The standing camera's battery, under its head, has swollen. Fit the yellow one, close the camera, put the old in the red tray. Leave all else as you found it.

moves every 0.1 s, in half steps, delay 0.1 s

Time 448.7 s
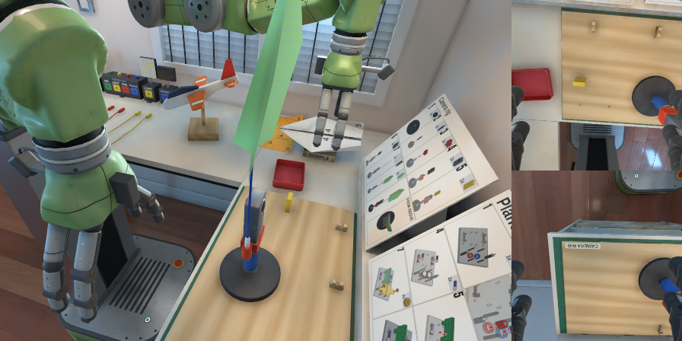C537 R461583312500600500524500597126t518426647i518574647m482574647r482426647e408548360 L545573390500600500476500403126t518574647i518426647m482426647r482574647e480526429

R498498504 L498498504
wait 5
R494506499495494504500t500502500i500499500m500499500r500501500 L500500500502500492500t500498500i500502500m500502500r500498500
R490514497491488509500t500507500i500493500m500493500r500507500 L501504498505502482500t500493500i500507500m500507500r500493500
R487520495483480514500t500512500i500488500m500488500r500512500 L504508497510504469500t500488500i500512500m500512500r500488500
R485522494476474519500t500511500i500489500m500489500r500511500 L505508498511504460500t500489500i500511500m500511500r500489500
R486526497474466522500t500508499i500490499m500490499r500510499 L505508498508502452500t500492500i500511500m500511500r500489500
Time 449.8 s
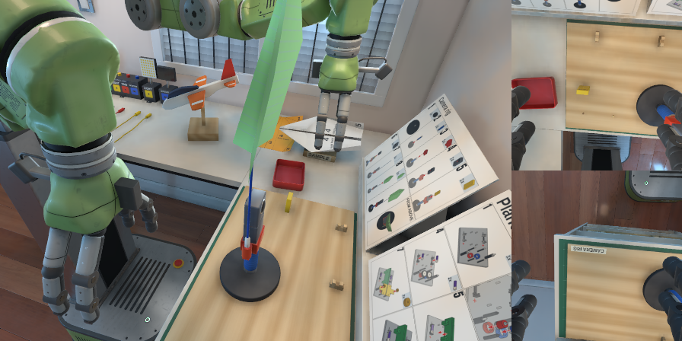C537 R460586311494600494516507598116t518434647i518566647m482566647r482434647e407549361 L546574389511599504475506403117t518566647i518434647m482434647r482566647e476530429

R488526500473462524500t500505500i500489500m500489500r500511500 L504510500503502445500t500494500i500511500m500511500r500489500
R493522505472460526500t500505500i500489500m500489500r500511500 L504510502498504442500t500495500i500511500m500511500r500489500
R494520511472458526500t500506500i500488500m500488500r500512500 L504508502491504442500t500495500i500511500m500511500r500489500
R498514512478464520500t500507500i500491500m500491500r500509500 L501506503486504442500t500493500i500511500m500511500r500489500
R499508511487480511500t500508500i500496500m500496500r500504500 L499506502485504448500t500492500i500511500m500511500r500489500
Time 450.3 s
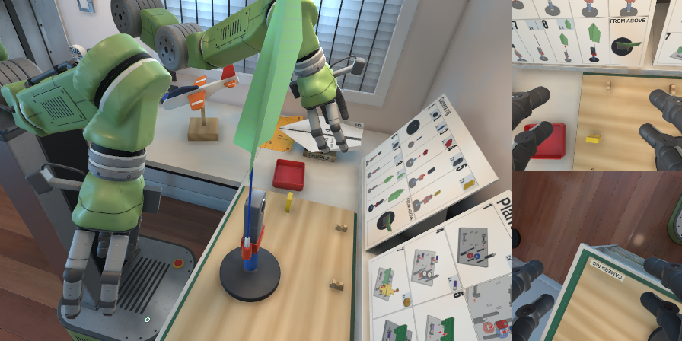C537 R457592310480592467479529593087t518445647i518549647m482549647r482451647e404554366 L549576389555584503479518404088t518555647i518451647m482451647r482549647e459551433

R500500504t500508500i500497500m500497500r500503500 L499504502489504466500t500491500i500511500m500511500r500489500
Rt500502500i500492499m500492499r500508499e501514498 Lt500491500i500512500m500512500r500488500e471474523
R500500500501500498500t500518498i500467493m500467493r500533493 Lt500491500i500511500m500511500r500489500
R499498502t500502500i500501500m500501500r500499500 Lt500491500i500505500m500505500r500495500
Rt500499500 L496498503501500498500t500489500i500504500m500504500r500496500
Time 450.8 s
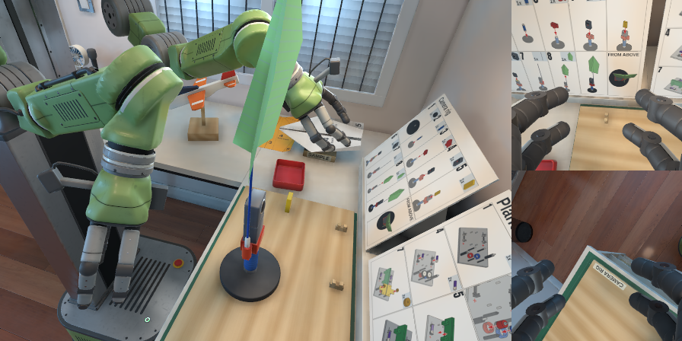C537 R457593310479589460470533589059t518458647i518533645m482533645r482467645e403556367 L550576388573568496481515403057t518541647i518468647m482468647r482532647e448555441

Lt500495499i500508498m500508498r500492498
Lt500480494i500531489m500531489r500469489
L499498502t500496500i500499500m500499500r500501500
Li500491502m500491502r500509502
hold
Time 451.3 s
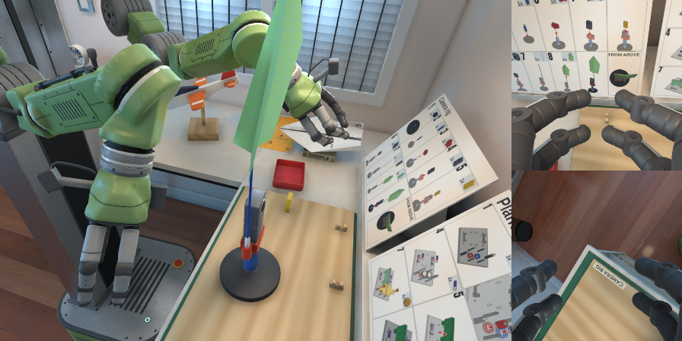C537 R457593310479589460470533589070t518457647i518543647m482543647r482457647e403556367 L549576388574567496481515403019t518522644i518487642m482487642r482513642e448555441

R498498504
Li500498501m500498501r500502501
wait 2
R497498501
Re504510497 Le501498498
Re506518497 Le500496500
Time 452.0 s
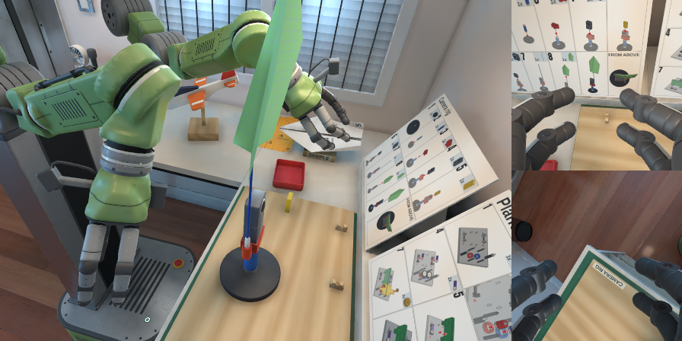C537 R457593311479589460470533589070t518457647i518543647m482543647r482457647e402556367 L549576388574567496481515403040t518528647i518472647m482472647r482528647e448555441

R499500506498494504500 L496498503498500495500
R499498513494488506500 L493494505496502486500
R501498523489478508500 L487492507490504476500
R500500532485468510500 L481488510486508467500
R501500539481460514500 L477484513482512458500
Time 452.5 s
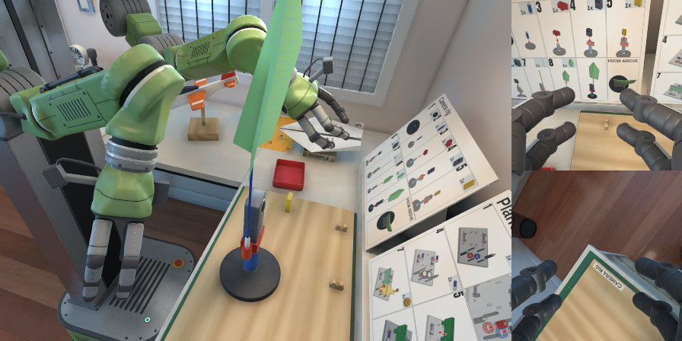C537 R458593312480587455461535585070t518457647i518543647m482543647r482457647e401559368 L549575389579561493481514403040t518528647i518472647m482472647r482528647e444558444

R504500543478454515500 L474482513476514452500
R506500547478450515500 L473482512471518452500
R509498546478450515500 L473480512470522456500
R512498545476450514500 L473478512468528459500
R513496543476450514500 L473478512466532463500
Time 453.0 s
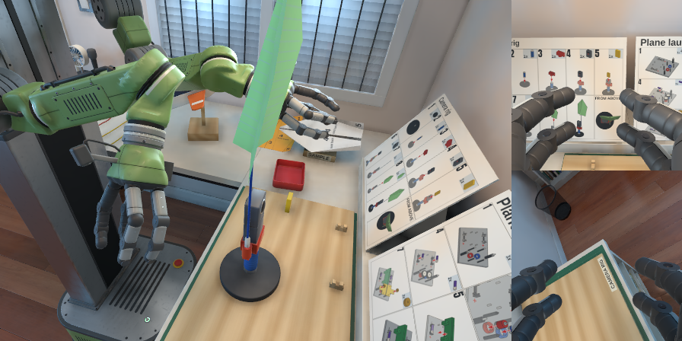C537 R459592323492575434427541555070t518457647i518543647m482543647r482457647e390561371 L543570391593524472471502404040t518528647i518472647m482472647r482528647e429569459

R511496538480456512500 L474480511470530472500
R510496528484468507500e475508486 L479484509477524480500
R506496522488476505500 L484488507483522486500
R506498519489478503500 L491490509486518488500
R507498520488478505500 L491484513484516487500
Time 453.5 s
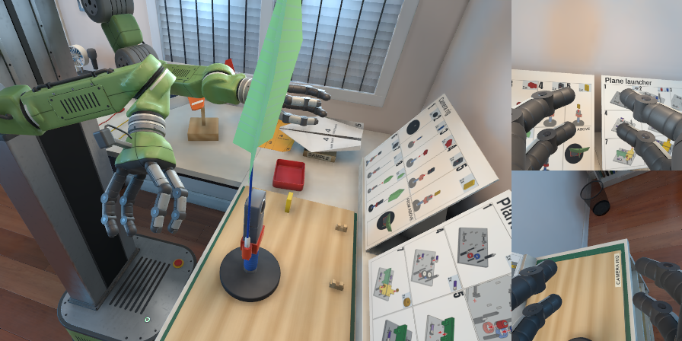C537 R463591331510562423410539520070t518457647i518543647m482543647r482457647e381562368 L537565392585496448448489415040t518528647i518472647m482472647r482528647e419569467

R510496528483470506500e483510481 L483476511482528488500e507414495
R514492537478462506500e480514475 L476474510480540487500e513446493
R520490543476456507500 L472474510482548488500e518480492
R524492548473454508500 L472476510485554490500e527508492
R528486552470452504500 L475468512493558492500
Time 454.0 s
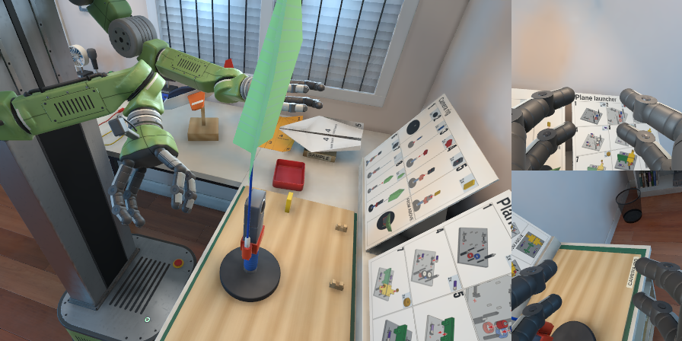C537 R467589339530551419407535487070t518457647i518543647m482543647r482457647e377564362 L532560395568478430427483434040t518528647i518472647m482472647r482528647e421553466

R533484557469452503500e491500479 L477470513503558495500e551508494
R538482560465454501500 L477470513512556495500
R542480564464454499500 L478472511519554494500
R550476571462456495500 L481470510525552491500
R560470578461460492500 L484470509531548490500
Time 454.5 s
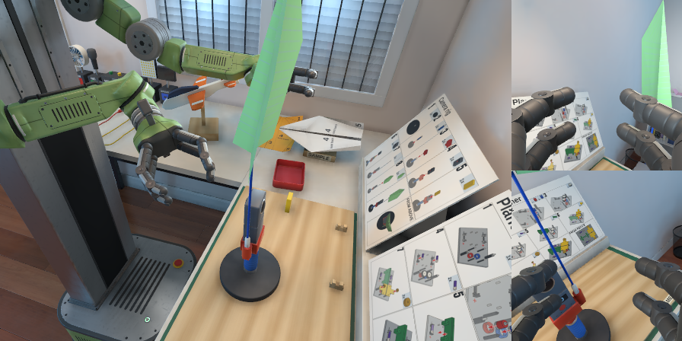C537 R478585353561529427421521442070t518457647i518543647m482543647r482457647e376564355 L525553397526480406404488476040t518528647i518472647m482472647r482528647e433553465

R562468578463466493500 L486474508534540489500
R559470571465472492500 L487476507534534489500
R547474556473480492500 L488480505528526490500
R533480539481486494500 L489484503520518493500
R518488521490492497500 L493492501511510497500
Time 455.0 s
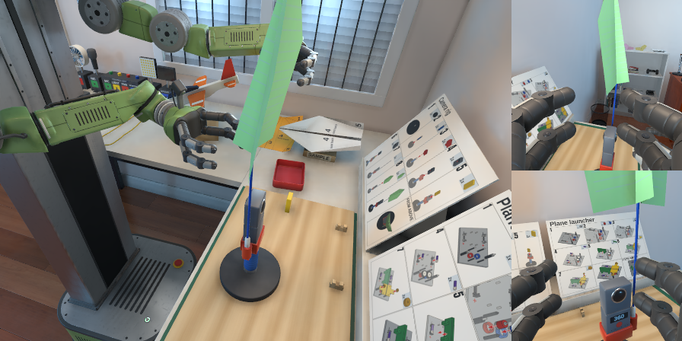C537 R493577372581504441441503419070t518457647i518543647m482543647r482457647e384568359 L521549399493505400400498507040t518528647i518472647m482472647r482528647e448546465

L494496499504504497500
L496498498
hold
hold
hold
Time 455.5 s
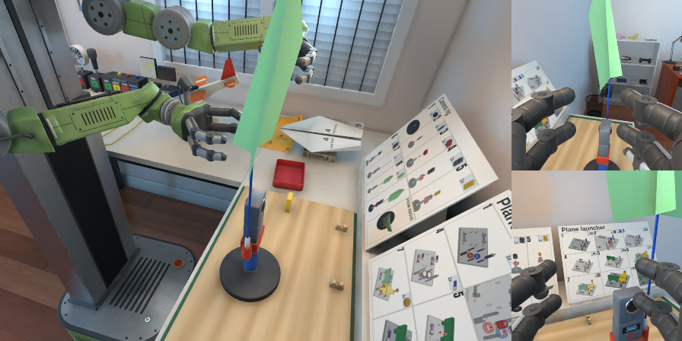C537 R496575375583500444444500417070t518457647i518543647m482543647r482457647e385569360 L520548399489510401401500511040t518528647i518472647m482472647r482528647e450545465

L497498501
R499498497
L496496500
R496500498
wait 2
B499498501
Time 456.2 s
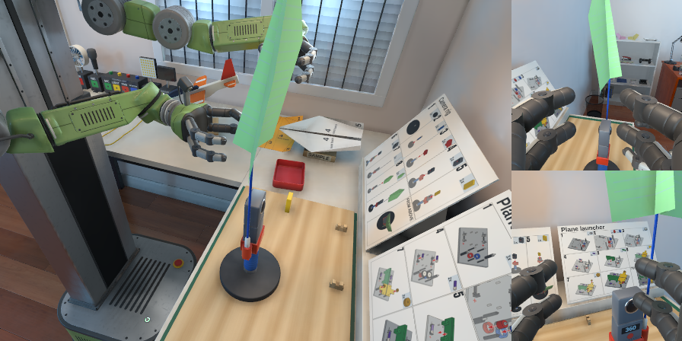C537 R496575374583500444444500417070t518457647i518543647m482543647r482457647e385569360 L520548399489510401401500511040t518528647i518472647m482472647r482528647e450545465

B496489506
B491474514
B487459521
B484450526
R490498485 L488496484 B483449527
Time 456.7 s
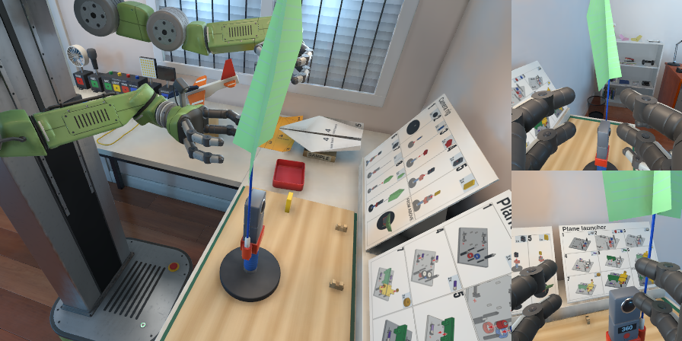C537 R493575372584500446446499416070t518457647i518543647m482543647r482457647e382569352 L517548397492509401400499508040t518528647i518472647m482472647r482528647e443545458

B484455524
B489467517
B495483509
hold
hold
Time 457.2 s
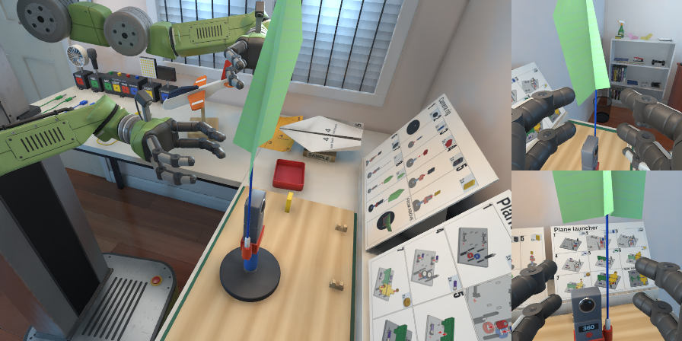C537 R484575357588500453453501412070t518457647i518543647m482543647r482457647e377569334 L504547384499511401400500501040t518528647i518472647m482472647r482528647e430545444

hold
hold
hold
hold
hold
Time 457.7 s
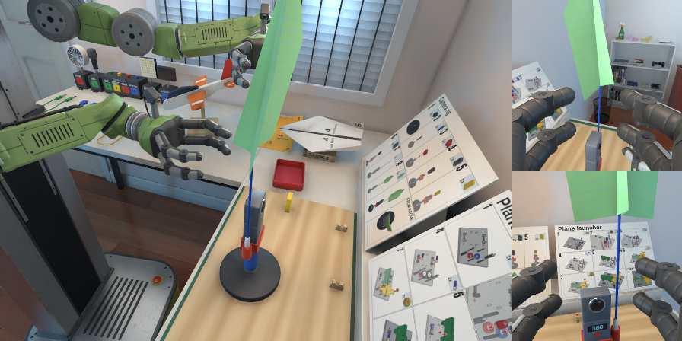C537 R486575361588500453453500412070t518457647i518543647m482543647r482457647e377569334 L507548388499510400400500501040t518528647i518472647m482472647r482528647e430545445

hold
hold
hold
R497500501 L497500501
R496508498e500508500 L495506497e500508500
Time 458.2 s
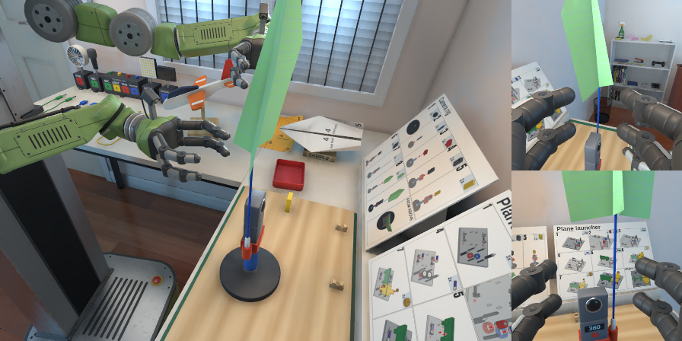C537 R486575360588500453453500412070t518457647i518543647m482543647r482457647e377569334 L507548387499510401400500501040t518528647i518472647m482472647r482528647e430545445

R496520498e500522500 L495518497e500522500
R496532498e500536500 L496532498e500536500
R498542499e500544500 L500544500e502544501
R499552502e500546500 L499552502e502548501
R499556502e502548501 L499556502e500548500
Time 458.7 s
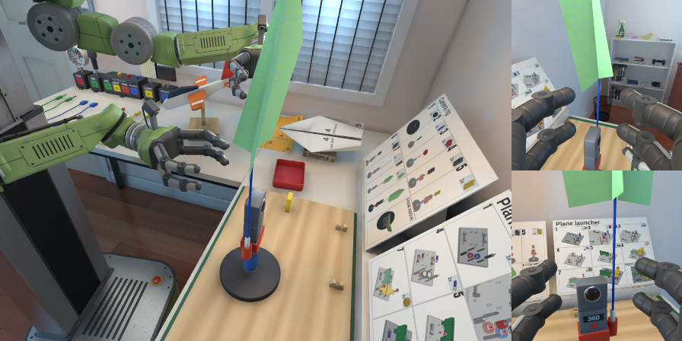C537 R485582360588500453453500412070t518457647i518543647m482543647r482457647e377575334 L506554386499510401400500501040t518528647i518472647m482472647r482528647e430551445

R497548501e500546500 L497550501e500546500
R496544498e500546500 L496544498e500546500
R498544499e500546500 L496544498e500546500
R498546499e500546500 L498546499e500546500
R497544501e500546500 L497544501e500546500
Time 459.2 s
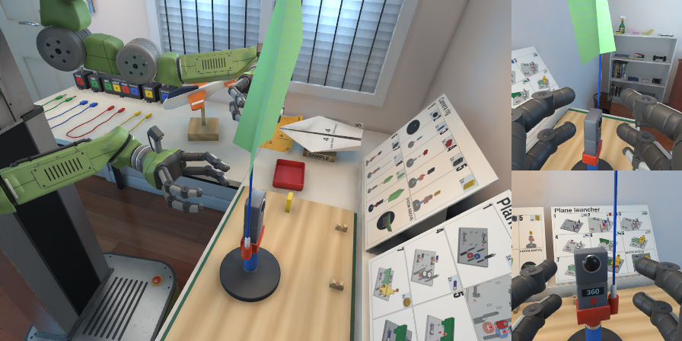C537 R485595360588500453453500412070t518457647i518543647m482543647r482457647e377587334 L506567387499510401400500501040t518528647i518472647m482472647r482528647e430563445

R497544501e500546500 L497542501e500546500
R497546501e500546500 L497544501e500546500
R498542499e500544500 L498542499e502544501
R498542499e500544500 L498542499e502544501
R500542500e500544500 L498542499e500544500
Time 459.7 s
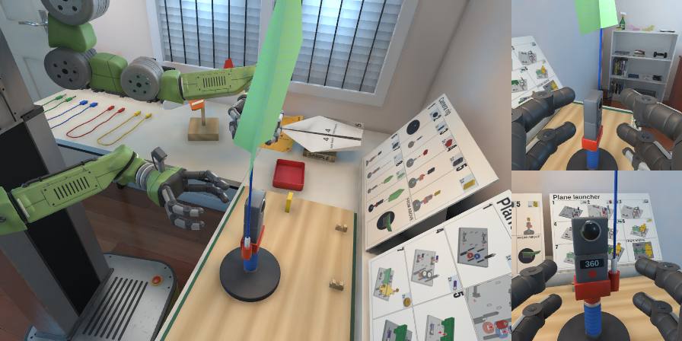C537 R485607360588500453453500412070t518457647i518543647m482543647r482457647e377599334 L506579387499510401400500501040t518528647i518472647m482472647r482528647e430575445

R499540502e500544500 L497542501e500544500
R497538501e500544500 L497540501e500544500
R497532501e498542499 L497532501e500540500
R498522499e500532500 L498520499e502530501
L498508499
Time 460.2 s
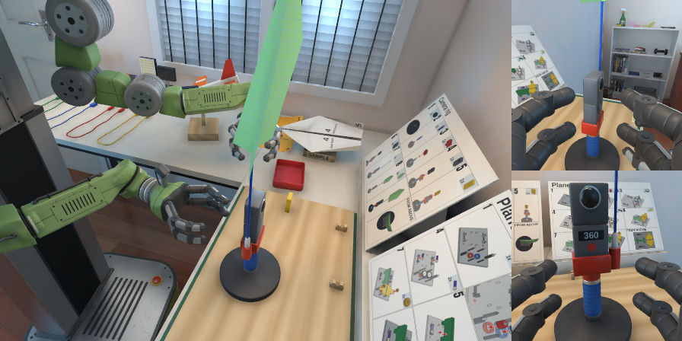C537 R485617360588500453453500412070t518457647i518543647m482543647r482457647e377610334 L506590387499510401400500501040t518528647i518472647m482472647r482528647e430586445

hold
hold
R497502501
hold
R503500499 L499500497
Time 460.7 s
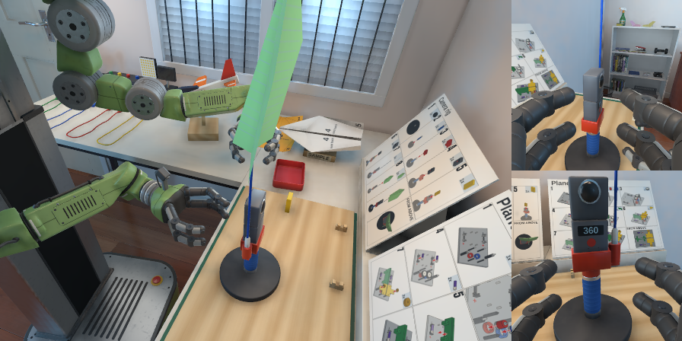C537 R485618360588500453453500412070t518457647i518543647m482543647r482457647e377612334 L506591387499510401400500501040t518528647i518472647m482472647r482528647e430588445

R517496498500506500500 L503504481497506501500
R536494497500514500500 L508512461496514500500
R555494491500520500500 L516520438493522501500
R564494487500522500500 L521524420490528501500
R559496480500516500500 L521526413490528501500
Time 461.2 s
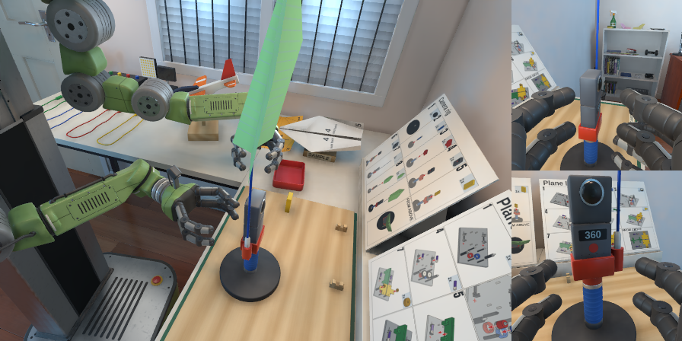C537 R492617359584500446446500416070t518457647i518543647m482543647r482457647e383613341 L508593379490507401400500510040t518528647i518472647m482472647r482528647e437588443

R549496477 L514522416491524500500
R535498474e510498508 L501514428494516499500e546506466
R526498478e512498507 L493506439497508501500
R512498486500500500500e507500504 L488504452
Re505500503 L488500464
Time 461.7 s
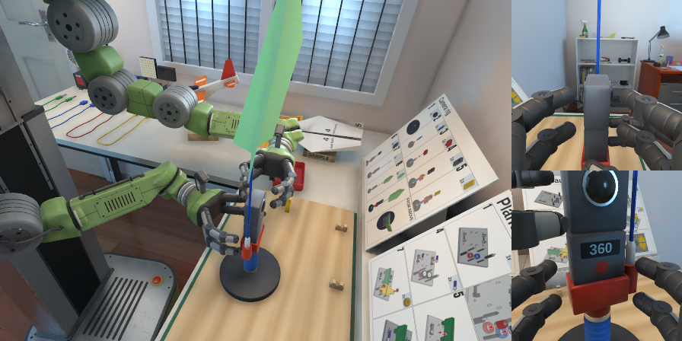C537 R504617353580500440440500420070t518457647i518543647m482543647r482457647e390613347 L510598360472500404404500528040t518528647i518472647m482472647r482528647e452587434

L491502479
hold
hold
hold
R500498500t500503500i500497500m500497500r500503500 L497498501t500497500i500503500m500503500r500497500
R501498498501502498500t500509500i500492500m500492500r500508500 Lt500495500i500506500m500506500r500494500
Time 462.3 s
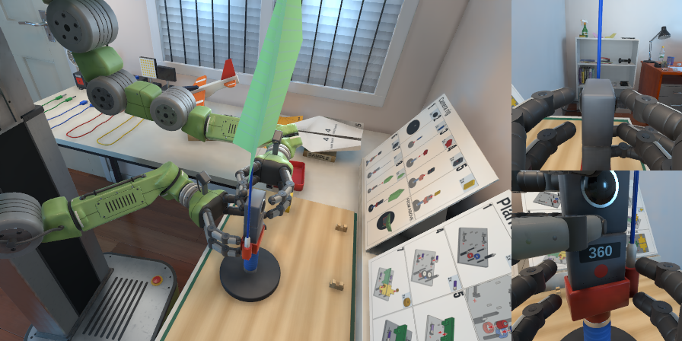C537 R505617352580500440440500420070t518457647i518543647m482543647r482457647e391613347 L509598355472500404404500528040t518528647i518472647m482472647r482528647e451588432

Rt500512500i500488500m500488500r500512500 Lt500495500
Rt500505499i500492499m500492499r500508499 L497498501498502499500t500495500i500506500m500506500r500494500
Rt500518495i500472492m500470492r500529492 Lt500495499i500507498m500507498r500493498
Rt500534486i500452477m500447476r500551476 Lt500480492i500528488m500528488r500472488
Rt500545477i500441461m500435458r500563459 Lt500468483i500544473m500544473r500456473
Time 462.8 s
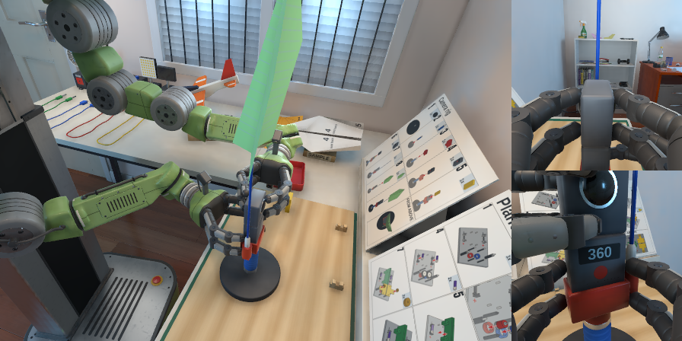C537 R505617352579500439439500421049t518467646i518533646m482538647r482464646e391613348 L508598355471499404404500529026t518521647i518479647m482479647r482521647e452588432

Rt500543478i500442462m500437460r500563460 Lt500466481i500546469m500546469r500453469
R497500501r500562461 Lt500469483i500544472m500544472r500456472
R497502501500500500500 L499498502t500471484i500542474m500542474r500458474
R497504501 L499494502t500472486i500541476m500540476r500460476
R497506501 L499492502t500473486i500540476m500539477r500461477
L499486502
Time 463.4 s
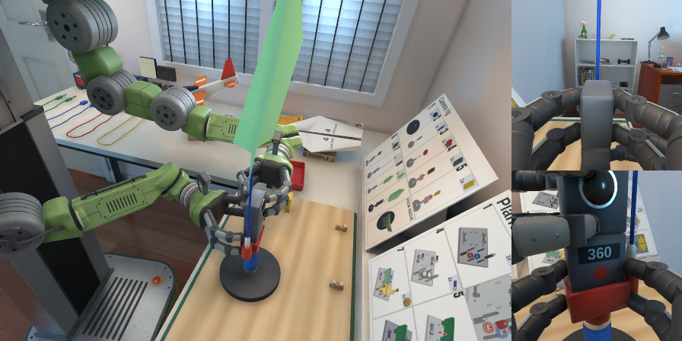C537 R505617352579500439439500421046t518469645i518531645m482535646r482465646e391613348 L508598355472500404404500528022t518518645i518481646m482481646r482519646e452588432

L499480502
L499472502
L496476503
L497478501
L498480499
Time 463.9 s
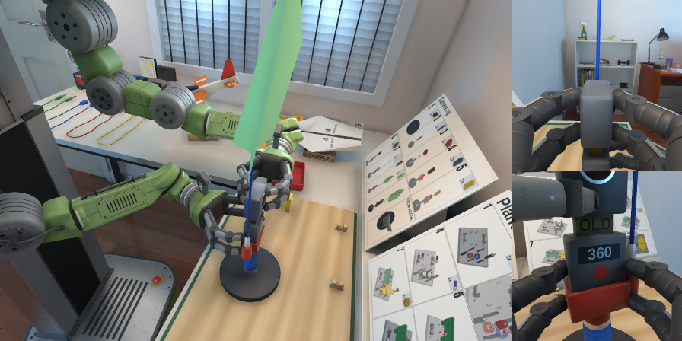C537 R505617352579500439439500421046t518469645i518531645m482535646r482465646e391613348 L508593355471499404404500529022t519518645i518481646m482481646r482519646e451587432

L498484499i500541475m500540476r500460476
L500488500
L499494502
hold
hold
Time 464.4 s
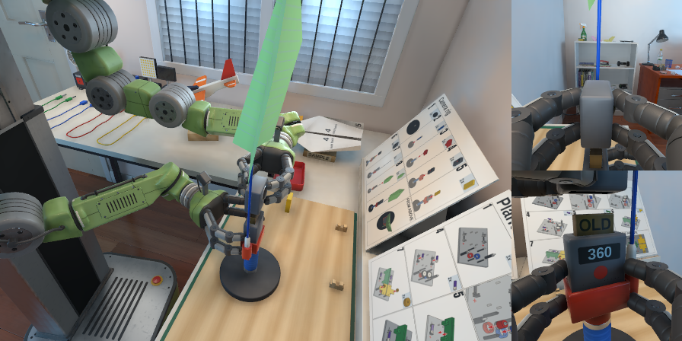C537 R505617352579500439439500421046t518469645i518531645m482536646r482465646e391613348 L508590355471500404404500529022t519518645i518481646m482481646r482519646e451586432

hold
R497504501t500523492i500465487m500462487r500537487 L512500511
R497502501t500501500i500499500m500499500r500501500 L524500522501498498500
R497500501t500499500i500501500m500501500r500499500 L534500533
Rt500499500i500501500m500501500r500499500 L536502534
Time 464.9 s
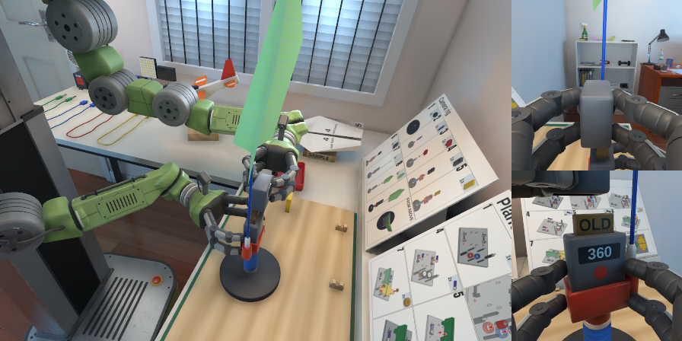C537 R505617352579500439439500421049t519468645i518533646m482537646r482464646e391613348 L512590358472500404404501528022t519518645i518481646m482481646r482519646e453585432

R498498499t500499500i500501500m500501500r500499500 L528508527
R496498503t500498500i500501500m500501500r500498500 L517518519
R485498510t500493500i500507500m500504500r500495500 L505524507
R471494520t500500502i500499501m500500501r500502501 L497524501
R451486530500496500500t500503502i500496501r500509501e495496497 L494516499e496522500
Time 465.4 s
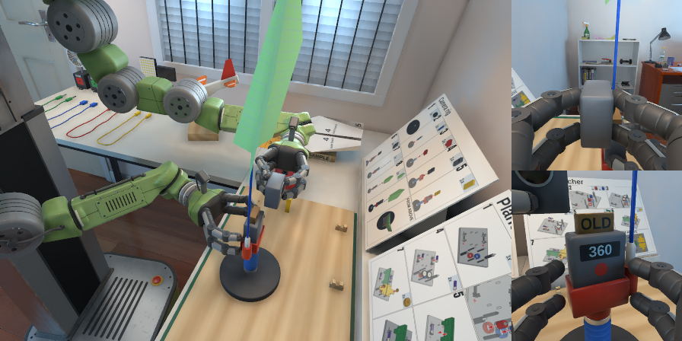C537 R504617353579500439439500421059t519463645i518538646m482541646r482460646e391613348 L518594363472500404404501528022t519518645i518481646m482481646r482519646e459583434

R440476533500488500500t500509501i500492500m500499500r500512500e464496471 L494506499500498500500e497516501
R448458512500472500500t500505500i500495500m500501500r500505500 Le500506500
R466438488498460499500t500504500i500495500r500504500
R486428476500460500500t500519494i500474492m500471493r500526492
R501432478501466498500t500502500i500498500m500498500r500502500 L498500499
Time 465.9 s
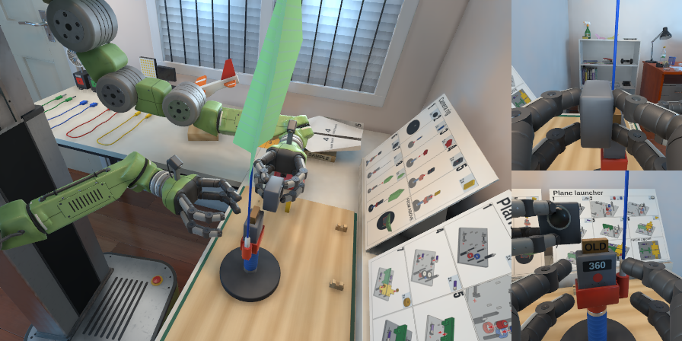C537 R493607357590501457457500410041t519472647i518529646m482539647r482471646e378610338 L517596362473500404404501527022t519518645i518481646m482481646r482519646e458586434

R510444485499476497500m500499500e463494493 Le503496499
R512462491499486497500t500493502i500508503m500501502r500492503e482508504 Le503494499
R506478497t500497501i500505501m500496501r500495501e494508506
R501490498500498500500e499502502
Rt500499500i500502500m500499500
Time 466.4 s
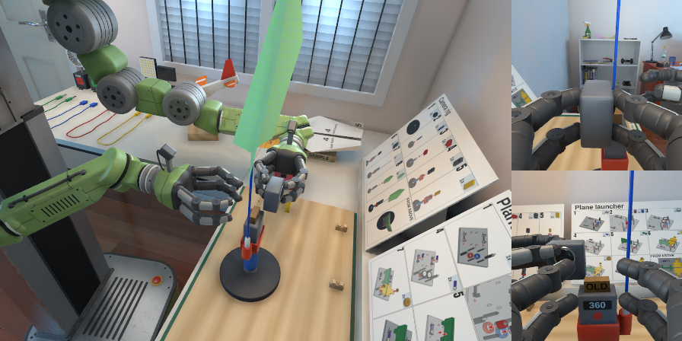C537 R495596354596500471471501404038t519473647i518527646m482528647r482474647e369608335 L517596362473500404404501527022t519518645i518481646m482481646r482519646e459585434

hold
R497500501
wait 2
R497500501
hold
R497500501
hold
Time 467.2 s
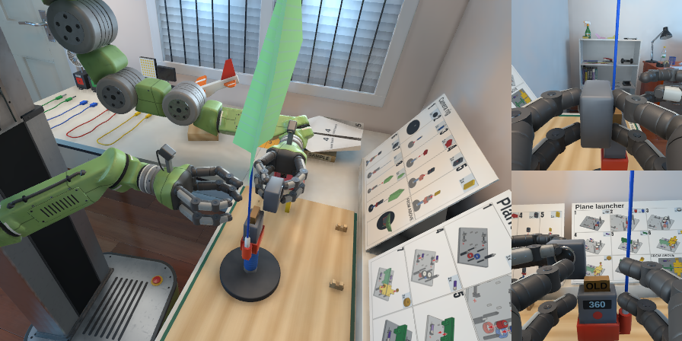C537 R495597354596500471471500404040t519472647i518528646m482528647r482472647e369608335 L517596362473500404404501527022t519518645i518481646m482481646r482519646e459585434

hold
R513500498498504499500e502498501 L497504501e500510500
R528504495498508499500 L496510500498500499500
R535504494 L497514501
R533504493500504500500 L497512501
R529502493500502500500 L497510501
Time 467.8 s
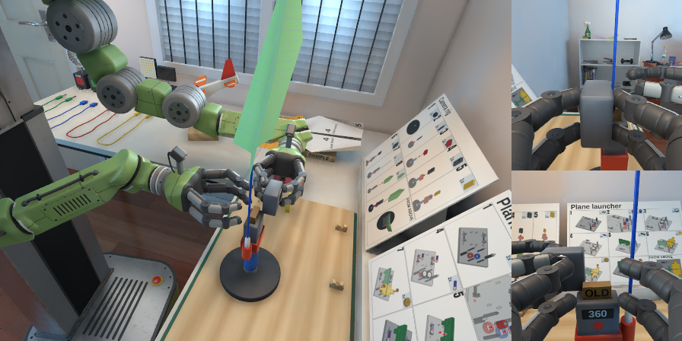C537 R501597353595500468468500405040t519472647i518528646m482528647r482472647e373608338 L517598362473499404404501527022t519518645i518481646m482481646r482519646e458587434

R523502492t500503500i500498500m500497500r500503500 L497512501i500542474m500541475
R515500494t500505500i500495500m500495500r500505500 L497514501i500543473m500541474r500459475
R508500498t500505500m500495500r500505500
Rt500505500i500495500m500495500r500505500 Lt499472486m500542473r500458474
Rt500504500i500495500m500500499r500505500
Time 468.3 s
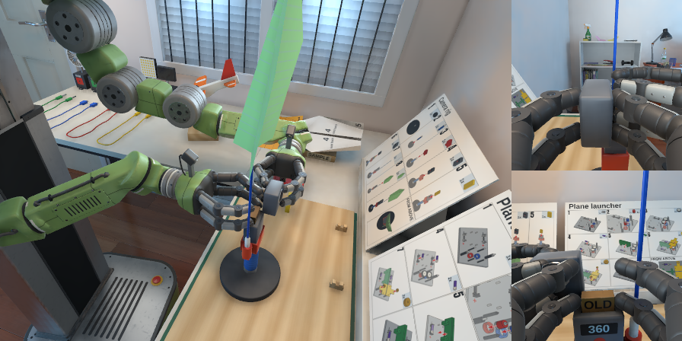C537 R505598352594500467467500406030t519477647i518524646m482525647r482477647e377609340 L517598363473498404404501527022t519518645i518480646m482482646r482519646e459587434

Rt500501500i500499500m500497499r500502500 Li500544472r500457473
Rt500511496i500484494m500480493r500518493
Rt500524488i500466482m500461481r500537481
Rt500534479i500454468m500448465r500550465 Lt500473486i500543473r500458474
Rt500520488i500472481m500452470r500546470
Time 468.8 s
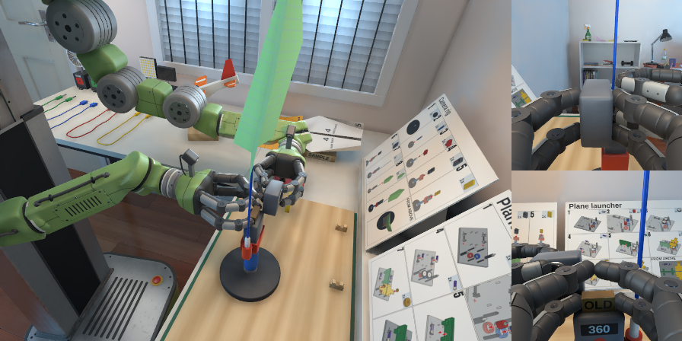C537 R506598352594500467467500406000t519493641i518503639m482523646r482479646e377609341 L517598363473498404404501527021t519518645i518480646m482482646r482519646e459587434

Rt500487506i500517508m500496501r500502501
Rt500487506m500495501
Rt500488504i500517507
Rt500495501m500492499r500504500 Li500544472r500457473
Ri500503501m500491498r500505499
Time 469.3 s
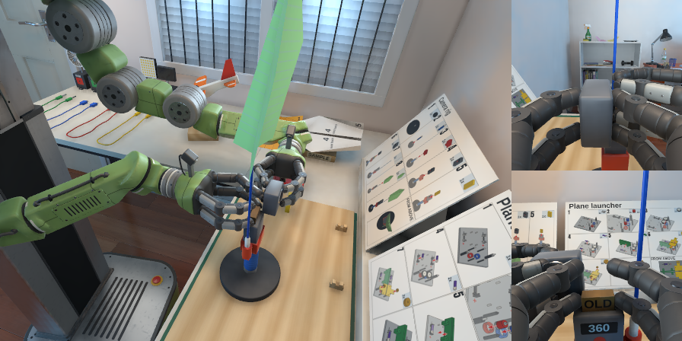C537 R505598352594500467467500406022t519481646i518518646m482524648r482477648e377609340 L517598363473498404404501527021t519518645i518480646m482482646r482519646e459587434

Rm500490498r500506499
Rr500507498
Rm500489497
Rt500501500i500499500m500488497r500508498
Rm500487496r500509498
hold
Rm500486496r500510497
Rm500485495
Rr500511497
Rm500484495r500512496
hold
Rm500483494r500513496
Rm500482494
Rr500514496
Rm500481493r500514495
Rm500480493r500515495 Lt499473487i501544472m501543472r501457473
hold
Rm500479492r500516495
hold
Rm500478492r500517494 Li501543472m501542473r501458474
hold
Rm500477491r500518494
Rr500519494
Rm500476490
Rm500475490r500520493
hold
Rm500474490r500521493
hold
Rm500473489r500522492
hold
R500498500r500523492
R500496500m500472488r500523491
Rr500524491
Rm500471488
R499494502r500525491
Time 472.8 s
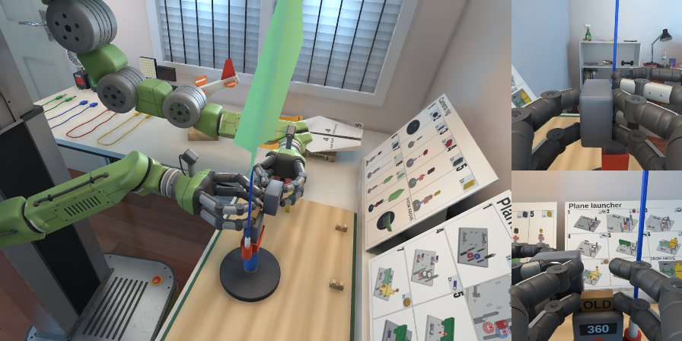C537 R505598351594500467467500406022t519481646i518519647m482522647r482478647e377609340 L517598363473498404404501527021t519518645i518480646m482482646r482519646e459587434

R499492502m500470487r500525490
Rr500526490
R500490500m500469487
R500488500m500469486
R499486502r500527489 Lt499474488i501543472m501542473r501458474
R499484502m500468486r500528489
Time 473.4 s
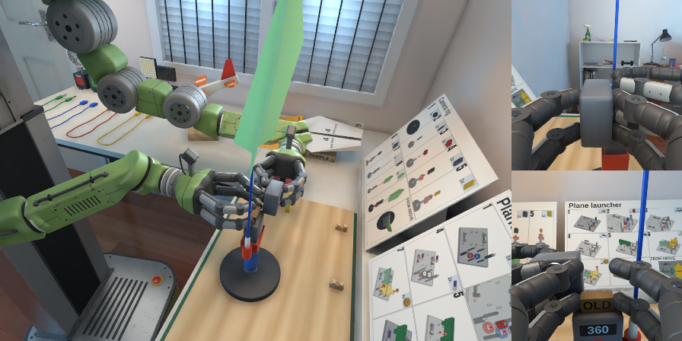C537 R505597351594500467467499406022t519481646i518519647m482522647r482478647e377609340 L517598363473498404404501527021t519518645i518480646m482482646r482519646e459587434

R499480502
R499480502m500467485r500529488
R499480502
R500478500 Li501543473m501541474r501459475
R500474500m500466484r500530487
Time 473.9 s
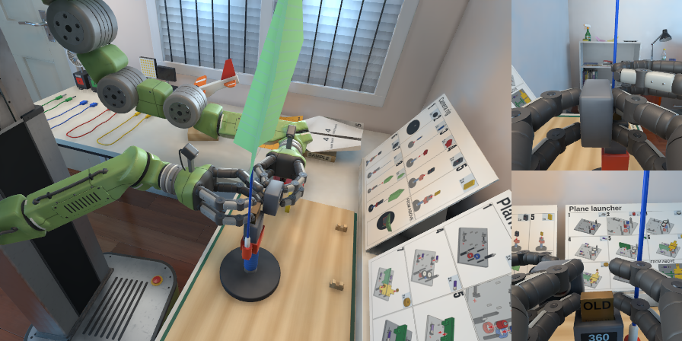C537 R506595352594500467467499406022t519481646i518519647m482522647r482478647e377608341 L517598363473498404404501527022t519518645i518481646m482482646r482519646e459587434

R499474502
R497486501r500531487 Lt499475488i501542473m501541474r501459475
R500484500m500465483 L496512498
R500482500r500532486 Li501542474m501541475r501459476
R498486499m500465483 Li501543473m501541474r501459475
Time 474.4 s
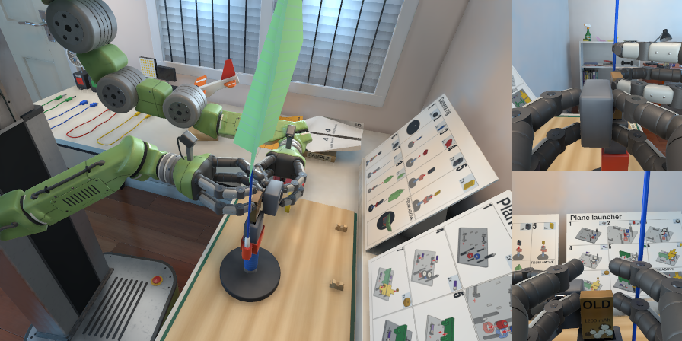C537 R506588352594499467467500406022t519481646i518519647m482521647r482478647e378607341 L517598363473498404404501527022t518518645i518481646m482482646r482519646e459587434

R498492499r500533485 Li501543472m501542473r501459474
Rm500464482 Li501543472m501541473r501459474
Rr500534485
Rr500534484 Lt500474488i501543472m501542473r501458474
Rr500535484
Rm500463482
R499500497r500536483 Li501543472m501542473r501459474
R499498497 Li501543473m501541474r501459475
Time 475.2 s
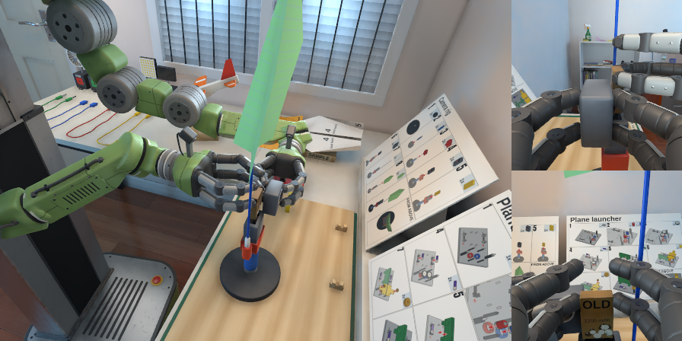C537 R506586352594500467467500406022t519481646i518519647m482521647r482478647e379607341 L517598363473498404404501527022t519518645i518481646m482482646r482519646e459587434

R499498497m500463481r500537482 Lt499475489i501542473m501541474r501459475
hold
Rr500538482 Li501542474m501541475r501459476
Rr500538481 Li501542474m501540475r501460476
R491500504t500496501i500504500m500467483r500534483 L498504499t499476489i501541474m501540475r501461476
R474502511t500496500 L500488500i501541475m501539476r501461477
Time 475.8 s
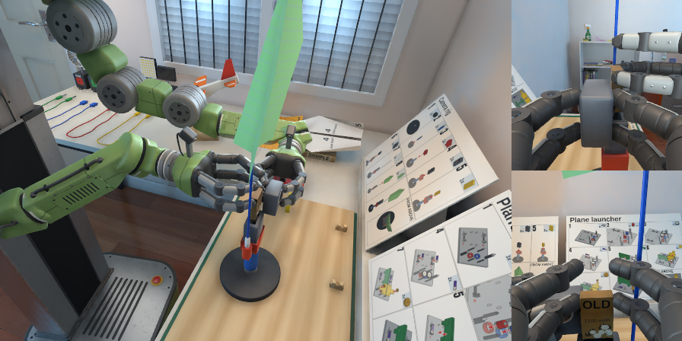C537 R505586351594500467467500406022t519481646i518519647m482521647r482478647e379606341 L517598363473498404404501527022t519518645i518481646m482482646r482519646e459587434

R454510525500498500500m500468483 L507472504508494498500t499477490i501541475m501539476r501461478
R437518540500494500500r500533483 L517458511514484499500t500476489i501540475m501539476r501461477
R448540553500490500500m500468484 L524452515520474497500i501540475m501539476r501462478
R486568563500488500500m500469484 L529450518524466497500t500476490i501539476m501539477r501462479
R521590569500486500500r500532484 L530454516524464497500t500477490i501539476m501538477r501462479
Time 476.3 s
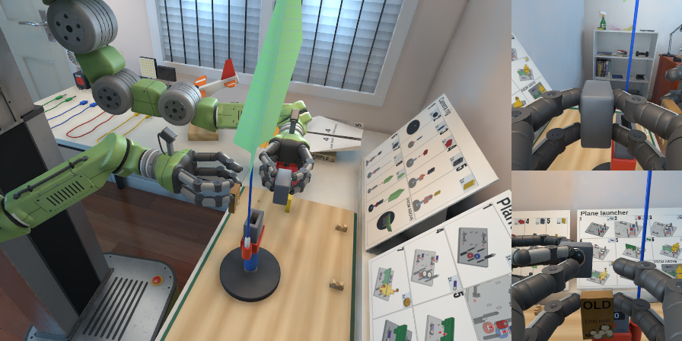C537 R495593361596500472472500404030t519477646i518523647m482522646r482478647e373606335 L522591364485509401401500515022t518519646i518481646m482481646r482519646e455586436

R539598570500484500500 L531460515522468498500i501539477m501538478r501463479
R543600567500484500500m500469485r500531484 L525470512516476500500i501538477m501537478r501463479
R543600567502484501500 L516476509512482500500t500478490i501538478m501537479r501464480
R547592560502484501500 L506486506507488499500t500478491i501537478m501536479r501464481
R554578543500488500500m500470486r500531485 L501492503i501537478m501536479r501465481
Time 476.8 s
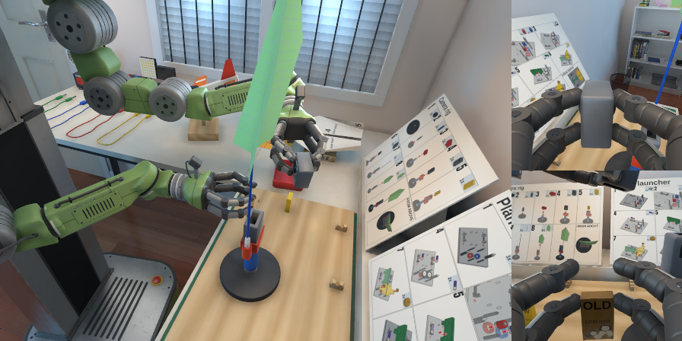C537 R505618378599500484484500401030t519477646i518523647m482522646r482478646e381614341 L529583368508525403400500492022t518519646i518481646m482481646r482519646e449584437

R562564525500492500500r500530485
R566548509 Li501537479m501536480r501465481
R559536501r500530486 Lt500479491i501536479m501535480r501465481
R540528497m500471487 L496498498i501535480m501534481r501466482
R520524497 Lt500480492i501535481m501534482r501467483
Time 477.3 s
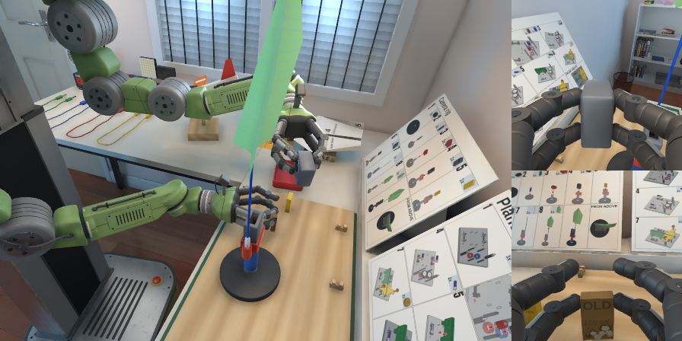C537 R521631383599499488488500401030t519477646i518523647m482522646r482478646e393618349 L529583368509525404400500490022t518519646i518481646m482481646r482519646e449584437

R505520498
R500514500t500494500i500506500m500477489r500524489 Li501535481m501533482r501467483
R498508499t500488500i500512500m500484492r500517491 Li501534481m501533482r501467483
Rt500486500i500514500m500490494r500511493 Li501534481m501533482r501468483
Rt500491500m500492495r500508495 Lt500481492i501534482m501533483r501468484
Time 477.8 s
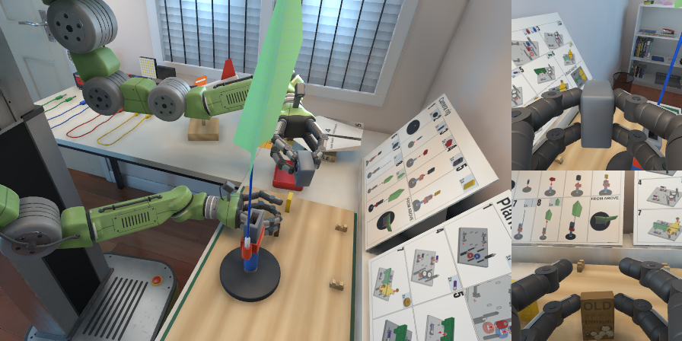C537 R523635383599500489489500401046t519468646i518531647m482522645r482478645e396619351 L529582368509525404400500490022t518519646i518481646m482481646r482519646e448584437

Rm500495497r500505497 Li501534482m501532483r501468484
Rm500497499r500503499 Li501534481m501533482r501468483
Rm500500499r500500499 Lt500480492i501534481m501533482r501467483
Rm500503501r500498501
Rm500505502r500495502 Li501535481m501533482r501467483
Rm500508502r500493502
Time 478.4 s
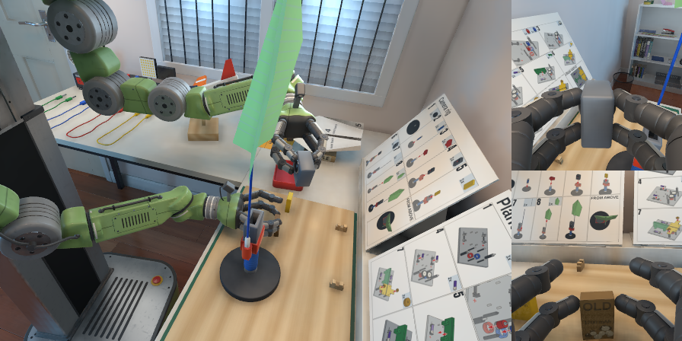C537 R523636383599500489489500401059t519462646i518538647m482525644r482475644e396619351 L529583368509525404400500491022t518519646i518481646m482482646r482519646e449584437

Rm500510502r500490502 Li501534481m501533482r501467483
Rm500509502r500490502 Li501534481m501533483r501467484
Rm500506501 Li501534481m501533483r501468484
Li501534482m501533483r501468484
Rm500502500 Li501534482m501532483r501468484
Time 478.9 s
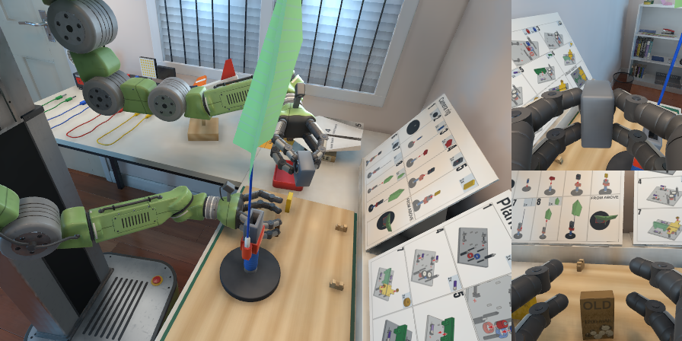C537 R523635383599500489489500401059t519462646i518538647m482537647r482463647e396619351 L529583368509525404400500491022t518519646i518481646m482482646r482519646e449584437

Li501533482m501532483r501468484
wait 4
R497498501
L496498498
hold
hold
hold
R484496500
R468494505t500503500i500497500m500497500r500503500
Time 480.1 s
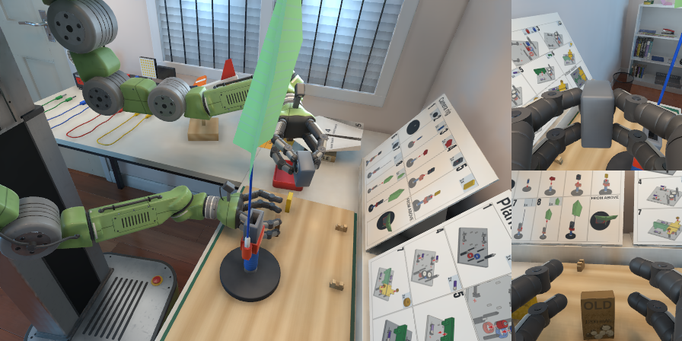C537 R522635383599500489489500401059t519462646i518538647m482538647r482462647e396619351 L529583367509525404400500490022t518519646i518481646m482482646r482519646e448584437

R461494524500504500500t500505500i500495500m500495500r500505500
R469494544500508500500t500505500i500495500m500495500r500505500
R494494570500514500500t500505499i500492499m500492499r500508499
R516496587498516499500t500520494i500471491m500471491r500529491
R525496587500516500500t500500501i500499500m500499500r500499500
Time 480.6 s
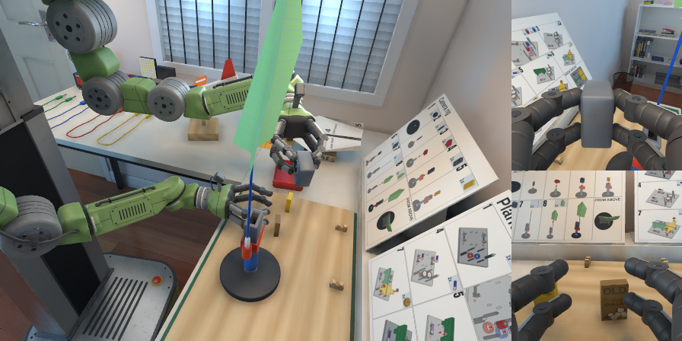C537 R516634391599500483483500401048t519468646i518532647m482532646r482468647e397618353 L529582367509525404400500491022t518519646i518481646m482482646r482519646e448584437

R521498573500514500500t500494502i500508502m500508502r500492502
R514496553500510500500
R509496537500508500500
R504498518
hold
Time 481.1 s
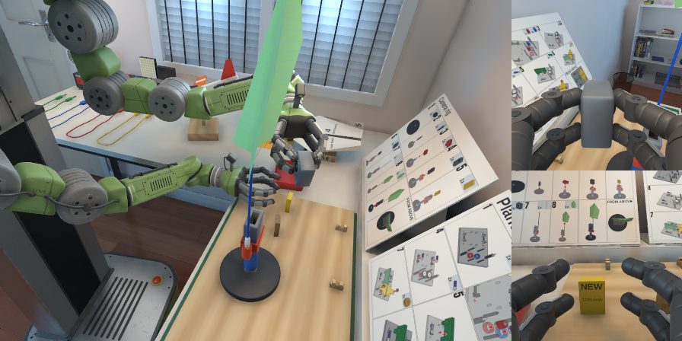C537 R522634408596499472472500404047t519468647i518531647m482531647r482469647e411613371 L529583368509525404400500490022t518519646i518481646m482482646r482519646e448584437

hold
hold
R512500495502504501500t500501500i500499500m500499500r500501500
R527502492502510501500
R539504492500512500500
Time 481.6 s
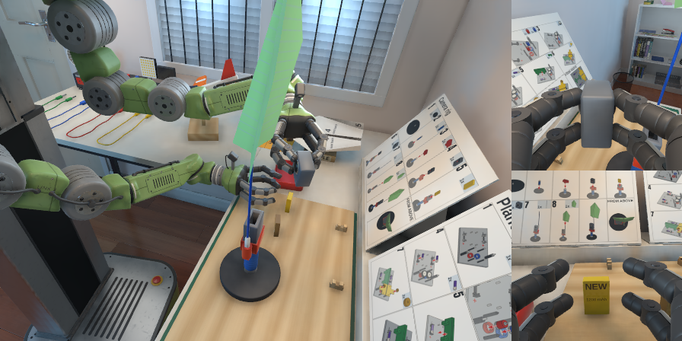C537 R523634408596499471471500404048t519468647i518532647m482532647r482469647e412612372 L529582367509525404400500491022t518519646i518481646m482482646r482519646e448584437

R540504490499510502500
R534502489
R526500489502502501500
R513500493
hold
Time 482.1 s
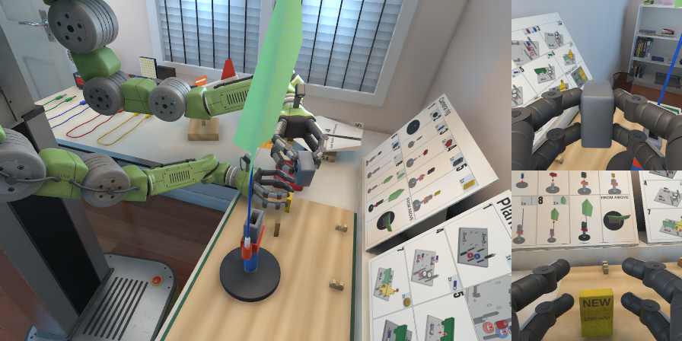C537 R532635406593500464464500407046t519469647i518531647m482531647r482469647e421608378 L529583368509525404400500490022t518519646i518481646m482482646r482519646e448584437

Li501533482m501532483r501468484
R498498499t500503500i500497500m500497500r500503500 Li501533482m501532484r501468484
Rt500505500i500495500m500495500r500505500 Li501533482m501532484r501468484
Rt500505500i500495500m500495500r500505500 Li501533482m501532483r501468484
Rt500505500i500495500m500495500r500505500 Li501533482m501532484r501468485
Rt500506498i500492498m500492498r500508498 Li501533482m501532484r501468485
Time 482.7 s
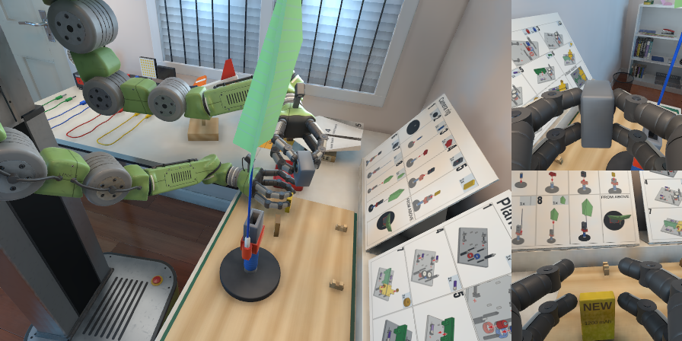C537 R533635406593500464464500407038t519473647i518527647m482527647r482473647e422608378 L529583368509525404400500491022t518519646i518481646m482482646r482519646e448584437

Rt500520493i500472489m500472489r500528489 Li501533482m501532484r501468484
Rt500505499i500493498m500493498r500508498 Li501533482m501531484r501468484
Rt500494502i500508503m500501501r500499501 Li501533482m501531484r501468484
R498496499t500489504 Lt499481492i501533482m501531484r501469484
R498492499m500500501r500499500 Li501533482m501531484r501469484
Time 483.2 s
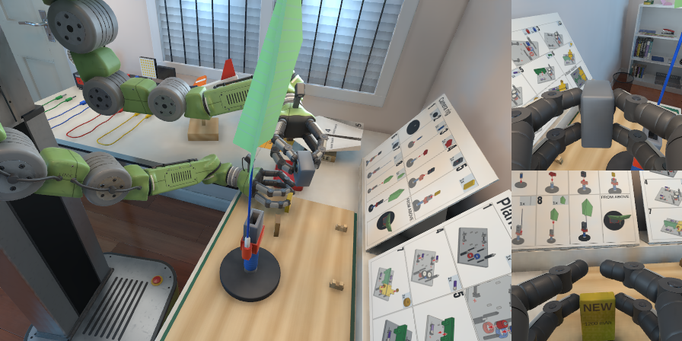C537 R533635406593500464464500407016t519482645i518514644m482524646r482477646e422608378 L529583368509525404400500491022t518519646i518481646m482482646r482519646e448584437

R498486499 Li501533482m501531484r501468484
R496480498 Lt500480491i501534481m501532483r501468483
R496476498r500501500 Lt500479491i501534481m501533483r501467483
R496476498m500499500
R498478499 Li501535480m501533482r501467483
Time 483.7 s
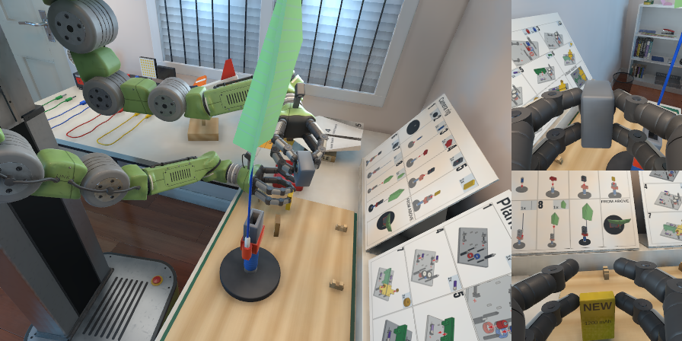C537 R533632406593500464464500407031t519477647i518523647m482524647r482475647e421608377 L529583368509525404400500491022t518519646i518481646m482482646r482519646e448584437

Rm500498500 Li501535481m501533483r501467483
Rr500502500
R499498497m500498499 Li501534481m501533483r501467483
hold
Li501534481m501532483r501468483
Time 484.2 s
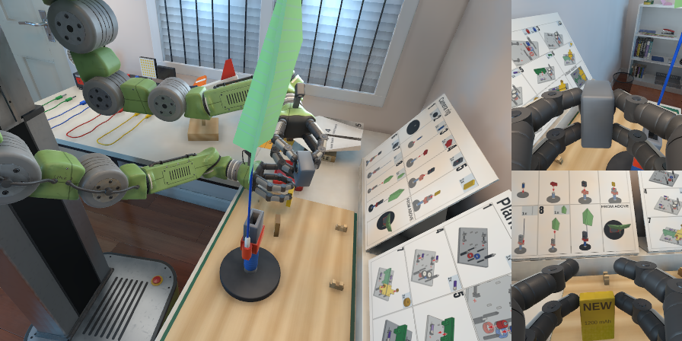C537 R533629406593500464464500407031t519477647i518523647m482524647r482476647e420608377 L529583368509525404400500491022t518519646i518481646m482482646r482519646e448584437

R496498498r500502499 Lt500480491i501534481m501532483r501468483
hold
R489496496 Lt500479491i501534481m501533483r501467483
R472492489r500502499 Li501535480m501534482r501466483
R450488479499498502500
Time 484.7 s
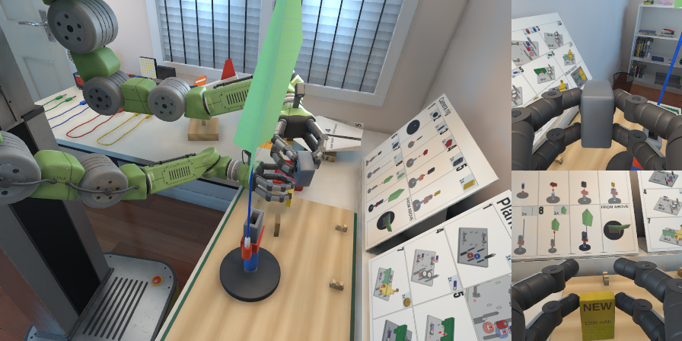C537 R532629406593500464464500407031t519477647i518523647m482524647r482476647e420608377 L529583368509525404400500491022t518519646i518481646m482482646r482519646e448584437

R429484468
R415476455502498501500r500503500
R407468442502498501500m500498499 Li501535481m501533483r501467483
R408456431
R416450420
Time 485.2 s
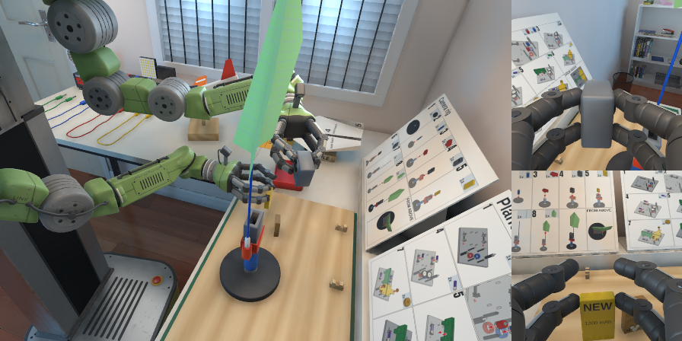C537 R514624397594503467466500406031t519477647i518523647m482524647r482476647e403614362 L529582368509525404400500491022t518519646i518481646m482482646r482519646e448584437

R426442416
R435434414m500497500
R446424415 Li501534481m501532483r501468484
R460414419
R473408421e453484461 Le500498500
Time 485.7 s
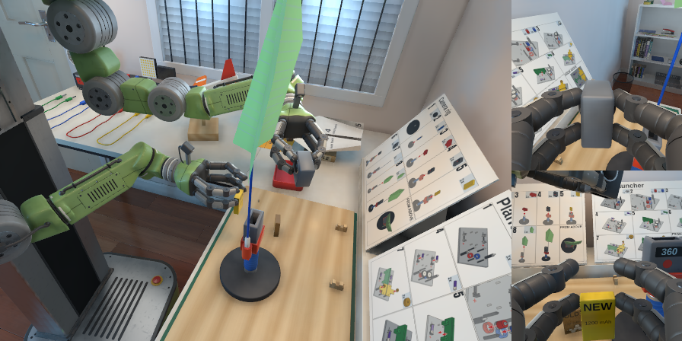C537 R496609377594503467467500406031t519477647i518523647m482524647r482476647e384613342 L529583367509525404400500491022t518519646i518481646m482482646r482519646e449584437

R482402424e462482474
R499412431e473486492
R524432440r500503499
R544460449
R553482461m500497499
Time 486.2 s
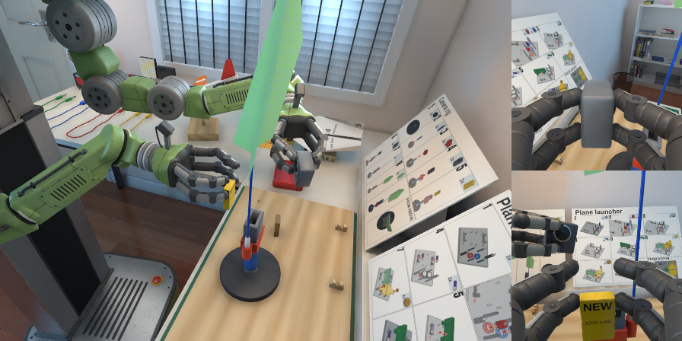C537 R494588358594503467467500406031t519477647i518523647m482524647r482476647e375609337 L529582367509525404400500491022t518519646i518481646m482482646r482519646e448583437

R549500472
R540510481
R526510489
hold
R500502500
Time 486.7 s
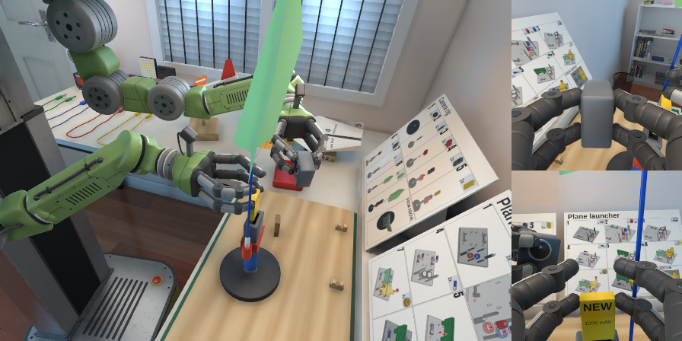C537 R506587351594502466466500406031t519477647i518523647m482524647r482476647e380609342 L529583367509525404400500490022t518519646i518481646m482482646r482519646e448583437

hold
Rm500496499
hold
hold
R499502502
R498506504r500503499
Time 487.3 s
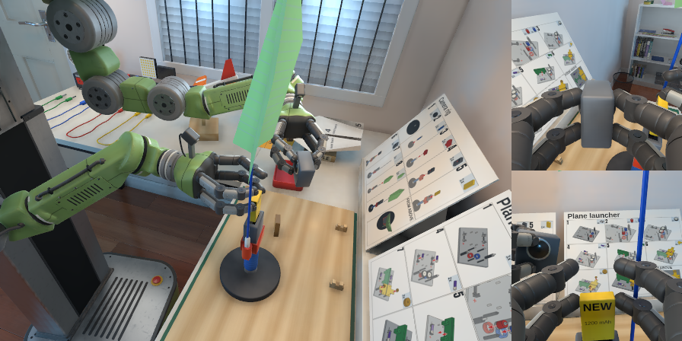C537 R506587351594502466466500406031t519477647i518523647m482524646r482476647e380609342 L529583367509525404400500491022t518519646i518481646m482482646r482519646e448583437

R496508503
R496508503
R497510501
R498512499
R498514499
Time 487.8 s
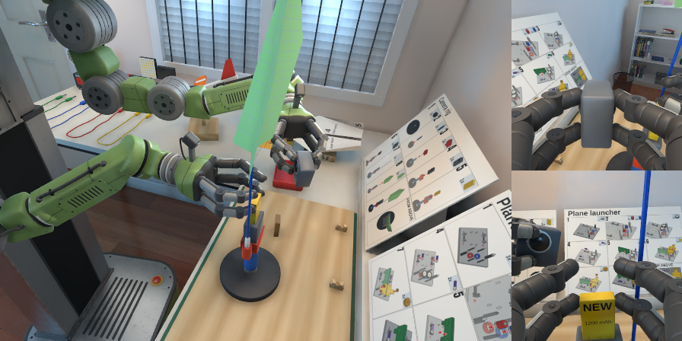C537 R506590351594502466466500406031t519477647i518523647m482524646r482476647e380610342 L529583367509525404400500491022t518519646i518481646m482482646r482519646e448583437

R497514501
R497510501m500497500
hold
hold
Rm500496499
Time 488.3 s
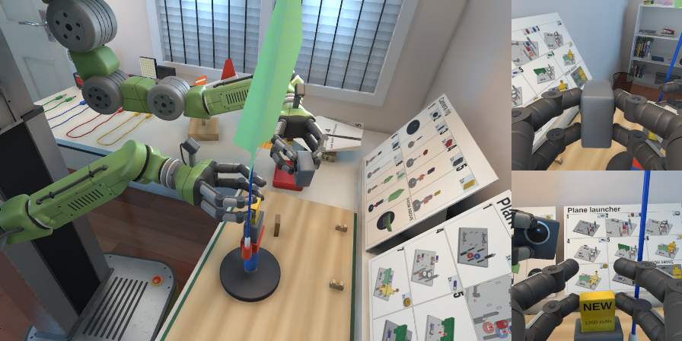C537 R506592351594502466466500406031t519477647i518523647m482524647r482476647e379611341 L529582367509525404400500491022t518519646i518481646m482482646r482519646e448583437

Rt500497500i500503500m500499499r500501499
Rt500496500i500504500m500501499r500498499
Rm500502499
Rm500502500r500498500
R497496501m500502501r500498501
R497488501499496497500m500502501 L497498501
R498480499499492497500
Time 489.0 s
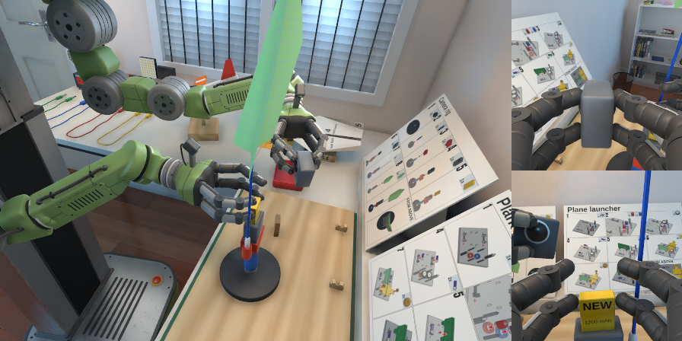C537 R506592351594502466466500406038t519473647i518527647m482526646r482474646e379611341 L529583367509525404400500491022t518519646i518481646m482482646r482519646e448583437

R498476499499490497500m500501500
R497476501499492497500
R497484501499496497500
hold
hold
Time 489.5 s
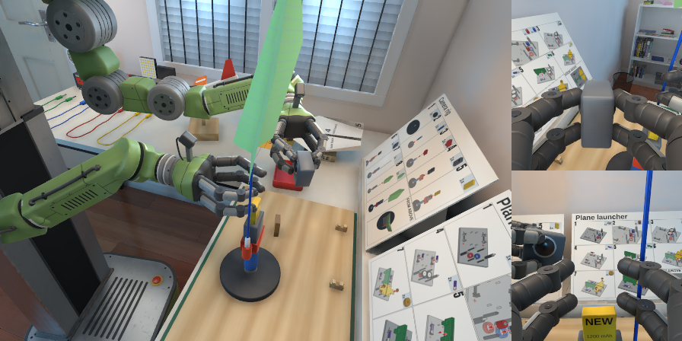C537 R506588351596500472472500404038t519473647i518527647m482527647r482473647e377610341 L529582367509525404400500491022t518519646i518481646m482482646r482519646e448583437

Rt500503500i500497500m500497500r500503500
Rt500509500i500492500m500491500r500508500
Rt500512500i500488500m500488500r500512500
Rt500505499i500492498m500492498r500508498
Rt500520491i500471487m500471486r500529487
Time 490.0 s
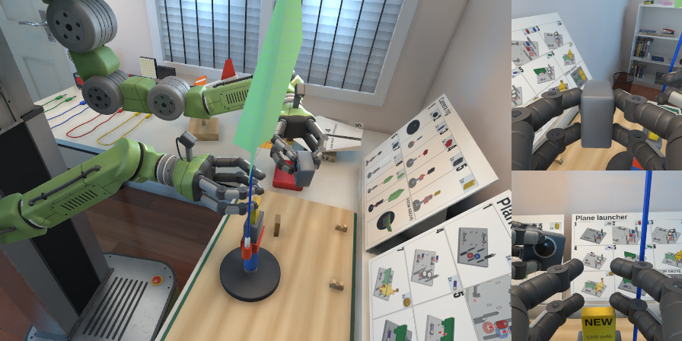C537 R506588351596500472472500404020t519483647i518518647m482518647r482481647e377610341 L529583367509525404400500491022t518519646i518481646m482482646r482519646e448583437

Rt500503500i500497500m500497500r500503500
Rt500512495i500484493m500484493r500516493
Rt500494503i500509505m500508504r500493504
R498500499m500508504
R498512499t500494503
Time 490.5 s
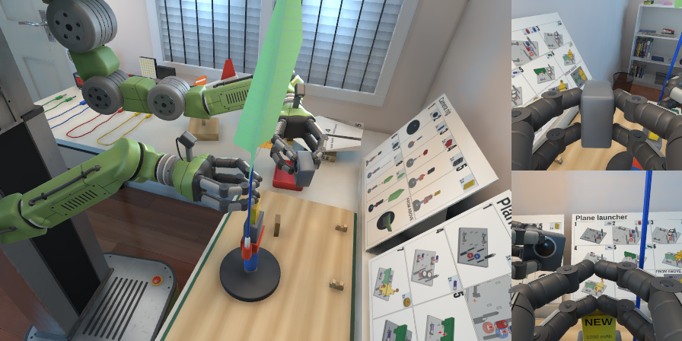C537 R506588351596500472472500404002t519490644i518508644m482508644r482491644e377610341 L529583367509525404400500491022t518519646i518481646m482482646r482519646e448583437

R498524499
R498530499
R498538499m500501500
R500540500r500498501
R501548498
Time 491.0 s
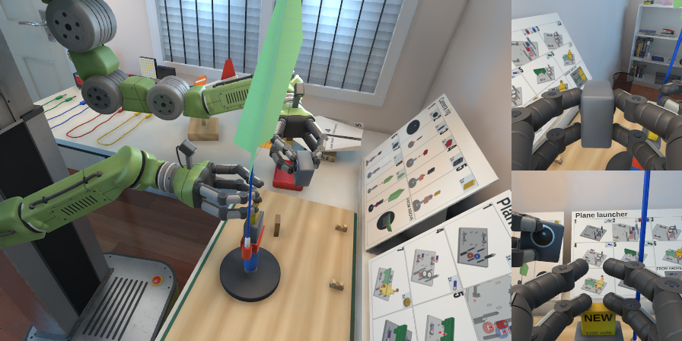C537 R506592351596498472472500404012t519486646i518514646m482514647r482487646e376611341 L529582368509525404400501491022t518519646i518481646m482482646r482519646e448583437

R499558497
R499546497r500497501
R498544499
hold
hold
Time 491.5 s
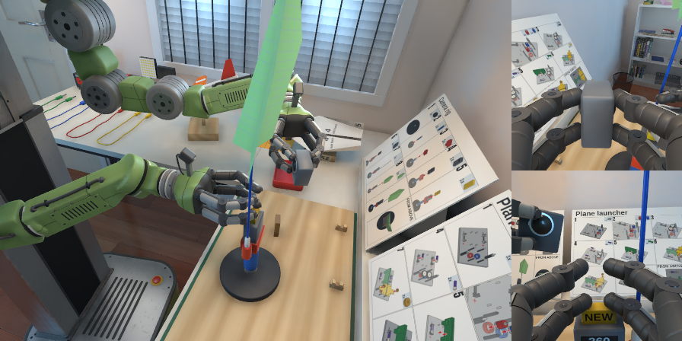C537 R506595352596496472472500404012t519486647i518514646m482514647r482487646e376612341 L528582368509525404400501491022t518519646i518481646m482482646r482519646e448583437

Rr500496501
hold
R500540496
R502524496r500495501
R496506498t500497500i500503500m500504500r500492501
R471490507t500492500i500509500m500511500r500485501
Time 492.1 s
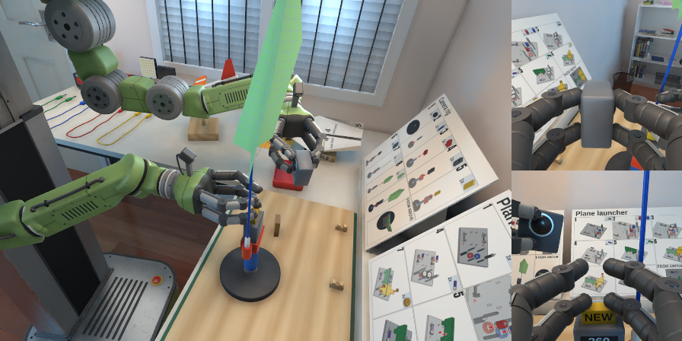C537 R506595351596497472472500404012t519486647i518514646m482514647r482487646e376612341 L528582368509525404400501491022t518519646i518481646m482482646r482519646e448583437

R440480513t500492500m500513500r500483501 L500500500500502500500
R416482515m500511500 L487500499496506500500
R408492513m500503500r500500499 L473504499491512500500
R424500509m500498500r500505499e462498454 L461512497484522500500e502502501
R450504504 L455520494478530502500
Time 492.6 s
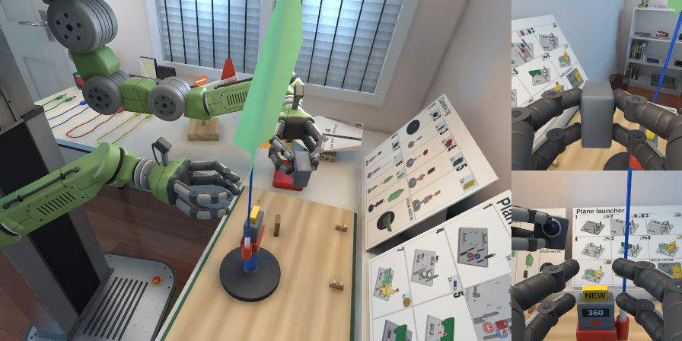C537 R492593354596500472472500404029t519477647i518522647m482526647r482471647e367609333 L527583367505522403400500495022t518519646i518481646m482482646r482519646e448584437

R477504501r500503500 L451524494476534503500
L449524493474536502500
R497498501 L451520485477532501500
L457518474483524502500
L467514464490514501500
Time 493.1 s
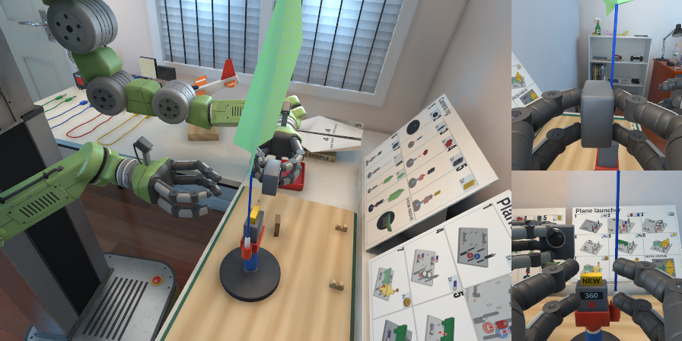C537 R486593355596500472472500404030t519477647i518523647m482523646r482477647e364609328 L514588365478502403403500522022t518519646i518481646m482482646r482519646e452586436

L478512458
L484508459
L487508465
L493504480
hold
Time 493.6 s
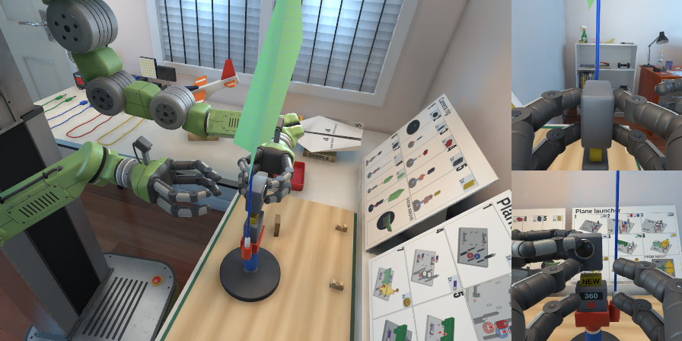C537 R485593355596500472472500404030t519477647i518523647m482523646r482477647e364609328 L508591355472498404404501528022t518519646i518481646m482482646r482519646e451588432

hold
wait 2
R497500501
R496500503
hold
hold
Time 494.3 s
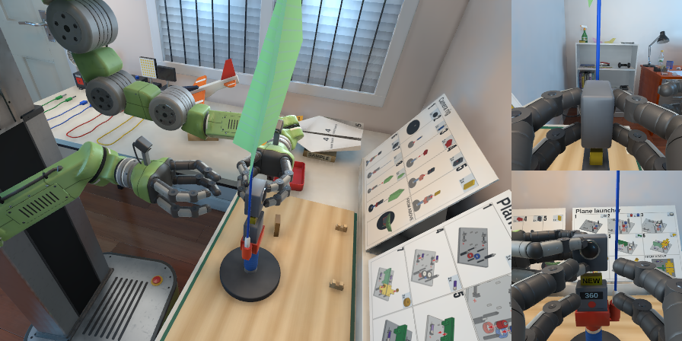C537 R485593355596500472472500404030t519477647i518523647m482523646r482477647e364609328 L508591354472498404404501528022t518519646i518481646m482482646r482519646e451588432

hold
L497506501500502500500
L497514501502502501500
L497520501
L497520501
L497522501
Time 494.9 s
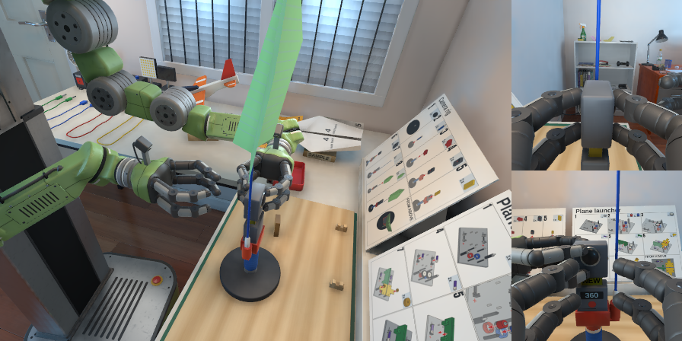C537 R485593355596500472472500404030t519477647i518523647m482523646r482477647e364609328 L508594354471499404404500529022t518519646i518481646m482481646r482519646e451588432

L497526501
L497528501
L497528501
L497538501
L498546499t500478489i500533483r500467483
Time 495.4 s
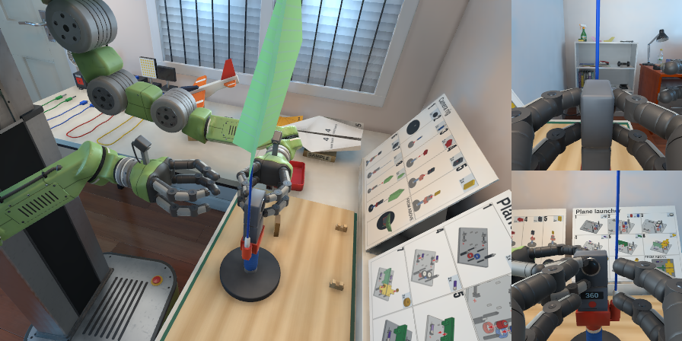C537 R485593355596500472472500404030t519477647i518523647m482523646r482477647e364608328 L508598355471497404404501529022t519519646i518481646m482482646r482519646e452589431

L496546498
hold
Lt499476488i500536480m500535481r500464481
Lt499475488i500537479m500536480r500463480
L496536498i500538479
L496528498
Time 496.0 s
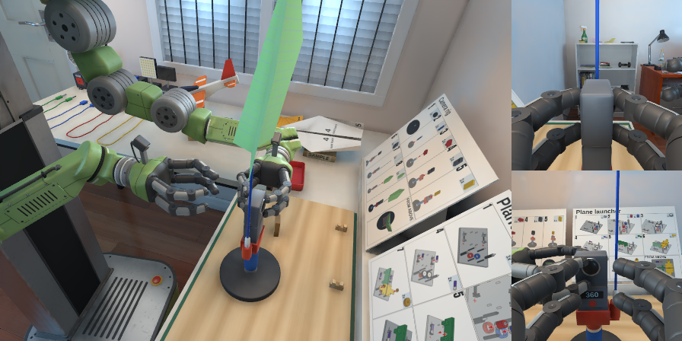C537 R484593355596499472472500404030t519477647i518523647m482523646r482477647e364609328 L508598355472497404404502528022t519518645i518481646m482482646r482519646e453590431

L498514499
L498502499t499476488i500537480m500535481r500464480
L496498500
L496496500
L497494501t500475488m500536480r500464480
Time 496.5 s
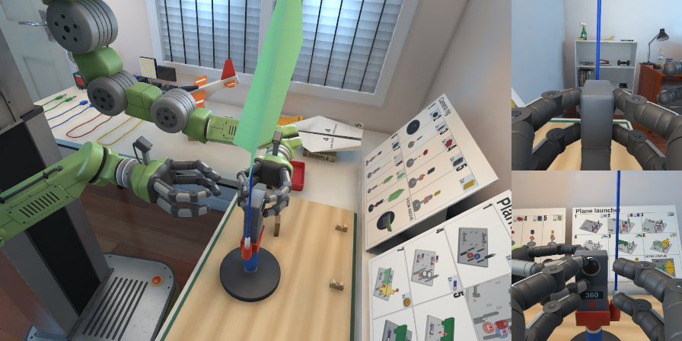C537 R485593355596500472472500404030t519477647i518523647m482523646r482477647e364609328 L508598354471499404404500529022t519519646i518481646m482481646r482519646e452590431

hold
L497494501t500475487i500537479m500537479r500463479
R497500501
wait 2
L497496501t500473486i500539477m500539477r500461477
L497498501t500479491i500531485m500531485r500469485
L497500501t500493497i500511496m500511496r500489496
Lt500501500i500499500m500499500r500501500
Lt500501500i500499500
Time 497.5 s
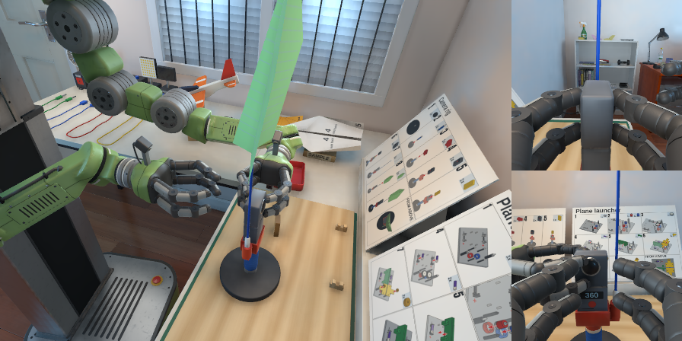C537 R485593355596500472472500404030t519477647i518523647m482523646r482477647e364609328 L508598354471499404404500529022t518519646i518481646m482481646r482519646e451589432

Lt500501500i500498500m500499500r500501500
Lt500502500i500498500m500499500r500501500
Lt500506500i500494500m500494500r500506500
Lt500508500i500493500m500492500r500508500
Lt500505500r500506500
Lm500497500
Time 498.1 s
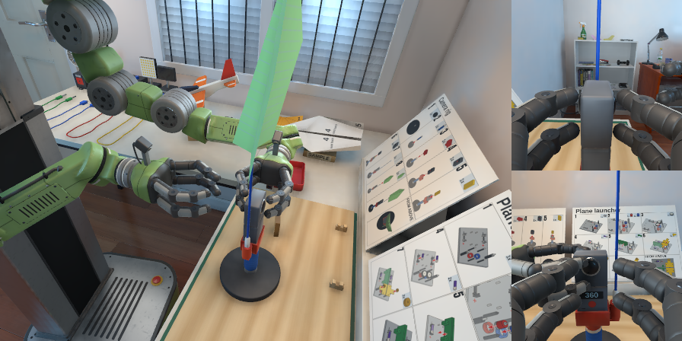C537 R485593355596500472472500404030t519477647i518523647m482523646r482477647e364609328 L508598354471499404404500529037t518527646i518474646m482474646r482526646e452589431

L498500504
L504500518503500499500
L509502537508500498500t500499500i500502500m500502500r500498500
L516510559516498495500t500496500i500508499m500507499r500493499
L520522571526496494500t500480494i500529490m500529490r500471490
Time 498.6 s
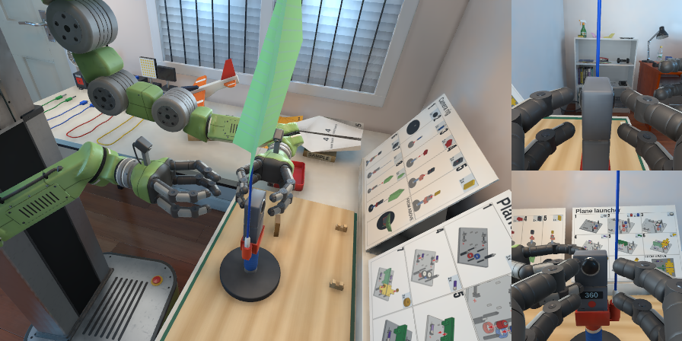C537 R485593355596500472472500404030t519477647i518523647m482523646r482477647e364609328 L509598358471501404404500529041t518528646i518471646m482472646r482528646e452589433

L526538569539492492500t500499500i500502500m500502500r500498500
L527550558548490492500t500505502i500492503m500492503r500508503
L526560553552488492500
L527560551553486491500i500493501
L527560551551486490500m500498500r500502500
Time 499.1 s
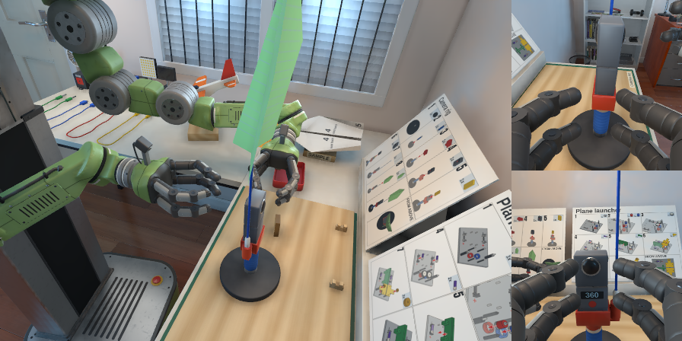C537 R485593355596500472472500404030t519477647i518523647m482523646r482477647e364609328 L517610374479535409402497522033t518525646i518476647m482476647r482524647e453586438

L526558548551486490500i500499500
L522552544546488491500
L519544536541490493500
L514532528531494494500
L508520518521496495500
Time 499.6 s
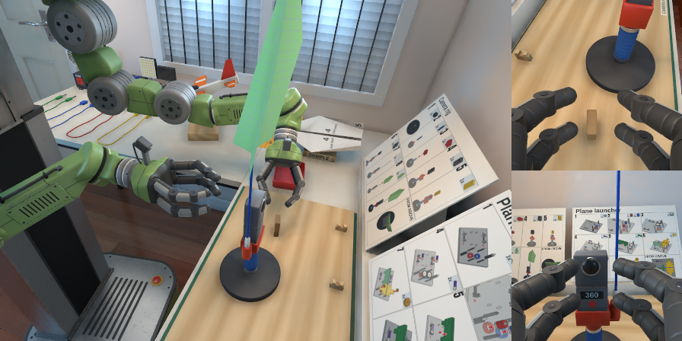C537 R485593355596500472472500404030t519477647i518523647m482523646r482477647e364609328 L524625386492570429400499510036t518526647i518474647m482474647r482526647e452587438

L504510509
L499504502503498499500
hold
L497498501
L498500499t500499500i500501500m500501500r500499500
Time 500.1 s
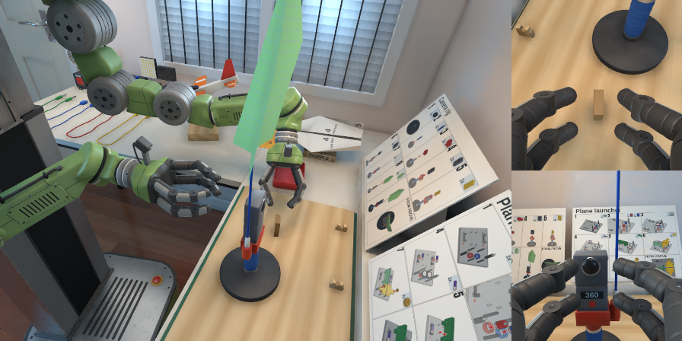C537 R485593355596500472472500404030t519477647i518523647m482523646r482477647e364609328 L525629389495576436400500508036t518526647i518474647m482474647r482526647e452587437

L496510491
L494522483
L494530478
L495532477
L495528479
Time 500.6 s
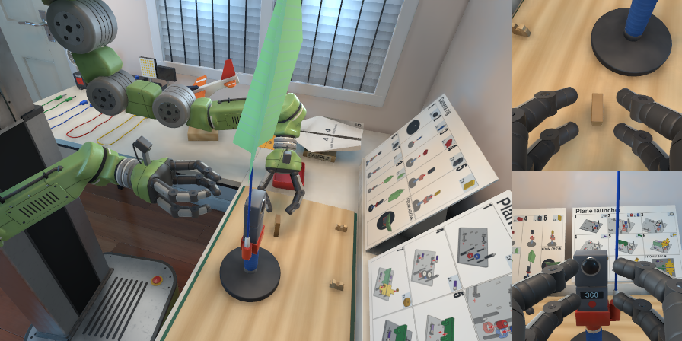C537 R485593355596500472472500404030t519477647i518523647m482523646r482477647e364609328 L524633386495576436400500508035t518525647i518474647m482475647r482525647e451589436

L496520482
L497512489
hold
hold
Lt500497500i500503500m500503500r500497500
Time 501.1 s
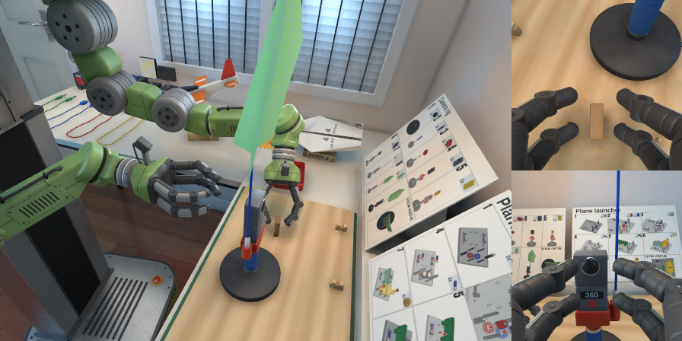C537 R485593355596500472472500404030t519477647i518523647m482523646r482477647e364609328 L524638382495576436400500508034t518525647i518475647m482475647r482525647e451591435

Lt500492500i500509500m500508500r500492500
Lt500493500i500507500m500506500r500494500
Lt500487496i500518494m500518494r500482494
Lt500498500i500502500m500502500r500498500
Lt500497501i500503501m500502501r500498501
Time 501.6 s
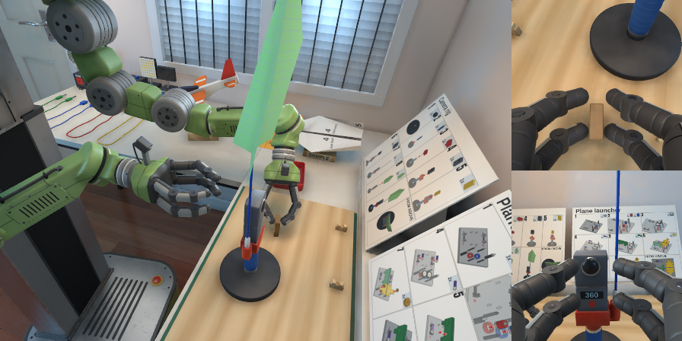C537 R485593355596500472472500404030t519477647i518523647m482523646r482477647e364609328 L524638382495576436400500508009t518513645i518488644m482487644r482513644e451591435

Lt500490496i500515494m500516493r500484493
Lt500471483i500540473m500541473r500459473
Lt500464473i500547457m500550456r500450456
Lt500473481i500536470m500545465r500455465
L499496502t500479486i500528479m500538474r500462474
L499492502t500486491i500521487m500531482r500469482
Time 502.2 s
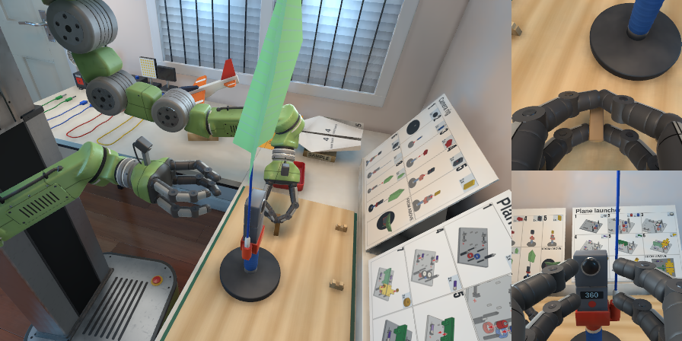C537 R485593355596500472472500404030t519477647i518523647m482523646r482477647e364609328 L524638382495576436400500508000t518506643i518497641m482489644r482511644e451591435

L497488501t500492495i500512493m500524489r500477489
L498480499t500499498i500503498m500515494r500485494
L498474499t500505501i500493502m500506498r500495498
L497468501502500501500t500507503i500490504m500502500r500498500
L497466501t500506502
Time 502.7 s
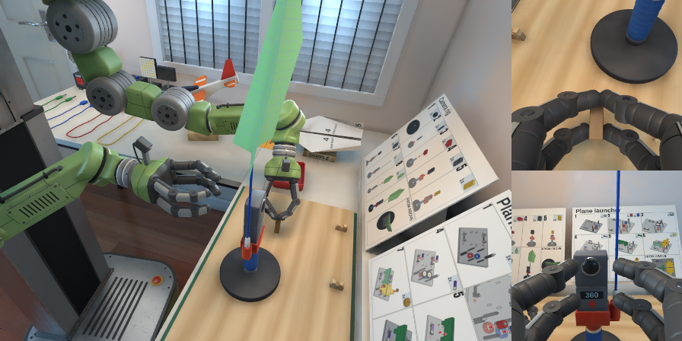C537 R485593355596500472472500404030t519477647i518523647m482523646r482477647e364609328 L524634382495576436400500508000t518509643i518495642m482488645r482512645e451589435

L500468500t500487494i500517491m500525487r500475487
L500474500t500469480i500540469m500544466r500456466
L497484501t500464471i500546454m500552448r500448449
Lt500473479i500536468m500548458r500452459
Lt500478485i500529477m500542468r500458468
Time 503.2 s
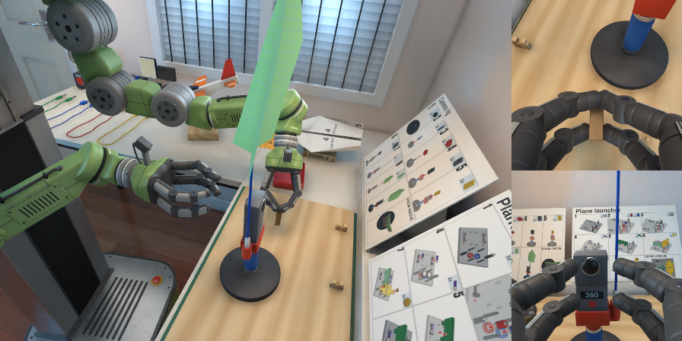C537 R485593355596500472472500404030t519477647i518523647m482523646r482477647e364609328 L524628382495577436400500507000t518506641i518497640m482489645r482511644e451586435

Lt500484490i500523485m500536477r500464477
Lt500491494i500515491m500529484r500471484
Lt500497498i500507497m500521490r500479490
Lt500503500i500497501m500512495r500488495
Lt500509503i500487505m500502499r500498499
Lt500509503i500487505m500502499r500498499
Lt500494498i500507497m500518492r500482492
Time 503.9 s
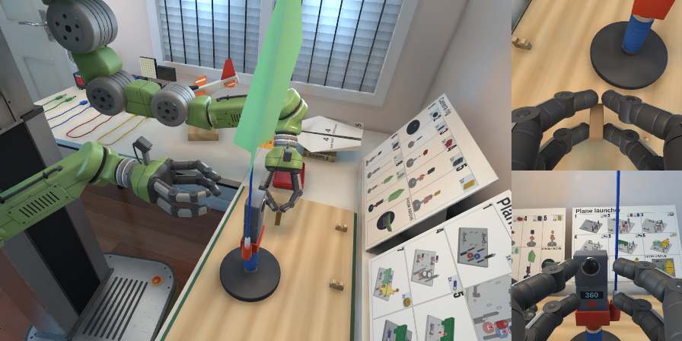C537 R485593355596500472472500404030t519477647i518523647m482523646r482477647e364609328 L524628382495577436400500508007t518514643i518490643m482487646r482513645e451586435

Lt500473485i500535476m500540473r500460473
Lt500461471i500548453m500552450r500448450
Lt500471478i500537465m500550454r500450454
Lt500477483i500531474m500545463r500455463
Lt500483489i500524483m500540472r500461473
Lt500489493i500517490m500533480r500467480
Lt500495496i500509495m500526486r500475486
Lt500501500i500501500m500517492r500484493
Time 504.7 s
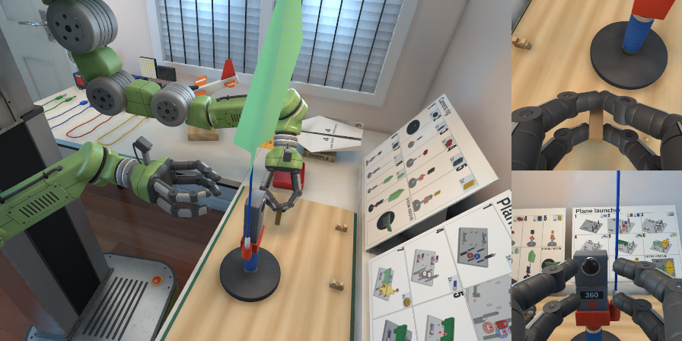C537 R485593355596500472472500404030t519477647i518523647m482523646r482477647e364609328 L524628382495577436400500508000t518507640i518497639m482489645r482511645e451586435

Lt500507502i500491504m500508497r500493497
Lt500511504i500485507m500502500r500499500
Lt500500501i500499501m500513495r500487495
Lt500478489i500528481m500536477r500464477
Lt500463474i500547457m500551454r500449454
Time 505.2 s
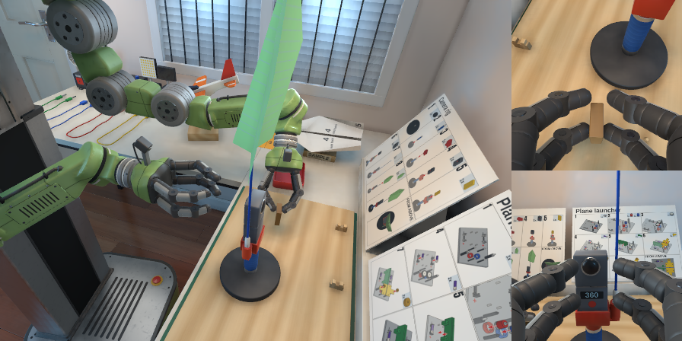C537 R485593355596500472472500404030t519477647i518523647m482523646r482477647e364609328 L524628382495577436400500507012t518516643i518487644m482488646r482513646e451586435

Lt500469475i500539461m500552449r500448450
Lt500475481i500532472m500548458r500453459
Lt500481486i500526480m500543467r500458468
Lt500487491i500519487m500537475r500464476
Lt500493495i500512493m500530482r500471483
Lt500499499i500503499m500522489r500479490
Lt500504502i500494504m500513495r500488495
Lt500510504i500486507m500503499r500498499
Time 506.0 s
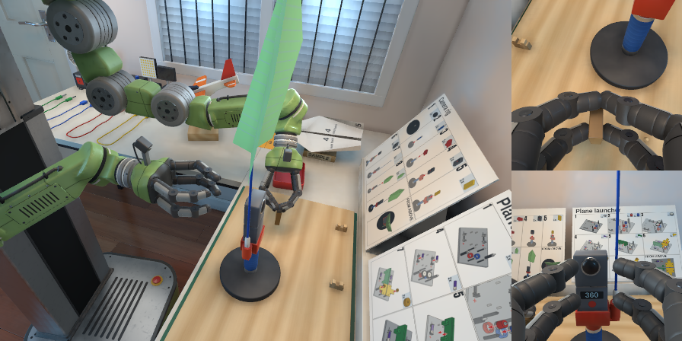C537 R485593355596500472472500404030t519477647i518523647m482523646r482477647e364609328 L524628382495577436400500507000t518509640i518497638m482488645r482511645e451586435

Lt500509504i500486506m500502499r500498499
Lt500487494i500516490m500528484r500472485
Lt500467479i500542466m500546463r500454463
Lt500463472i500546455m500552449r500448449
Lt500473479i500535468m500550454r500450454
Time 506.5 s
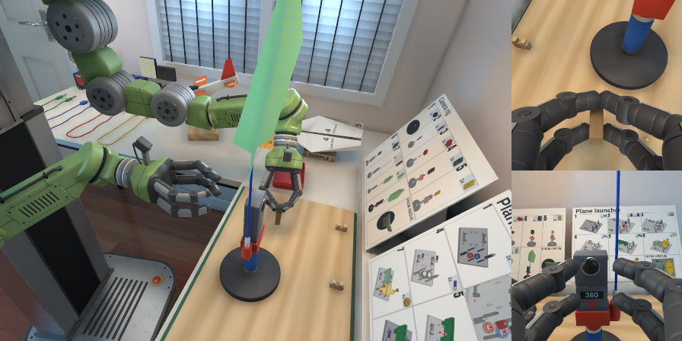C537 R485593355596500472472500404030t519477647i518523647m482523646r482477647e364609328 L524628382495577436400500507000t518507640i518497638m482489645r482511645e451586435

Lt500478484i500529477m500545463r500455464
Lt500484490i500523485m500540472r500461473
Lt500490494i500516491m500533480r500468480
Lt500496497i500508496m500526486r500475487
Lt500502500i500499501m500517492r500484493
Lt500507503i500491505m500508497r500493497
Lt500510505i500485507m500502500r500499500
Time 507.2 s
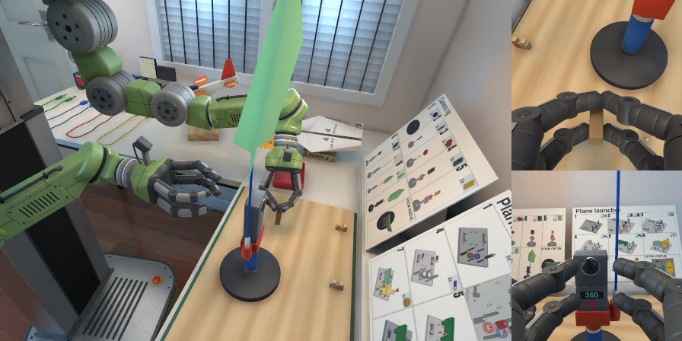C537 R485593355596500472472500404030t519477647i518523647m482523646r482477647e364609328 L524628382495577436400500508000t518510640i518496639m482488645r482512645e451586435

Lt500503503i500494504m500508498r500493498
Lt500481491i500525485m500532481r500468481
Lt500464476i500546461m500549458r500451459
Lt500466474i500543458m500552449r500448449
Lt500474481i500534470m500548458r500452458
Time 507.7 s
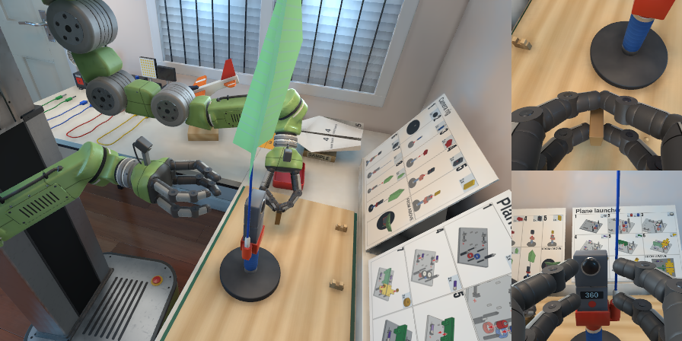C537 R485593355596500472472500404030t519477647i518523647m482523646r482477647e364609328 L524628382495577436400500507000t518506640i518497638m482489645r482511645e451586435

Lt500480486i500528479m500542467r500457467
Lt500486491i500521486m500536476r500464476
Lt500492495i500513493m500529483r500471483
Lt500498498i500505498m500521489r500479489
Lt500504502i500496503m500512495r500488495
Lt500510504i500486506m500502499r500498499
Lt500510504i500486506r500498500
Lt500489495i500514492m500526487r500475487
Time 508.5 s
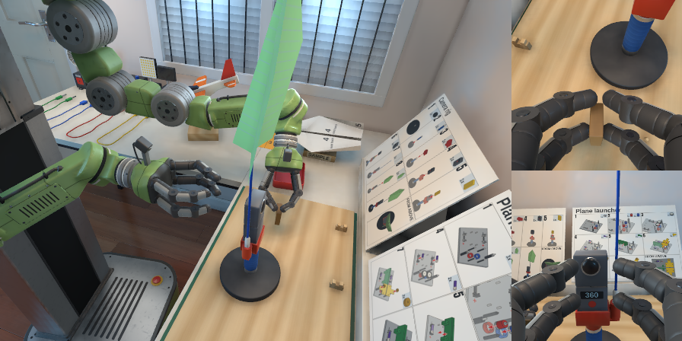C537 R485593355596500472472500404030t519477647i518523647m482523646r482477647e364609328 L524628382495577436400500507009t518515643i518489643m482487646r482513645e451586435

Lt500468480i500541468m500545466r500455466
Lt500462471i500547453m500552449r500448449
Lt500472478i500536466m500550454r500450453
Lt500478484i500529476m500545463r500455463
Lt500484489i500523484m500539472r500460472
Lt500490494i500516491m500533480r500467480
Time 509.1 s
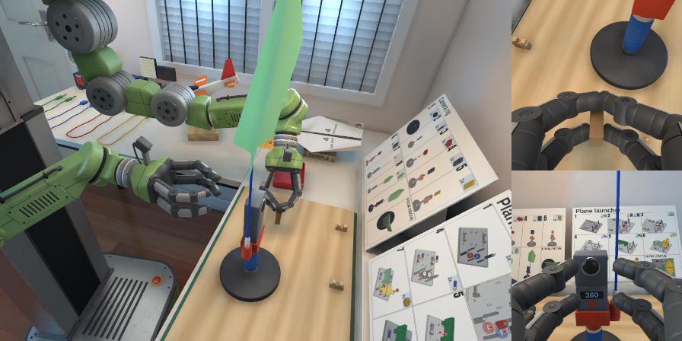C537 R485593355596500472472500404030t519477647i518523647m482523646r482477647e364609328 L524628382495577436400500508000t518507640i518497638m482489645r482511645e451586435

Lt500496497i500508496m500525486r500475486
Lt500502500i500499501m500517492r500483492
Lt500507503i500490505m500507497r500492497
Lt500510505i500485507m500501500r500498500
Lt500500501i500499501m500513495r500487495
Lt500478488i500529481m500536477r500464477
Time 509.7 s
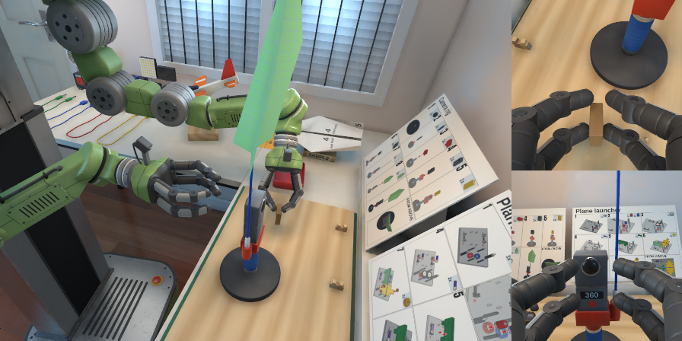C537 R485593355596500472472500404030t519477647i518523647m482523646r482477647e364609328 L524628382495577436400500508013t518516644i518487644m482487646r482512646e451586435

Lt500462473i500547457m500551454r500450454
Li500538462m500551450r500449450
Lt500476483i500531474m500547461r500453461
Lt500482488i500525482m500542470r500459470
L500498504501498498500t500488492i500518488m500535477r500465478
L502496517501490498500t500494496i500510495m500528485r500473485
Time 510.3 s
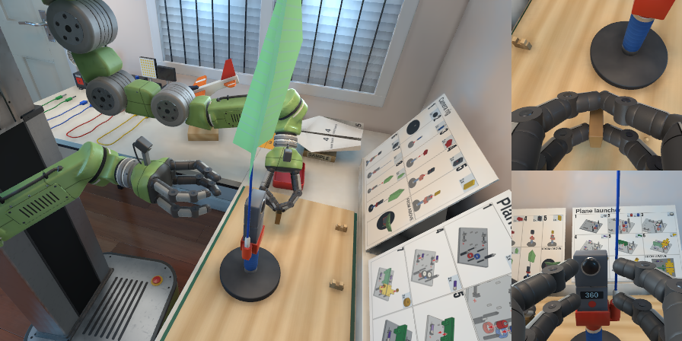C537 R485593355596500472472500404030t519477647i518523647m482523646r482477647e364609328 L524628382495577436400500508000t518507640i518497638m482489645r482511645e451586435

L505492532503480499500t500500499i500502500m500520491r500481491
L509488550506470501500t500506502i500493504m500510496r500490496
L513484567509462500500t500511505i500485507m500502500r500499500
L520484580511454501500t500507503i500489505m500505498r500495498
L522484588511450504500t500484493i500520488m500530483r500470483
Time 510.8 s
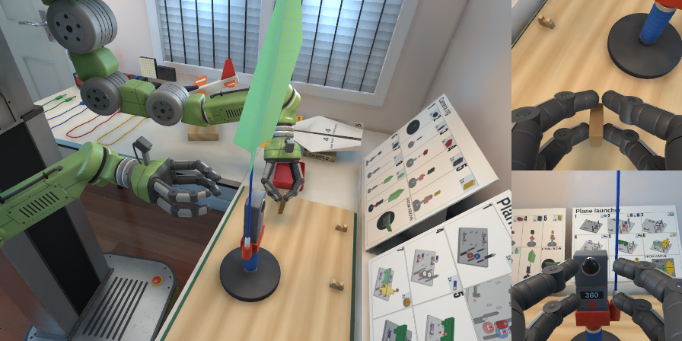C537 R485593355596500472472500404030t519477647i518523647m482523646r482477647e364609328 L527626392508579440401500488007t518514642i518491643m482487646r482512646e446588438

L524486589511448504500t500465477i500544463m500548460r500452461
L524488589511446504500t500464473i500545456m500552449r500448450
L526490590511446506500t500474480i500534469m500549455r500451456
L527492592511446506500t500479486i500528478m500544465r500456465
L529496592510448508500t500485490i500522485m500539473r500462473
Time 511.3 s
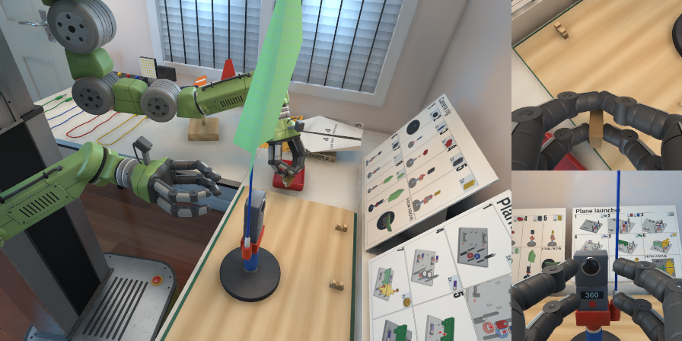C537 R485593355596500472472500404030t519477647i518523647m482523646r482477647e364609328 L534623415529585456417500444000t518506639i518497638m482489645r482511645e441587443

L529500589510450508500t500491495i500515492m500532481r500469481
L525504580507454508500t500497498i500506497m500524488r500476488
L520506568506462506500t500503501i500498502m500515493r500485493
L514506549504472505500t500509504i500489506m500506498r500495498
L508504532504482502500t500510504i500486506m500502499r500499499
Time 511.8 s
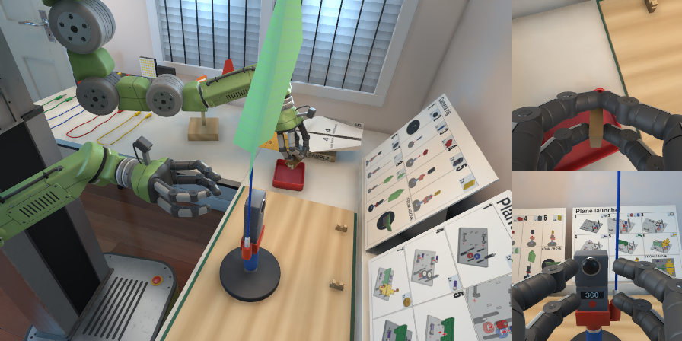C537 R485593355596500472472500404030t519477647i518523647m482523646r482477647e364609328 L542623437537590476446499416000t518509640i518496639m482488646r482511645e444585446

L503502515t500496498i500505497m500518491r500482491
L500500504502498501500t500474485i500534476m500540472r500460472
L498498499t500461472i500548454m500552450r500448450
Lt500471478i500537465m500551452r500449452
Lt500477483i500531474m500547461r500453461
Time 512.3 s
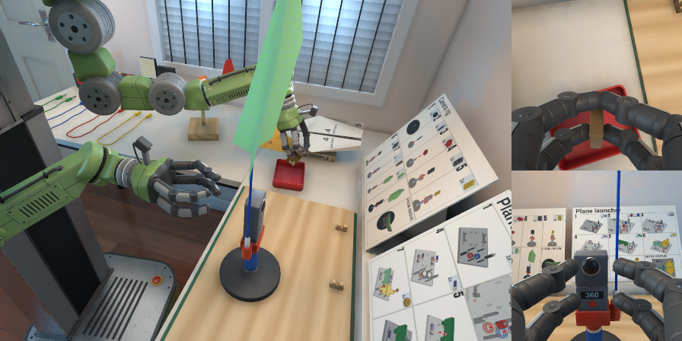C537 R485593355596500472472500404030t519477647i518523647m482523646r482477647e364609328 L543624441537591480454500411000t518507639i518498638m482489645r482511644e445584447

Lt500483488i500525481m500541470r500459470
Lt500488492i500518488m500535477r500465478
Lt500494496i500510494m500528485r500472485
Lt500500499i500502500m500520491r500481491
Lt500506503i500493504m500510496r500490496
Lt500511505i500485507m500502500r500499500
Lt500505503i500492504m500507497r500493498
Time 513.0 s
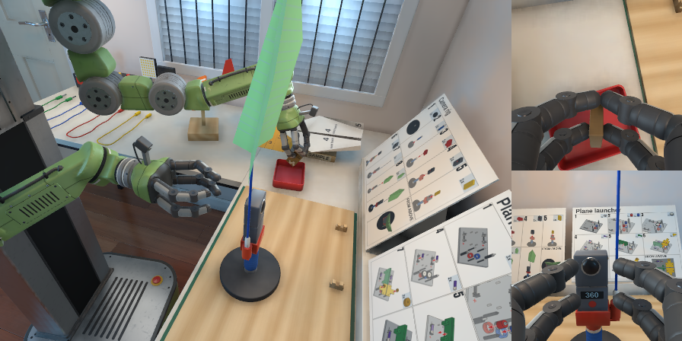C537 R485593355596500472472500404030t519477647i518523647m482523646r482477647e364609328 L543624441537591480453500412002t518511641i518494641m482488646r482512645e445584447

Lt500483491i500522486m500532481r500468481
Lt500465476i500545461m500549458r500451458
Lt500466474i500543458m500552449r500448449
Lt500473480i500535469m500549455r500451455
Lt500479485i500529478m500545464r500456465
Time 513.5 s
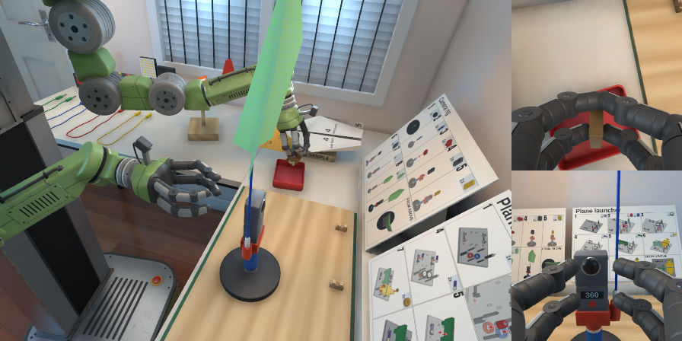C537 R485593355596500472472500404030t519477647i518523647m482523646r482477647e364609328 L543624441537591480453500412000t518507639i518497638m482489645r482511645e445584447

Lt500485490i500522485m500539473r500461473
Lt500490494i500515491m500532480r500468481
Lt500497498i500507497m500525487r500476487
Lt500503501i500499502m500516493r500484493
Lt500508504i500490506m500507498r500494498
L495500502t500510505i500486507m500502500r500498500
L480504512t500497500i500502499m500516493r500485493
L464514524t500476486i500531478m500538474r500462474
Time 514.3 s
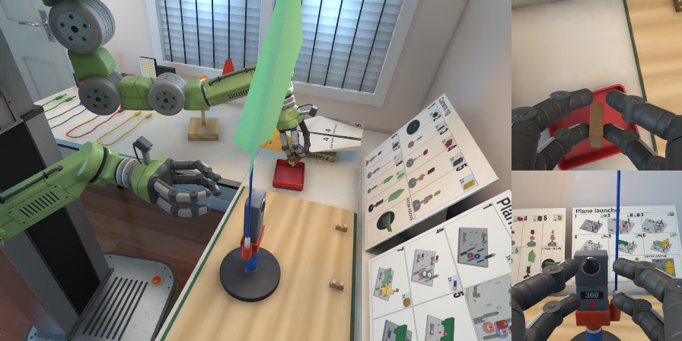C537 R485593355596500472472500404030t519477647i518523647m482523646r482477647e364609328 L543625441537591480453500412013t518516644i518487645m482487646r482513646e445585447

L458532527t500462471i500547454m500552450r500448451
L461548524t500470476i500538462m500551449r500448450
L476550514t500476482i500532473m500547459r500453460
L493542505t500482487i500525481m500542468r500458469
L506530497t500487492i500518488m500536477r500465477
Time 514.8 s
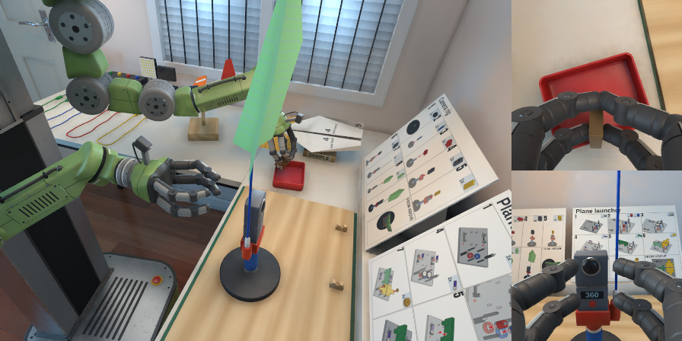C537 R485593355596500472472500404030t519477647i518523647m482523646r482477647e364609328 L535634447537591480453500412000t518506639i518498638m482489645r482511644e436590448

L512522491t500493496i500511494m500529484r500472484
L518512487t500500499i500503499m500521490r500480490
L526500487t500506502i500494504m500512495r500489496
L527502485t500511505i500485508m500502500r500499500
L528508483i500486507
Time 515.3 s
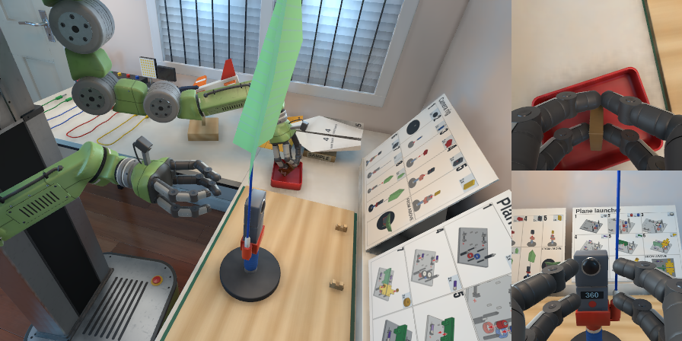C537 R485593355596500472472500404030t519477647i518523647m482523646r482477647e364609328 L540638444537591480453500412001t518511641i518494641m482488646r482512645e440591448

L524514486t500486494i500517490m500528485r500472485
L523518487t500466478i500543464m500546462r500454463
L520520488t500463472i500547453m500552449r500448450
L516522491t500472477i500537463m500550451r500449452
L507516495t500483488i500525481m500540470r500460471
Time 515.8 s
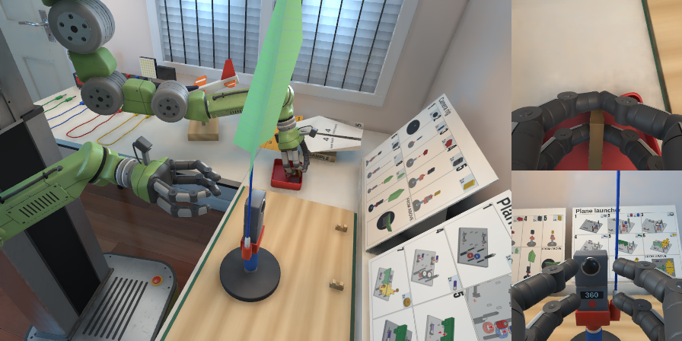C537 R485593355596500472472500404030t519477647i518523647m482523646r482477647e364609328 L546641441537591480453500412000t518506639i518498638m482490644r482511644e446590447

Lt500506502i500497502m500512494r500487494
Lt500521507i500476509m500491502r500509502
Lt500521506i500474509m500488502r500512502
Lt500514504i500480506m500487502r500513502
Lt500503501i500493501m500493501r500507501
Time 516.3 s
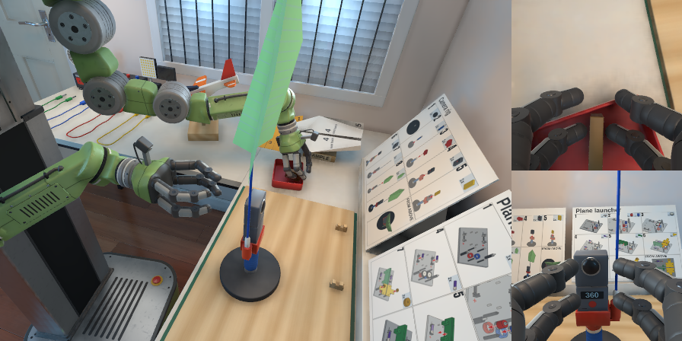C537 R485593355596500472472500404030t519477647i518523647m482523646r482477647e364609328 L547643440537591480453500412033t518526645i518477647m482481646r482519646e447590447

L500496500t500499501i500499500m500499501r500501501
Lt500498501i500502500m500501500
Lt500498501
Lt500498500i500502500r500499500
L496496500t500498500i500502500
L492482502
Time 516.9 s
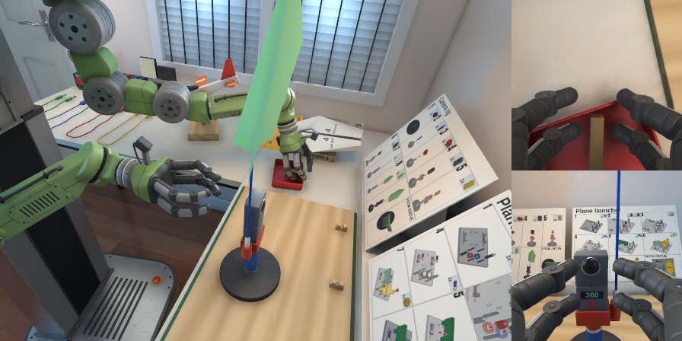C537 R485593355596500472472500404030t519477647i518523647m482523646r482477647e364609328 L547643440537591480453500412034t518525647i518475647m482478647r482522647e447590447

L485466506t500504500i500496500m500495500r500505500
L484448507t500505500m500494500r500506500
L482438508
L485430506t500501500i500499500m500498500
L485432506
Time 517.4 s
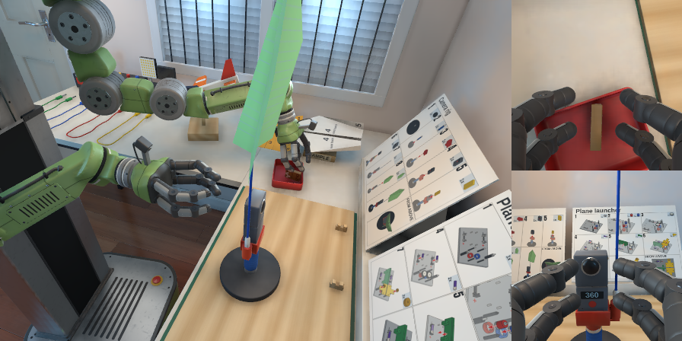C537 R485593355596500472472500404030t519477647i518523647m482523646r482477647e364609328 L544634442538591480454500411040t518528647i518472647m482473647r482527647e445588447

L491444504
L494462503500500500500
L497480501
hold
hold
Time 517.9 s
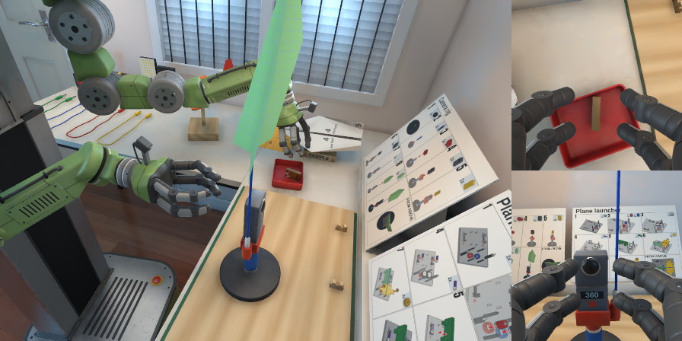C537 R485593355596500472472500404030t519477647i518523647m482523646r482477647e364609328 L542622443538591480453500411041t518528647i518472647m482472647r482528647e444583447

hold
hold
hold
hold
hold
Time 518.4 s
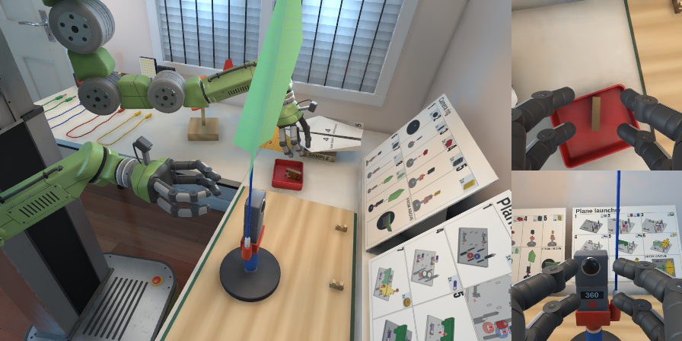C537 R485593355596500472472500404030t519477647i518523647m482523646r482477647e364609328 L542622443537591480453500411041t518528647i518472647m482472647r482528647e444583448

hold
hold
hold
hold
hold
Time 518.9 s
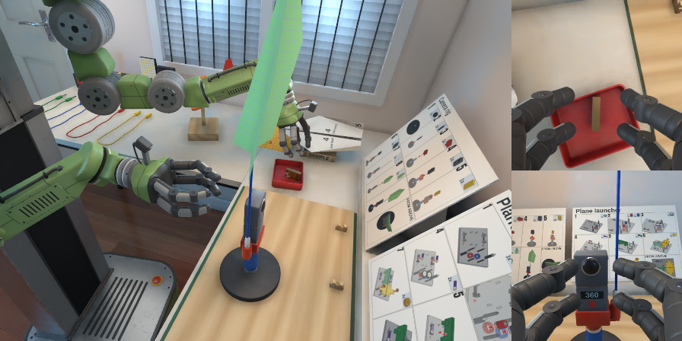C537 R485593355596500472472500404030t519477647i518523647m482523646r482477647e364609328 L542622443537591480453500411041t518528647i518472647m482472647r482528647e444583448

done
